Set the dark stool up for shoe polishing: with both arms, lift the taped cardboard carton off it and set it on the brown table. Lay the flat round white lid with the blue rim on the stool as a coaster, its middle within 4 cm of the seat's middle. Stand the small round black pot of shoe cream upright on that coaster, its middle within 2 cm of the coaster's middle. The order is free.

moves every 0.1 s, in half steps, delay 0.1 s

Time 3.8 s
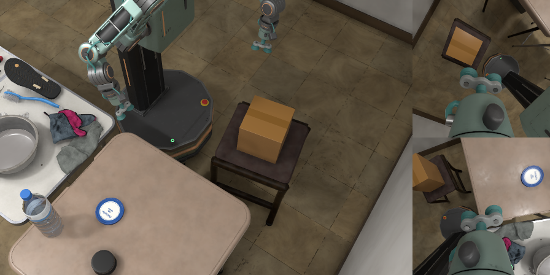C559 R429835479532593482443503418040e456737522 L557821542488598482402492519040e545746625

hold
R500504500 L500504500
R500518500e500518500 L500518500e500518500
R500534500e501536502 L500534500e500536500
R500546500e499544498 L500546500e500546500
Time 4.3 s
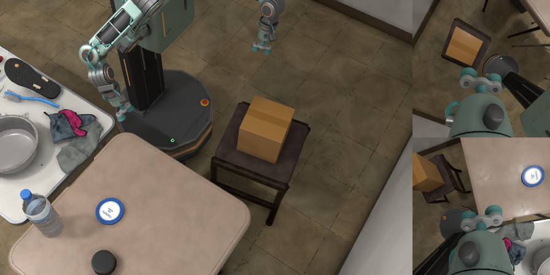C559 R429836479532593481443503418040e456738521 L557822542488598482402492519040e545748625

R500552500e499544492 L500552500e504544498
R501548502e499542494 L500548500e504544498
R500540500e500540500 L500540500e500540500
R500536500e501538502 L501536502e498538501
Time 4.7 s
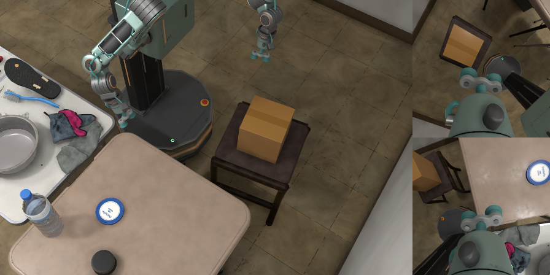C559 R429847479532593482443503418040e456748520 L557834542488598482402492519040e546758625

R500534500e502538504 L501534502e498538501
R500524500e501534513 L500524500e495534502
hold
hold
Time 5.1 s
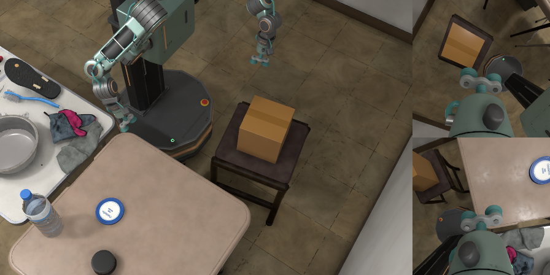C559 R429854479531593482443503418040e456756521 L557841542488598482402492519040e545766625

hold
hold
R500502500
hold
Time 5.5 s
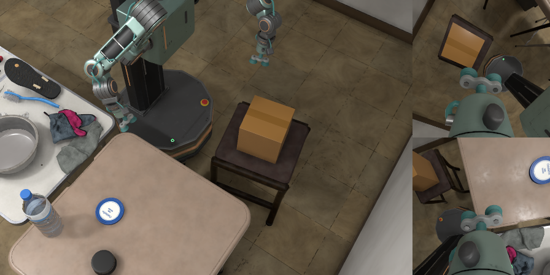C559 R429854479532593482443503418040e456757522 L557841542488598482402492519040e545766625

Re477484517
Re455472533
Re448472536
R500500500e449474533 L500502500
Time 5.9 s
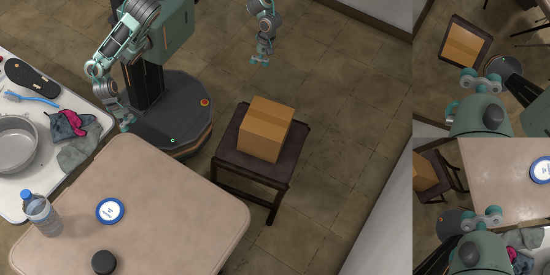C559 R429855479532593482443503418040e451754525 L557841542488598482402492519040e545766625

R514504492e463484520 L504510505
R531510482e492498501 L508524509
R558518477497500503500 L516540517495500502500
R580526478495502504500 L522554525488502503500
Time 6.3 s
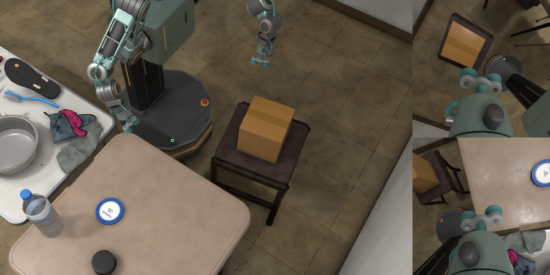C559 R434856476531593481443503418040e444750529 L558844543488597481402492519040e546767625

R594530485492502506500 L528562534482502504500
R600532494487502506500 L527562536475502507500
R600530500485500505500 L524560535473504508500
R598530505484500503500 L524560535473504508500
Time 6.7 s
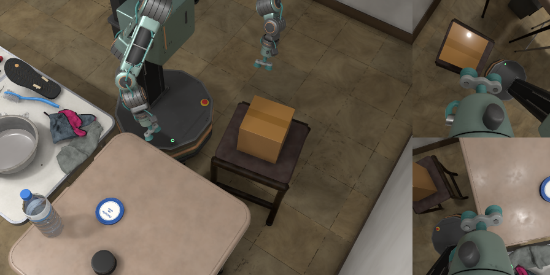C559 R454863473526593474443494418040e461756530 L564858551484593467403491522040e558773636

R598532510485498500500 L524558535471504508500
R601532512485496496500e552526539 L524558535470504507500
R600530515488496492500e518506527 L525558537470502507500
R598528519492494491500e504498514 L522558536473502508500
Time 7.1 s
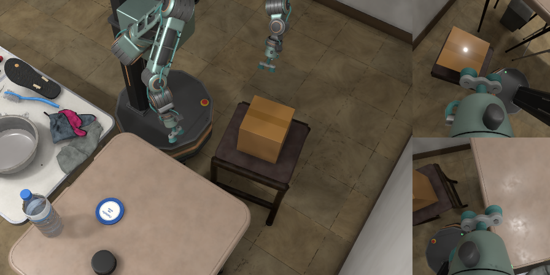C559 R476870475527590465444485419040e478764538 L569871558478583448404492526040e570786651

R597526521496492491500e496496502 L523560533473504508500
R597526523500492491500e493496488 L523562532471504508500
R597528527503492492500e491498475 L522564530470504507500
R594528531504490494500e491502465 L522564525472504506500
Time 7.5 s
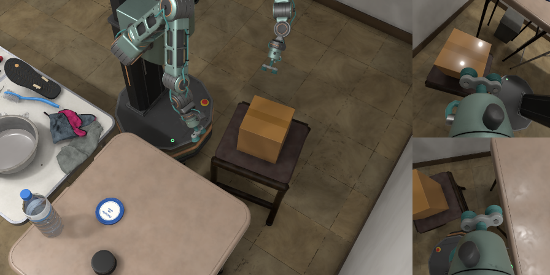C559 R498876479535587465448487416040e478764539 L574885566473569433405492531040e578802665

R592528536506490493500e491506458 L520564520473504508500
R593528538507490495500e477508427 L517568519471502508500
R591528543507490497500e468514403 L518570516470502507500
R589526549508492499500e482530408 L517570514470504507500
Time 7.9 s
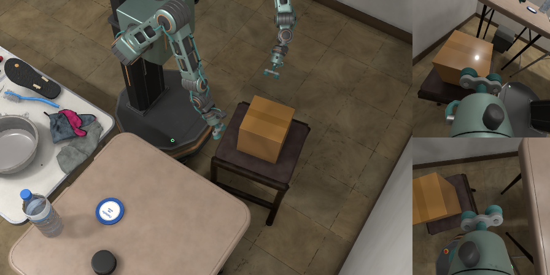C559 R519883487540587471453492412040e475765528 L578900571468551421406494534040e582820672

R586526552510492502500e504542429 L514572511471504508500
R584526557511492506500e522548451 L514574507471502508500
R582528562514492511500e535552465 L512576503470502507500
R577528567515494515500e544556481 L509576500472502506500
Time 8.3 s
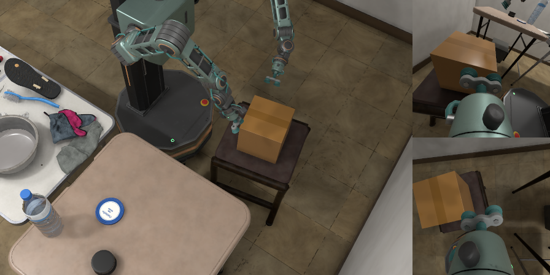C559 R538889499539590481459498409040e475773512 L581916573463531412407497538040e583840672

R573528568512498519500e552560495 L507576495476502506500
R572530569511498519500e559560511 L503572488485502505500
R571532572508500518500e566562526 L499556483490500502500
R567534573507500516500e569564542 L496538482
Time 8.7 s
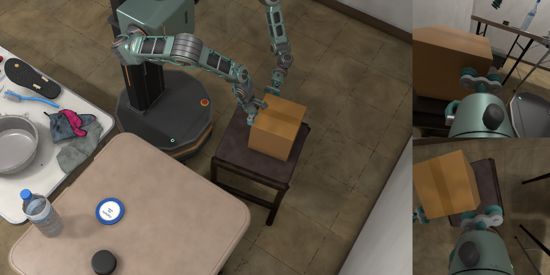C559 R554895514525596490461501408040e486786511 L583932572460517410408500540040e579863665

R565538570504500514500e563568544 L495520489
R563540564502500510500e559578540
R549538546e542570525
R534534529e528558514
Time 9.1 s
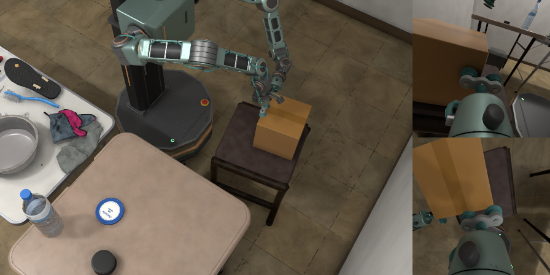C559 R568904528515599493460500408040e500802519 L582936570461515409408500539040e577870662

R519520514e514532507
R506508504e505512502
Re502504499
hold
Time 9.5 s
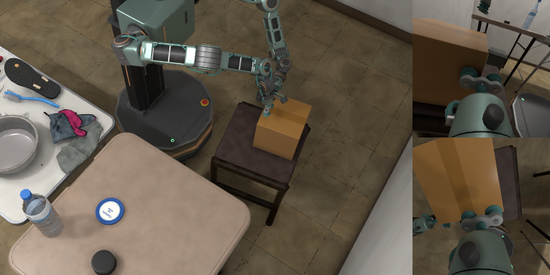C559 R572907531516598493460500408040e504810522 L582936570461516409408500539040e577870662

R499500498500500500460 L502500499500500500460
R509510505 L511500504
R519524514e516540511 L524500509
R534540529e522566521 L545504504
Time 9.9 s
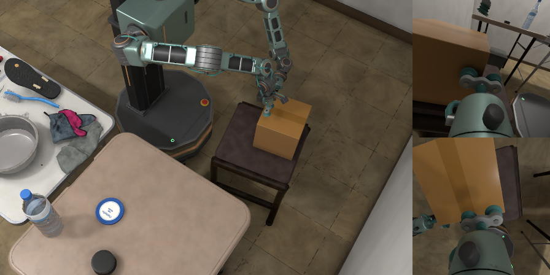C559 R573908531516598493460500408000e505811522 L583936570461516409408500539040e577870662

R546548541e529584542 L562508492
R540548533e524580546 L558510479
R525544517e514566533 L543510468
R511534504e506546515 L520508465
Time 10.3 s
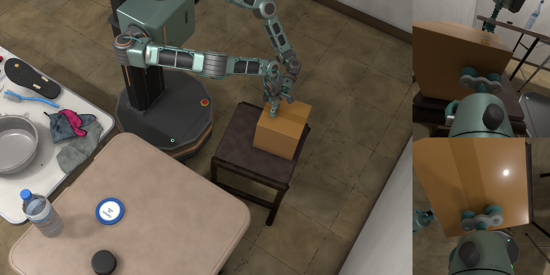C559 R581918538516599494460500408000e510827529 L595937569461515409408500539000e574877657

R504526498e502532505 L502506469
R502516499 L493504475
R500510500 L493504479
R499504503500498500500 L496502486
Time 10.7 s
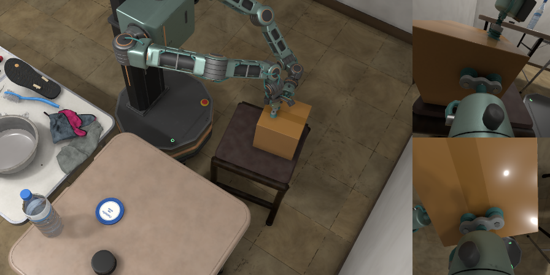C559 R583924539516598493460500408000e511835532 L596939562461515409408500539000e571881649

R498500505 L498496490
R496482502 L496480491
R493460499 L495460489
R487450490 L490448482
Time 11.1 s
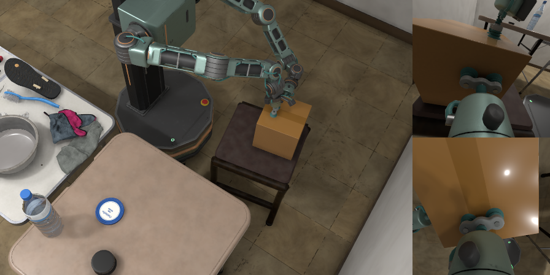C559 R583923538515599493460499408000e511834531 L596939562461515409408499539000e571880649

R481452482 L483450475
R481470482 L485466476
hold
R491498495
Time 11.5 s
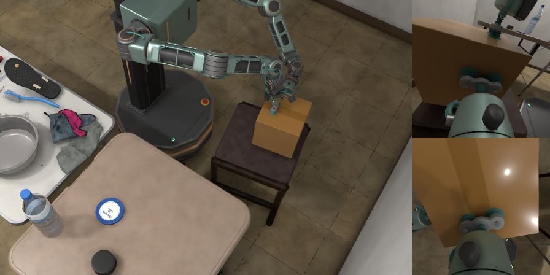C559 R581914536515599493460499408000e508826523 L595930559461515409408500539000e577870651

hold
L495494493
R489486494 L490484487
R481470482 L483468477
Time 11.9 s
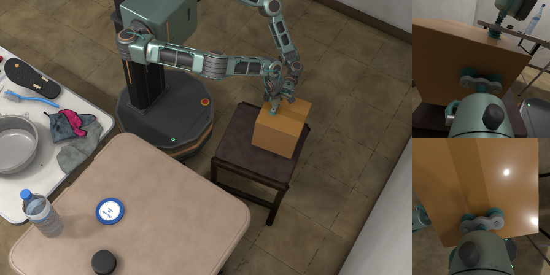C559 R581913535515599493460500408000e507826522 L594929558461515409408499539000e577869651

R470452465 L472448460
R459436450e477454467 L461434445
R451430438 L452428436
R447432434 L448428431
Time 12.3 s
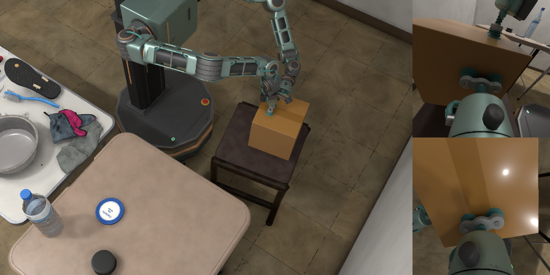C559 R574902526515599493460500408000e502818512 L587918549461515409408500539000e580861650

R444432433499500498500 L447430429500502500500
R444434431499502498500 L446430427500504500500
R444436431499502498500 L446432427500506500500
R442438432497504499500 L446434427499506498500
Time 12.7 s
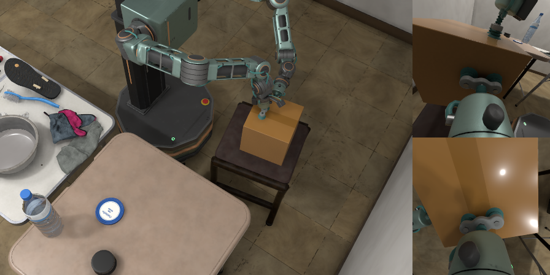C559 R563887512515599494459501409000e489808498 L577903534460516410408499540000e582851642

R442438432497504499500 L445436428499506498500
R439440431497504499500 L443436429499506498500
R439442431497504499500 L443440429499506498500
R439444431497506499500 L442442427499508498500
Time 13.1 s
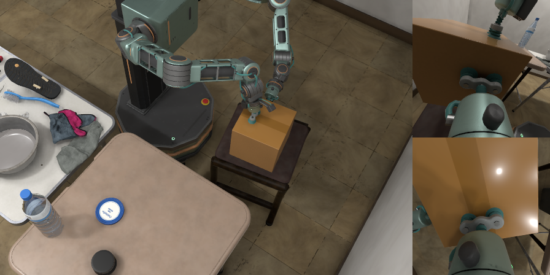C559 R550873498515599494456501410000e473799488 L565889519457516411410499543000e581843631

R437444430497506499500 L440442428499508498500
R435444430497504499500 L438444429499506498500
R435446430497504499500e469442520 L437446431499506498500
R433448431497506499500e471440524 L435448432499508498500
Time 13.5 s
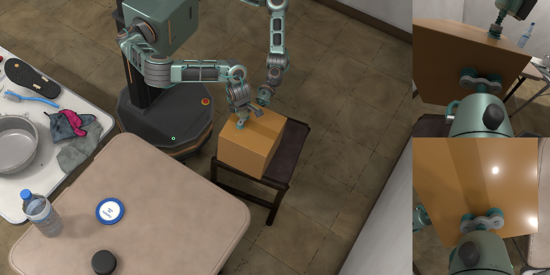C559 R537860483515599493452501412000e457793482 L553876504454515413412499547000e576837618

R431448432495506498500e472438530 L433448431499508498500
R428450431495506498500e470442531 L431450432499508498500
R425452432496506500500e472444532 L427452434499508498500
R421456434496508500500e473442538 L426456434499508498500
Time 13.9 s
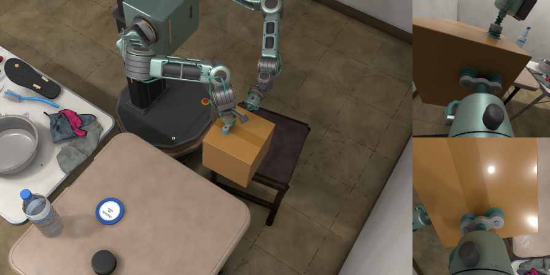C559 R522849470514599493449501414000e442785481 L538864490450515415414499550000e568832604

R418462438e470442541 L421462439498508496500
R413464440496508500500e466442543 L415466441498508496500
R407472447496508500500e463450536 L411474447498508496500
R403482453496508500500e456462530 L408486453498508496500
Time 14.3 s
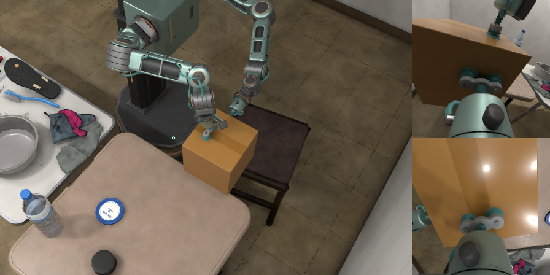C559 R504840459514599493447501415000e427780483 L521855478447515417416499554000e557829591

R403502462496508500500 L407506462
R406524469496508500500 L411526471499506498500
R424550476 L428554479
R447570484 L450574485
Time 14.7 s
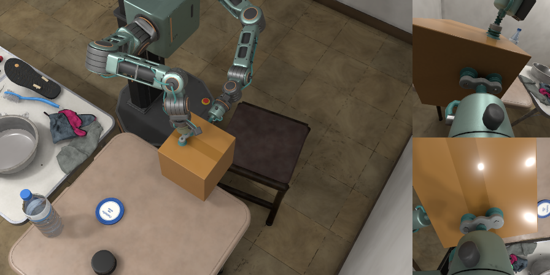C559 R485840454514599492444501417000e409783482 L503855473444515418417498556000e545830581

R473570488 L474576490
R492560492 L495566493
R503542497 L505550496
R505528498 L507536497
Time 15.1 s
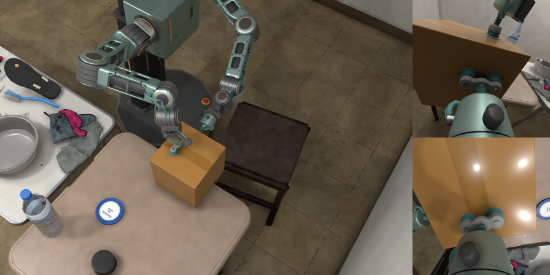C559 R477856452514599492444501417000e401792478 L495870471444516419418498557000e540840578

R506516499 L506524499
hold
L505514496503502497500
R502508490
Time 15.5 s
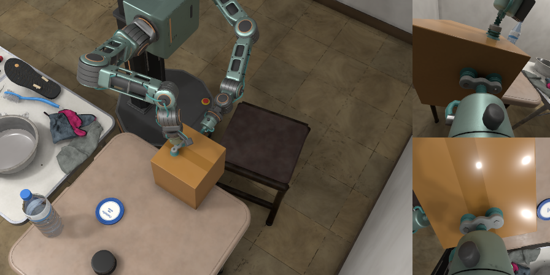C559 R477858453513599489443498418000e402793478 L495873472444514419418500557000e540843579

L502514495503502497530
hold
hold
hold
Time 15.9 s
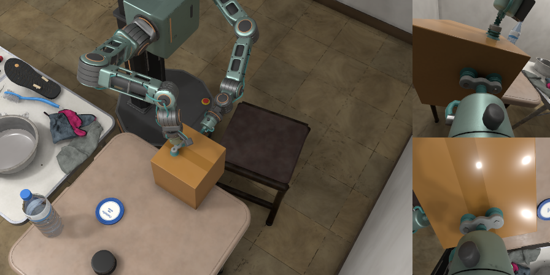C559 R477858453513599489444498417000e402793478 L495873472444514419418499557040e540843578

hold
L518500505
L526488519
R524500531 L527488527
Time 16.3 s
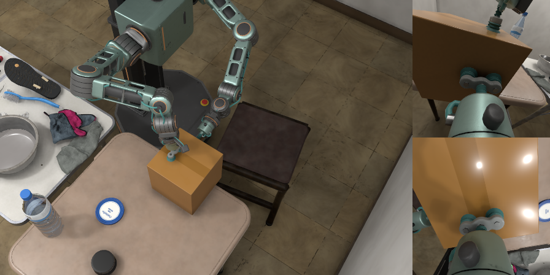C559 R475859448513599491442500418000e405788480 L493875468443517419418500557040e546841582

L511496515
R494502492 L500504504
R485504480 L504504509
R479504472 L513500520
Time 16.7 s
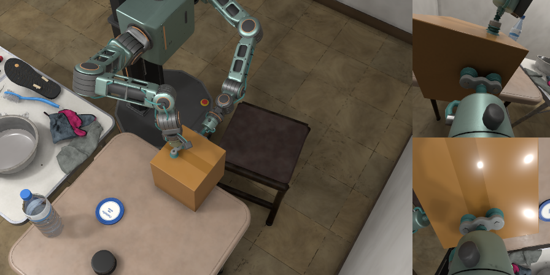C559 R477858450514599491443500418000e406788480 L496874472443516419418500557040e550840585

R474504461 L520500526
R464504448 L523502532
R461504441 L524502535
R463504444 L523500533e529482527
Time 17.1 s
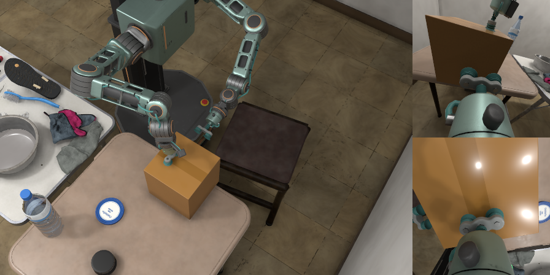C559 R471858442514599491443500418000e403789479 L501874479443516419418500557040e555838589

R468504451 L522500530
R473504459 L517502523
R478504470 L512502517
R488504481 L508502508
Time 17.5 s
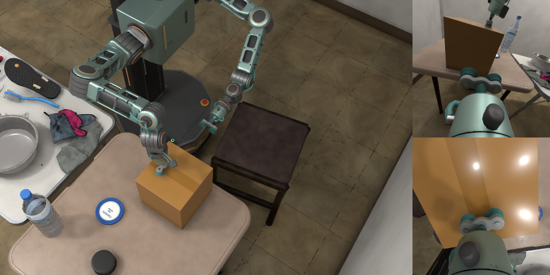C559 R465858432514599491443500418000e402791479 L505874485443516419418500557040e561835594

R494504492
L500500500
hold
R499504498499502498530
L511496500
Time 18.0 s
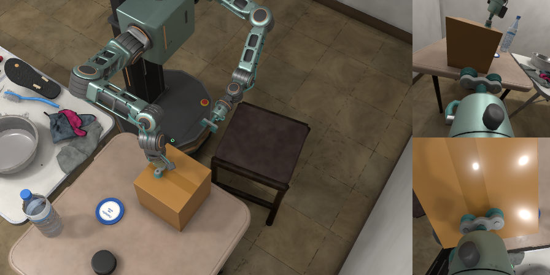C559 R464858431514599491443500418000e402791479 L506874486443516419418500558040e562835596

L522490501
R499502498 L539484505502500495500
R499498498 L556478508503502488500
R498484496500500500500 L561478510507502482500
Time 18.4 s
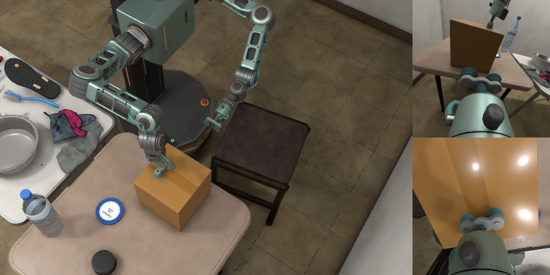C559 R464858431514599490443500418040e402791479 L511872487443517419418501558040e563833598

R499466492498498501500 L563478510509504476500
R497448477495490502500 L561478510510504472500
R493434459489480505500e532454523 L559478511510504472500
R490438452485474506500e536454523 L559480511508504473500
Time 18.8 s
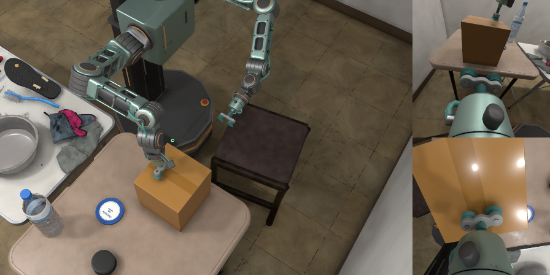C559 R463851428513598489445498416040e404787480 L525867489445531422421511560040e565821602

R489452450484472507500 L559480511508504473500
R488466447482470508500 L559482511510504472500
R483472446481472511500 L559482509510504474500
R479476446479472511500 L559480509510504474500
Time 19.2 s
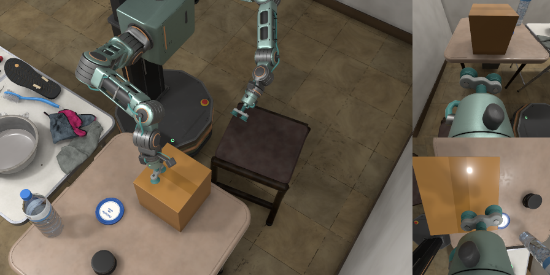C559 R461840417512597480464485408040e411780484 L538863492451546426426523563040e564809604

R477480447479472511500 L560480509510504472500
R470488447481472512500 L560480509510504472500
R464494448484472513500 L559480509508504473500
R460500452488470516500 L559480509508504473500
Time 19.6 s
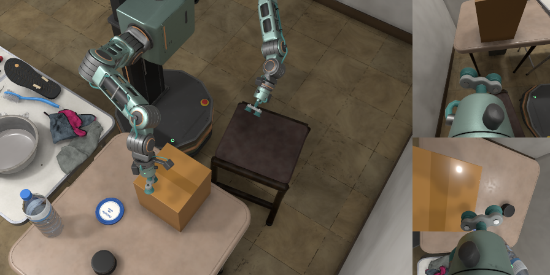C559 R456836405509594468487469406040e414778485 L551858494460561432434533568040e560801604

R454508459490470517500 L559482509510504474500
R449516463495470518500 L559482509510504474500
R445524469496470517500 L560480509510504472500
R443530479497468519500 L560480509510504472500
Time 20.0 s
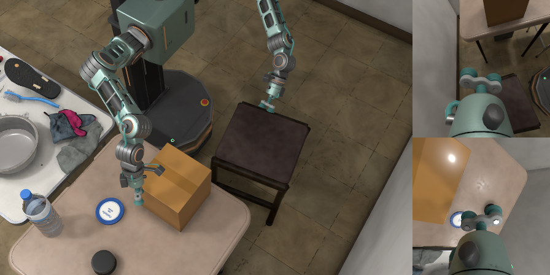C559 R445838396506593464513463408040e415780483 L564854496471572437444540572040e556795603

R445534489497468519500 L559480511508504473500
R447538499499470518500 L559482511508504473500
R450542506499470518500 L561480510510504472500
R455544513503470516500 L559480509510504472500
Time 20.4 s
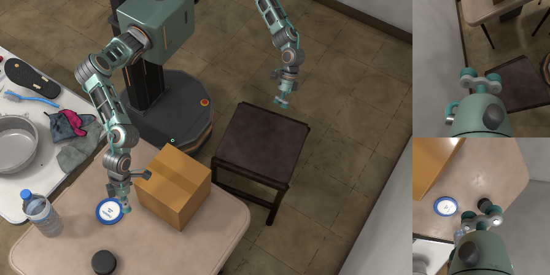C559 R433845393502593463540466415040e410782483 L578850498485581443456546577040e552792600

R459546520507470516500 L561480510508504473500
R464546527512470517500 L564480511507502477500
R470546531513470516500 L564480511505502482500
R474546535515470513500 L554484509504502489500
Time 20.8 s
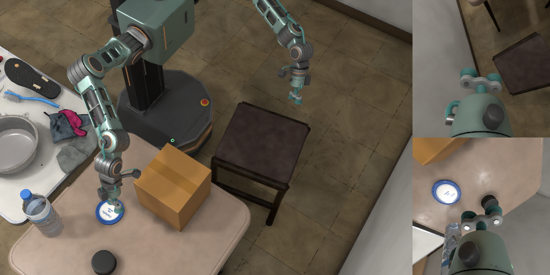C559 R425854396499594467560474424040e404783483 L589846500498585448467548581040e549793596

R477546536515470513500 L540488507
R477546538515470513500 L521492504
R478548540514470511500
R478556545513472510500
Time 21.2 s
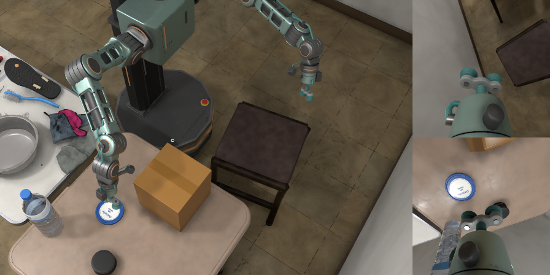C559 R419866405495597477580490441040e402783484 L600842502503587450471548583040e550799594

R476564545510474509500e496498502
R478558534507482506500e507496501
R480544520e510500498
R488526507
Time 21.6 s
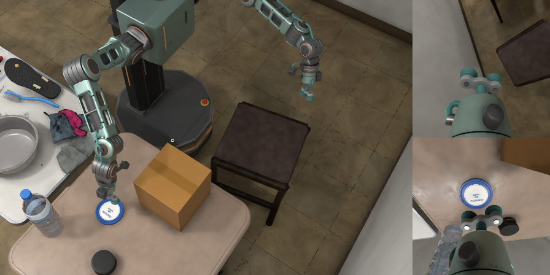C559 R414877413493598483589499455040e401783484 L600842502503587450471548582040e550799594

R495510502500500500500
hold
hold
hold
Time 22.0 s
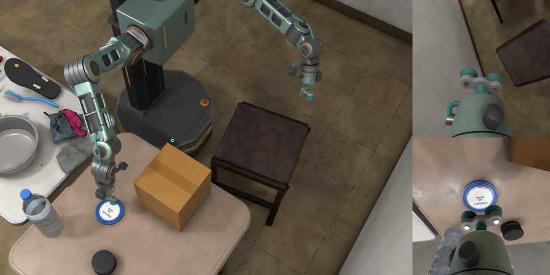C559 R412882415493598484590500457040e402784484 L600842502503587450470548582040e550799594

L500500500
R500508500500500500460
R497526497e513508490
R494548492e517520479
R491572489e509542470
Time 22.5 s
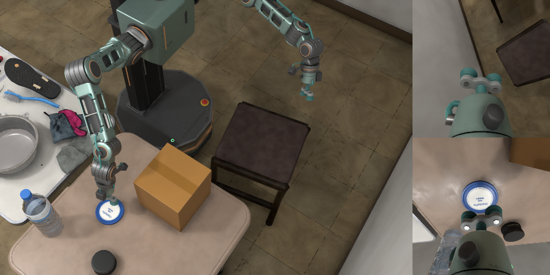C559 R411885414493598484590500457000e403785483 L600842502503587450470548582040e550799594

R489580490
R490566491
R495546493
R498532495
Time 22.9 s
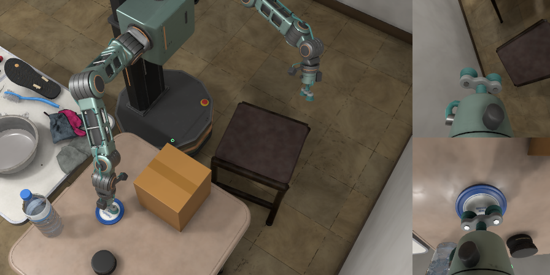C559 R409900412493599485590500457000e404794476 L600842502503587450470548582040e550799594

R498522496
hold
R500498500
R501480502
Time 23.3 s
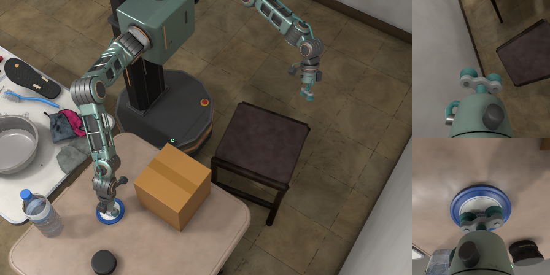C559 R409905411493599485590500457000e404798474 L600842502503587450470548582040e550799594

R501458502
R501432502
R499424503
R499438503
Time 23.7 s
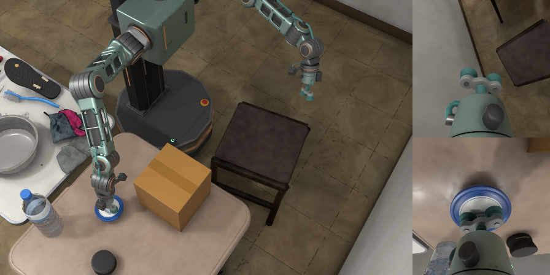C559 R409896411493599485590499457000e404792478 L600842502503587450470548582040e550799594

R500460500
R499484498
hold
hold
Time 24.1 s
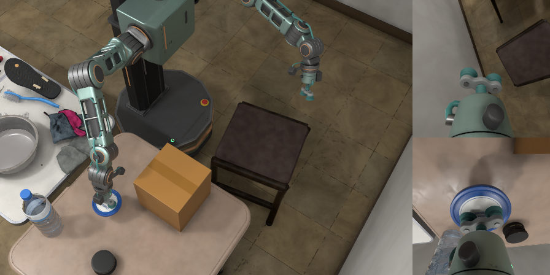C559 R409887412493599485590500457000e404786481 L600842502503587450470548582040e550799594

hold
R512494517496500502500
R524490540e506468519
R535490565e524450531
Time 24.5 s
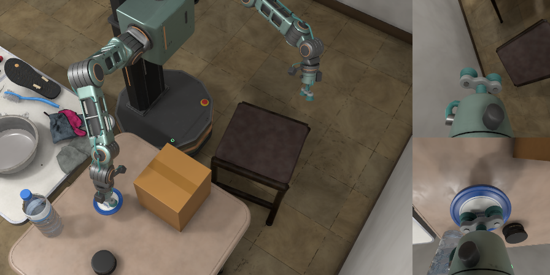C559 R410886413493599484590500457000e404785482 L600842502503587450470548582040e550799594

R540494587e545440537
R542500597e559440540
R544502601e572446540
R547506597500498500500e585456539
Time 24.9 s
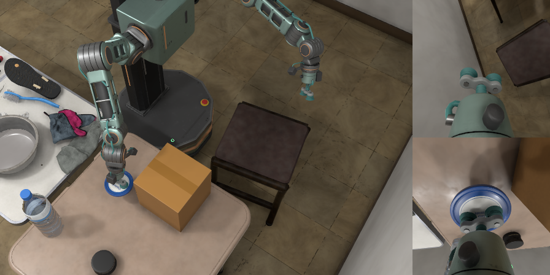C559 R420885434492598483590500457000e413773489 L600842502503587450470548582040e550799594

R551508598500494500500e580464537
R555508596500488500500e554472533
R558510593500482500500e539478529
R564514588500474500500e541486524
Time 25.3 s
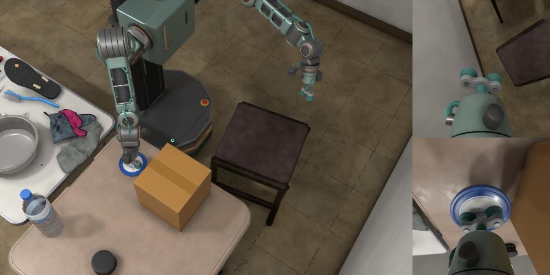C559 R430886452493598483592500461000e428765498 L600842502503587450470548582040e550799594

R571514583500468500500e546490521
R577516577500464500500e554496518
R581518571500464500500e562502517
R585520565498464501500e568506516
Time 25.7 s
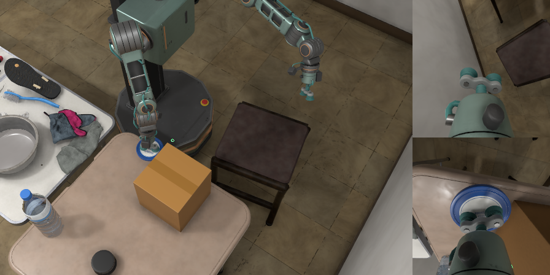C559 R448890473497598483599501486000e439762502 L600842502503587450470548582040e550799594

R589520559497464499500e573510518
R595522557499464498500e579516520
R595524552499464498500e580520524
R594526546499464498500e577524525
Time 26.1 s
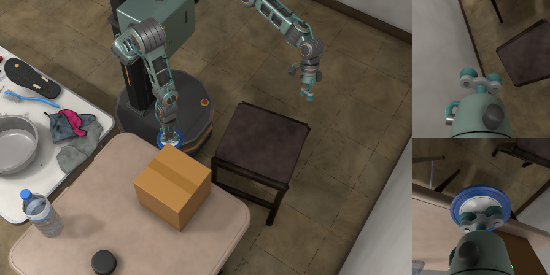C559 R465894485501598482599501510000e455765506 L600842502503587450470548582040e550799594

R597528543500464500500e576526528
R598528540499464498500e572530530
R600530539499464498500e567532529
R599534537499464498500e564538527
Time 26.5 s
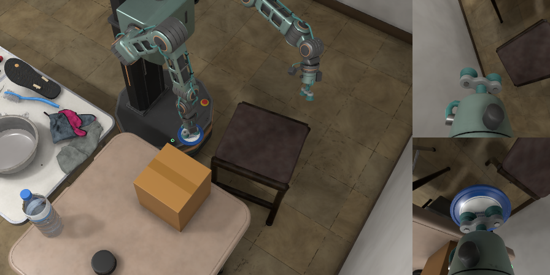C559 R486900494505599484593501537000e472771512 L600842502503587450470548582040e550799594

R596536535499464498500e560540526
R595538533499464498500e555544522
R597540532497464497500e549548513
R595544533497466497500e549554513
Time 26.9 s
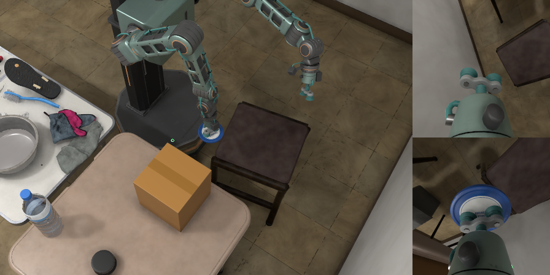C559 R508908502509599487579501561000e486780518 L600842502503587450470548582040e550799594

R593546534499466498500e551556521
R591550534499464498500e550560524
R587552534498464496500e546564526
R585556535500464496500e541572513
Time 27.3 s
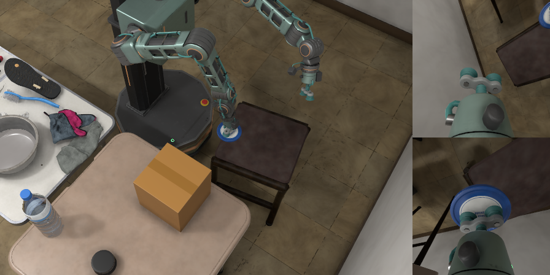C559 R531920510513599490557501582000e497793522 L600842502503587450470548582040e550799594

R585560535501464497500e532576499
R582564534499464498500e527584492
R578566534498466496500e528588503
R576568534498472496500e524592509
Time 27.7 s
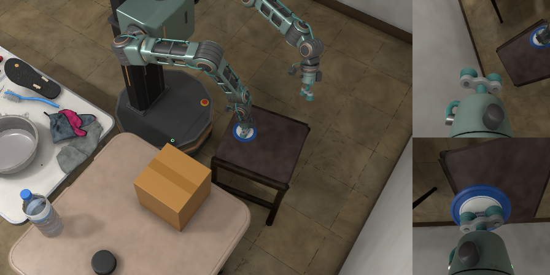C559 R550934518515599495533500595000e505810523 L600842502503587450470548582040e550799594

R574570535498476496500e519602509
R568576531498484496500e516608517
R564582531498490496500e513616536
R556586528
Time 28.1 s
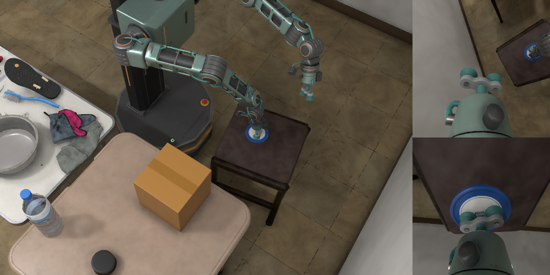C559 R566950526515599498517500599000e510832526 L600842502503587450470548582040e550799594

R545584522
R524568511
R510552502
R503538497
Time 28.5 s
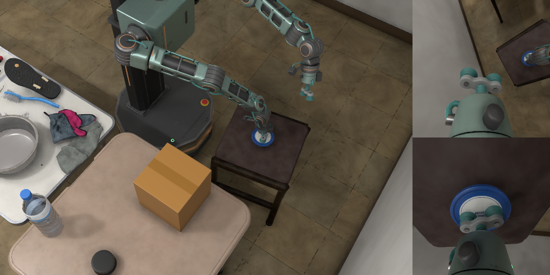C559 R574965531516599498516500599000e509858536 L600842502503587450470548582040e550799594

R502528499
R500516500
hold
hold
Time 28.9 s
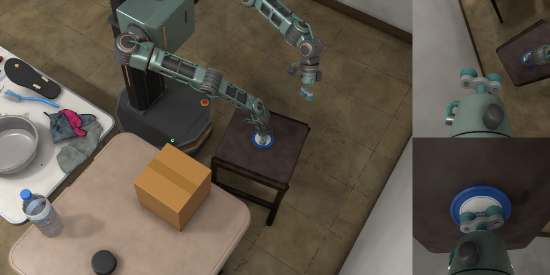C559 R574971530516599497516500599000e507866539 L600842502503587450470548582040e550799594

R499506498499500498530
hold
hold
hold
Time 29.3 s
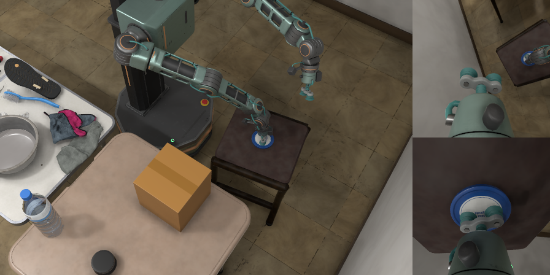C559 R574971530516599497516500599040e507866539 L600842502503587450470548582040e550799594

hold
hold
hold
R499500498
R499494498
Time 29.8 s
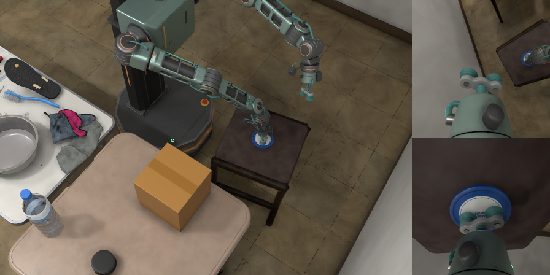C559 R574971530517599497516500599040e507866539 L600842502503587450470548582040e550799594

R498478496
R496456491
R492430482
R489410470501500497500
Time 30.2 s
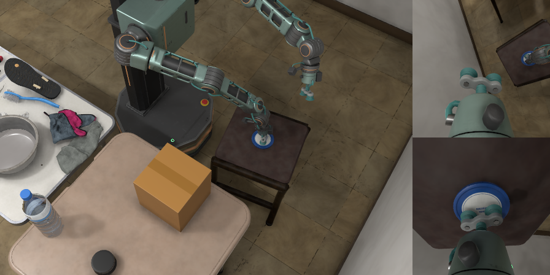C559 R574966530517598497516500599040e509859536 L600842502503587450470548582040e550799594

R485402461500500496500
R481402456498500496500
R479402452498500495500
R478404451499502492500
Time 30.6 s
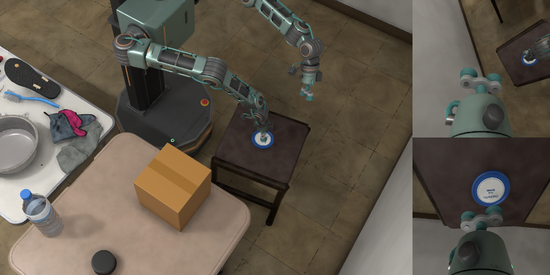C559 R570946521520598496516501599040e510833526 L600842502503587450470548582040e550799594

R477406447497504493500
R473408444496506491500e466412462
R473410444495510489500e459416461
R472412445495512489500
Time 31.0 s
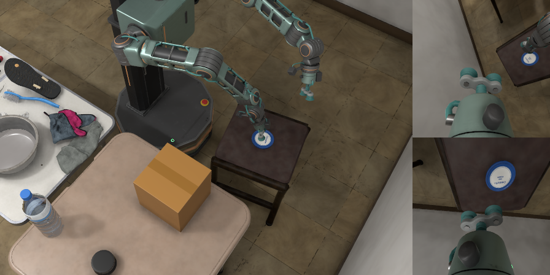C559 R565925510527596493519502598040e503812518 L600842502503587450470548582040e550799594

R470414441494514487500
R467414440494518487500
R465416441495518489500
R465416439495518489500
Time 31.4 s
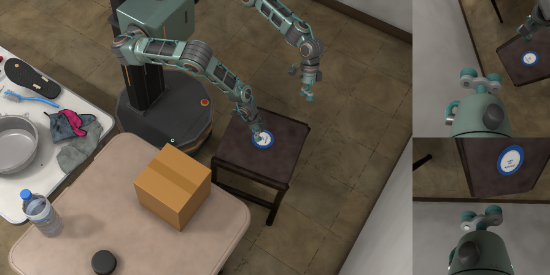C559 R558906497535593486530504595040e493795511 L600842502503587450470548582040e550799594

R465420439496516491500
R462420438496516491500
R457422436497518493500
R455424437498518495500
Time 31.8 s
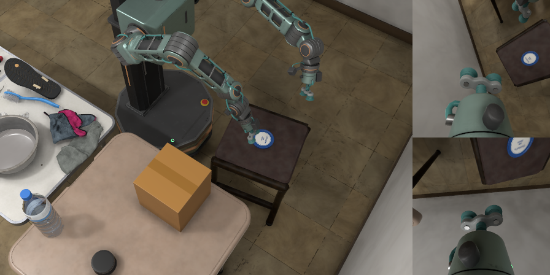C559 R550888484540589478542504591040e480781507 L600842502503587450470548582040e550799594

R454424435498518495500
R452428436498518496500
R448432435499518498500
R446434436499518498500
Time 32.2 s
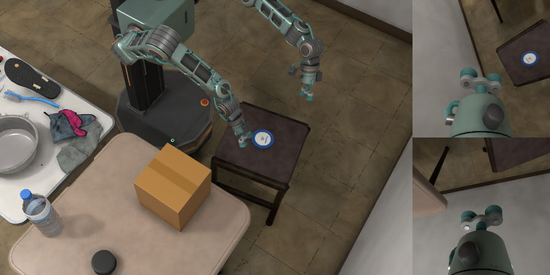C559 R540871470540587471555503584040e465771505 L600842502503587450470548582040e550799594

R443436435500518500500
R440438432500518500500
R436442434500518500500
R434444435498520501500
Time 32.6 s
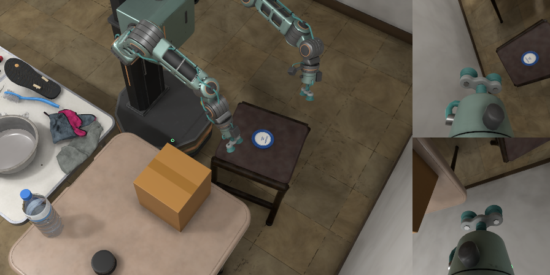C559 R527857455537587466565502576040e452765504 L600842502503587450470548582040e550799594

R434448435498520501500
R429450433501520502500e451492493
R427456434501518502500
R423458433498520501500
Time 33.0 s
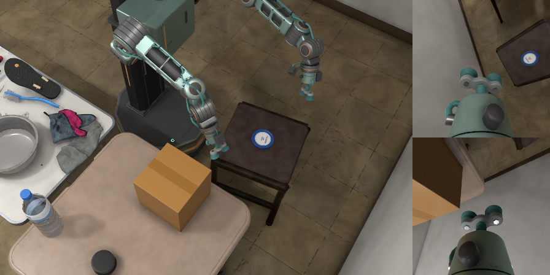C559 R512845441531587461576502565040e441762504 L600842502503587450470548582040e550799594

R424462435498520501500
R420466437499520503500
R419470435499520503500
R417474434500520500500
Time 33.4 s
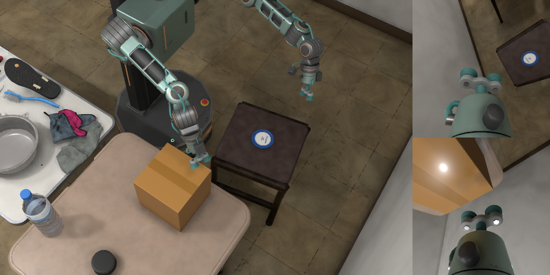C559 R497838428525587457583503555040e433761503 L600842502503587450470548582040e550799594

R416480436500520500500
R414484437499522503500
R413490440499522503500
R411496441498520501500
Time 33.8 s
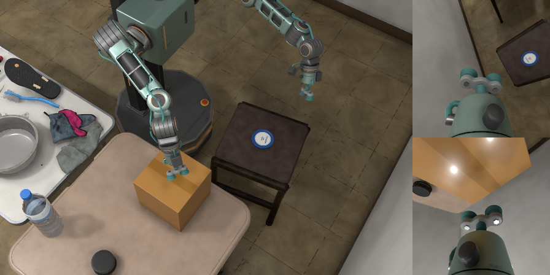C559 R476832412517587454592503540040e427763500 L600842502503587450470548582040e550799594

R411504441498520501500
R409510442497520499500
R411518445497520499500
R410526448497520499500
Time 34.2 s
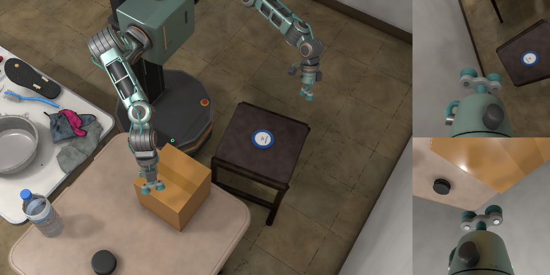C559 R456833399510587451597504525040e422766495 L600842502503587450470548582040e550799594

R410538450495520498500
R415548454495520498500
R420556456495520498500
R425564458494520496500
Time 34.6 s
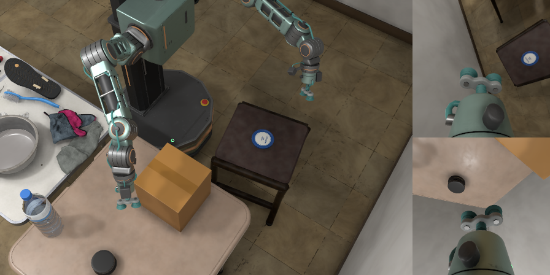C559 R439839390504585448599503512040e416773489 L600842502503587450470548582040e550799594

R431572462495516498500
R436578463495514498500
R445582463495512498500
R452588460495508498500
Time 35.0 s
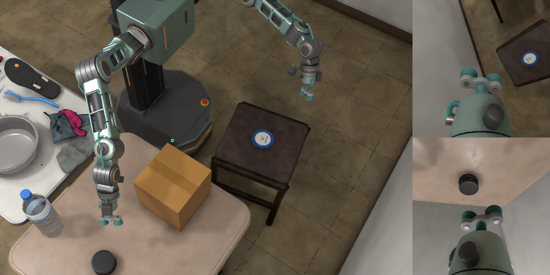C559 R421856380498583445600501498040e410784481 L600842502503587450470548582040e550799594

R462586453496504500500
R471580449498502501500
R482560453
R492538462
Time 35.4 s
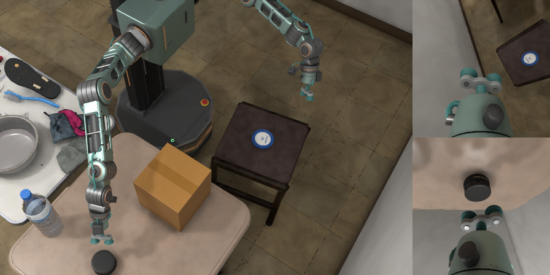C559 R412875370496582443600500493040e410801472 L600842502503587450470548582040e550799594

R498516481
R500504496
hold
hold
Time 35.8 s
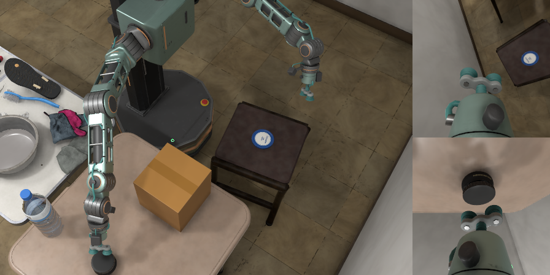C559 R410881364496582443600500493040e412810469 L600842502503587450470548582040e550799594

hold
hold
R500510491
R498524481
R497540469
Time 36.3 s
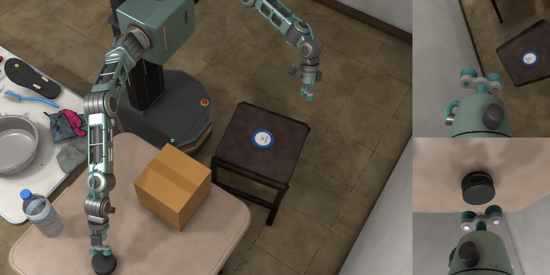C559 R410881364496582443600500493040e413811468 L600842502503587450470548582040e550799594

R497546464499502498500
R498540475
R498532490
R499524498
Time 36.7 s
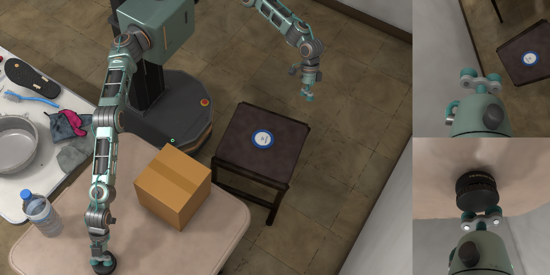C559 R410890357496582443600500492040e417828465 L600842502503587450470548582040e550799594

R501518502
R500514504
R502510510
R501506522
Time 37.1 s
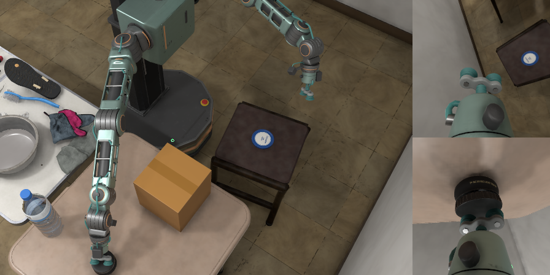C559 R410894357496582442600500492040e417831465 L600842502503587450470548582040e550799594

R502506534
R502506545
R502506549
R502506549
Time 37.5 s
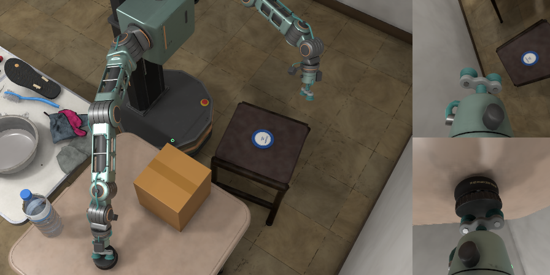C559 R411894364496582442600499492040e414819466 L600842502503587450470548582040e550799594

R501506548e465460515
R501506537
R500504524
R499492512503500501500
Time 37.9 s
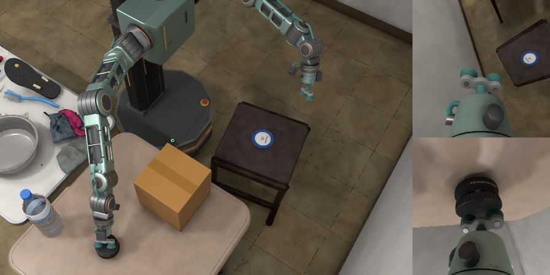C559 R411894373496581442600499492040e407809470 L600842502503587450470548582040e550799594

R498480505507500501500
R497472503515500500500
R501470506525500498500
R503470512532500499500
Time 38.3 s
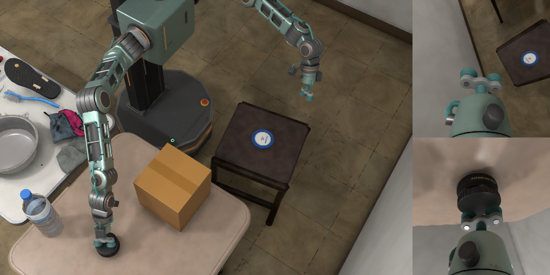C559 R411890375496585447600500492040e407806471 L600842502503587450470548582040e550799594

R501474517534500498500
R502476519532500499500
R502478519531500497500
R502484514525500498500
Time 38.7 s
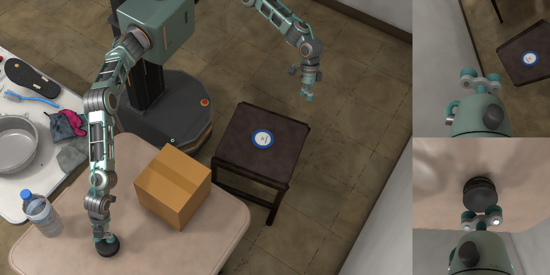C559 R411884378497595469600500492040e414807469 L600842502503587450470548582040e550799594

R502490510517500499500
R500494504
R499498503502500499500
hold
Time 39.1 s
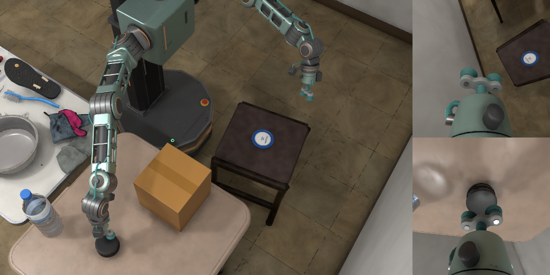C559 R412881380499598482600500492040e417811468 L600842502503587450470548582040e550799594

R500500500
hold
R500502500500500500460
R499512498
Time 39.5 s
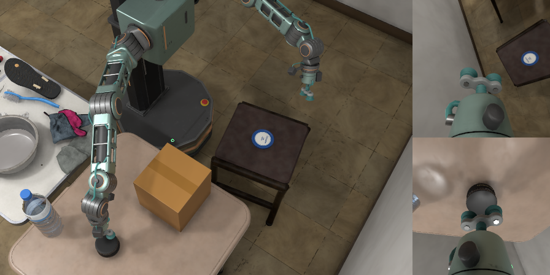C559 R412881380499598482600500492040e417811468 L600842502503587450470548582040e550799594

R500526496
R500544491
R501552488500498500500
R500544489
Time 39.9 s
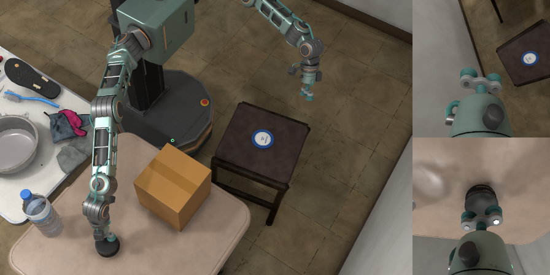C559 R412887379499598483600500492000e418816466 L600842502503587450470548582040e550799594

R499530494
R499522498
R499518498
R499512498
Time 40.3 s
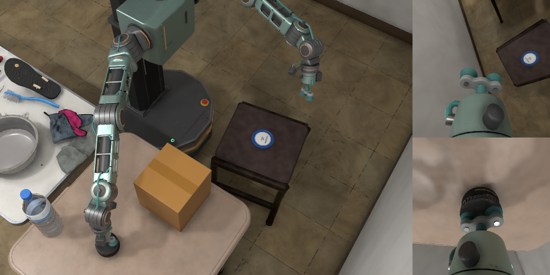C559 R412895377499598483600500493000e418824465 L600842502503587450470548582040e550799594

R500506500
R501488506
R500466515
R503436527
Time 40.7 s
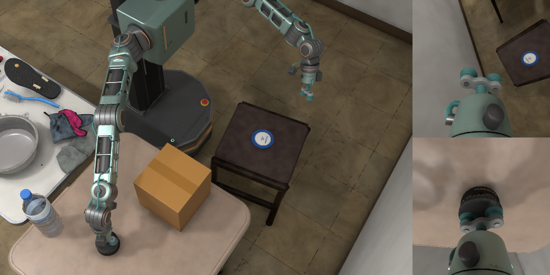C559 R412895378499599484600500493000e418823465 L600842502503587450470548582040e550799594

R503420536
R501428532
R499448522
R499474512
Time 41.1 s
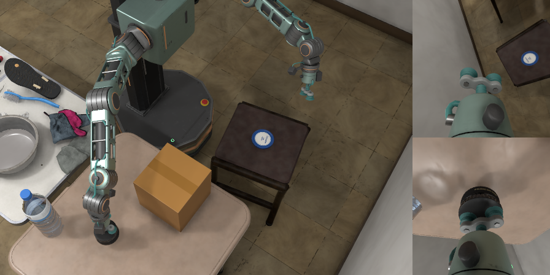C559 R412881385500599483600499493000e415805470 L600842502503587450470548582040e550799594

hold
R500496500
hold
hold
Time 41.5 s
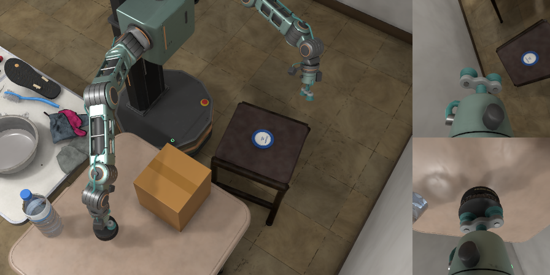C559 R412878386499599483600500493000e414801471 L600842502503587450470548582040e550799594

R505494517
R512490543
R514486572
R511486596
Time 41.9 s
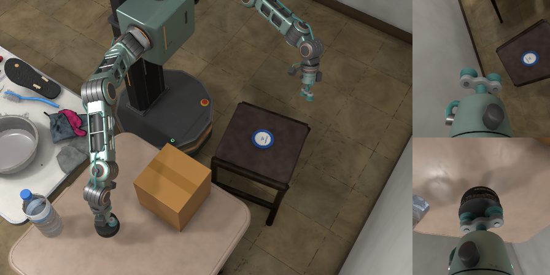C559 R414877391499599483600500493000e412796474 L600842502503587450470548582040e550799594

R511488606 L498498501499500498500
R515492609e465430559
R518494610500496500500e492426562 L500500500
R519496609500492500500e518426562
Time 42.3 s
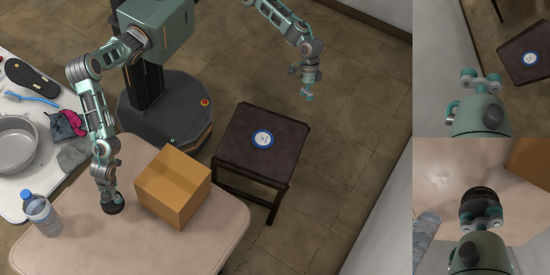C559 R417875413499599483600500493000e402780486 L600842502504587450471549582040e550798594

R524498610498488501500e536430558
R528502610498482501500e551436556
R536504607500478500500e566446552
R541506604500474500500e581454550
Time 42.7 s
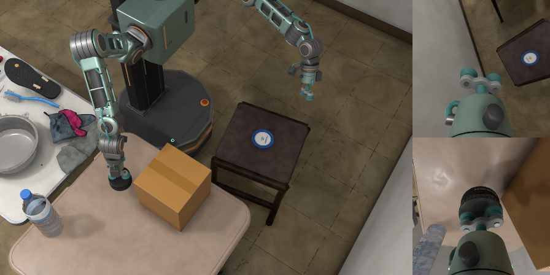C559 R421875433500598482600500501000e410765498 L600842502504587450471549582040e550798594

R550506600500472500500e594462546
R559508596499472498500e606474543
R566512587499472498500e615488539
R575516581499472498500e620500539
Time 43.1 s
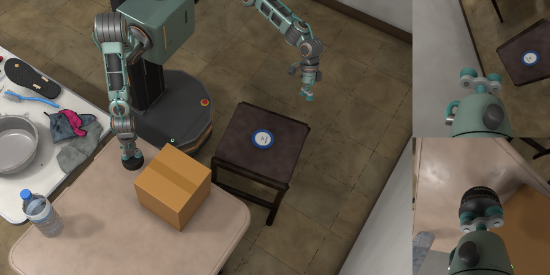C559 R433877458504599483597500523000e430757508 L600842502504587450471549582040e550798594

R582516573499472498500e597504536
R587518569500470500500e571504532
R591520563500470500500e563508529
R592522556499472498500e563514529
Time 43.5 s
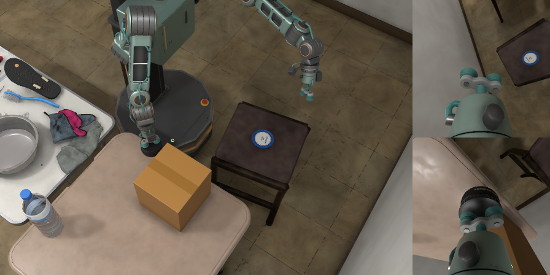C559 R450880474507599485590500544000e451758516 L600842502504587450471549582040e550798594

R594524551498472496500
R600526548498472496500
R600526544499472498500
R599530542499472498500e555526522
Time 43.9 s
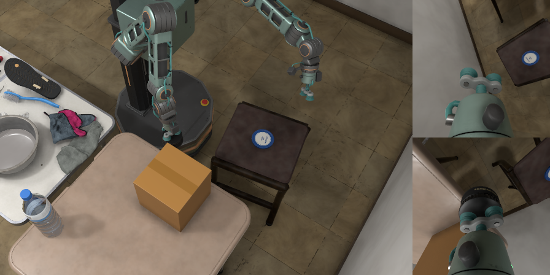C559 R468885484510599486580500560000e466761522 L600842502504587450471549582040e550798594

R600532539499472498500e551528517
R599532537499472498500e553532521
R597532536498472496500e554536524
R599534537498472496500e548538520
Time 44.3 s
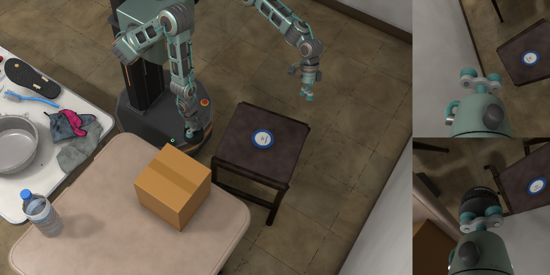C559 R493893494512599490564501577000e479768527 L600842502504587450471549582040e550798594

R597536536499472498500e535536500 L500500500
R597540536501472497500e533538490
R594542535500472496500e532542484
R590542537498472496500e533546490
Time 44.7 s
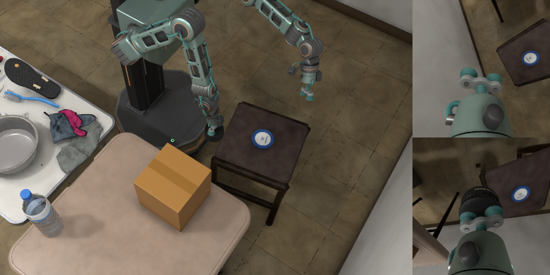C559 R514902502514599493545500589000e488777529 L600842502504587450471549582040e550798594

R591544539498472496500e533552486
R590546541499474498500e535556491
R587550540499478498500e535562489
R586554541500482496500e533570486
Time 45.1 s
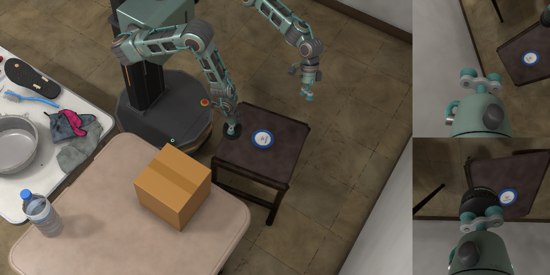C559 R532910509515599496528500596000e496788526 L600842502504587450471549582040e550798594

R583554540500488496500e534574492
R582558543498494496500e534580498
R577562543498498496500e534588503
R575566542e528594505
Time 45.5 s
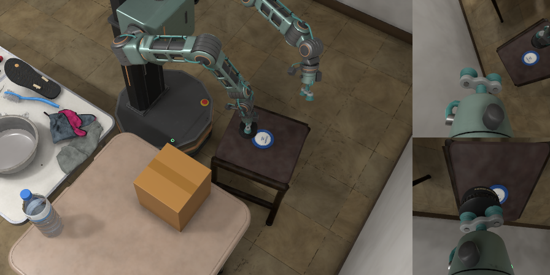C559 R553925520516599498515500599000e504805525 L600842502504587450471549582040e550798594

R570572541e526602515
R564576537e521612519
R553580531
R541582524
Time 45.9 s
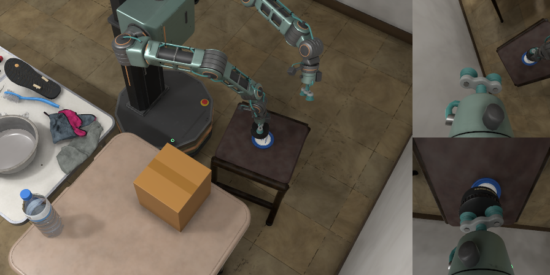C559 R569941529516599498515500599000e510828528 L600842502504587450471549582040e550798594

R523566514
R509546505
R502534499
R502526499
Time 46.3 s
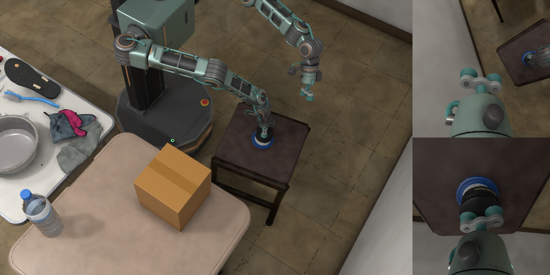C559 R574955532516599497515500599000e511847534 L600842502504587450471549582040e550799594

R502514499
hold
hold
R500506500501500497530
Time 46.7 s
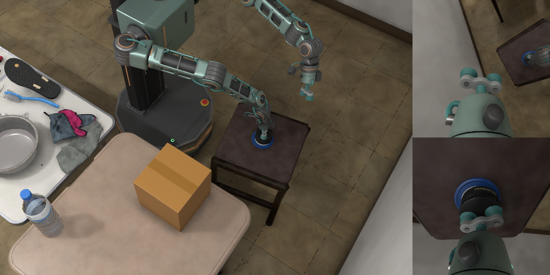C559 R574959532516599497515500599000e510851535 L600842502504587450471549582040e550799594

hold
hold
R502504499499500498500
hold
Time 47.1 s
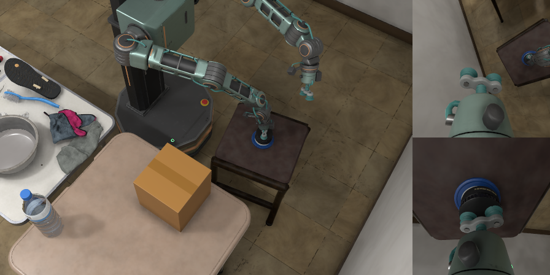C559 R574959532516599498515500599040e510851535 L600842502504587450471549582040e550799594

hold
hold
R500500500
R497494499
R494480496499498498500
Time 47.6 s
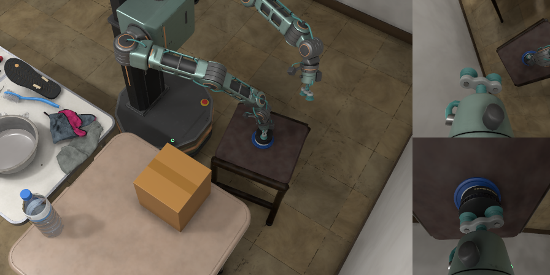C559 R574959532517599497515500599040e510851535 L600842502504587450471549582040e550799594

R486464489500496496500
R471450478500488489500
R457440466497478484500
R446436462496474480500
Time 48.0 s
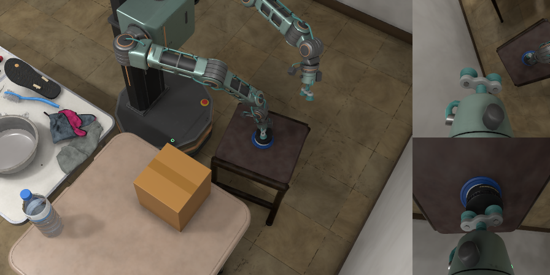C559 R571952529521598498510500599040e510839529 L600842502504587450471549582040e550799594

R440438458495474478500
R438446457497474477500
R437452456497472479500
R435460452496474480500
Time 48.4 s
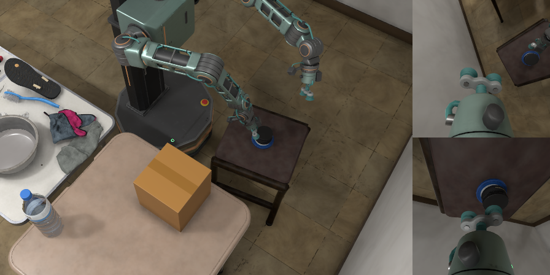C559 R558939520538593500491504599040e504819517 L600842502504587450471549582040e550799594

R435468452496476482500e455466437
R446480462499484487500e462480447
R461490471499492494500e474490466
R478498485e486496482
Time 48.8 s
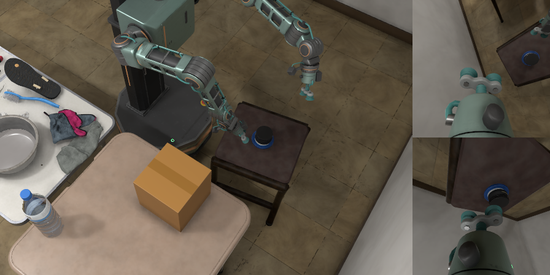C559 R545932511549587505475508596040e495811505 L600842502504587450471549582040e550798594

hold
R500500500
hold
hold
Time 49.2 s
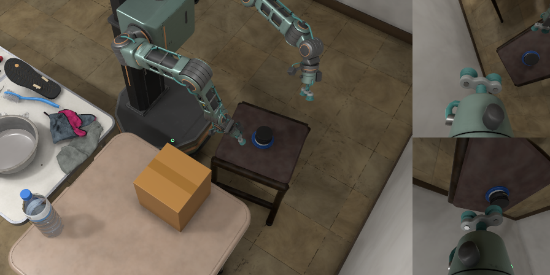C559 R542931509550586506473509596040e494810502 L600842502504587450471549582040e550798594

hold
hold
hold
hold
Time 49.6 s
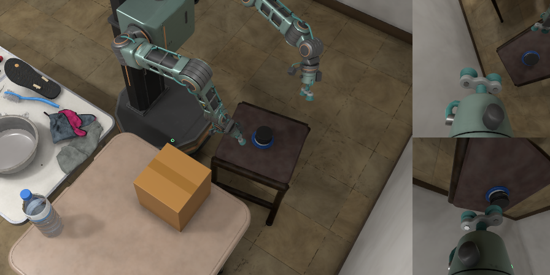C559 R542931509550587506474509596040e494810502 L600842502504587450471549582040e550798594

hold
hold
hold
hold
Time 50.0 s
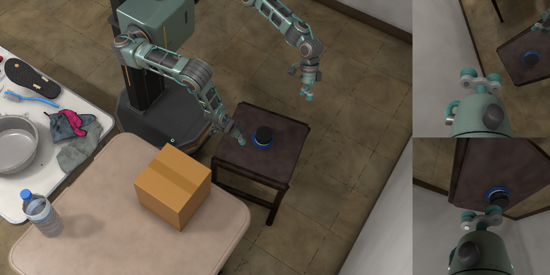C559 R542931509550587506474509596040e494810502 L600842502504587450471549582040e550798594

done
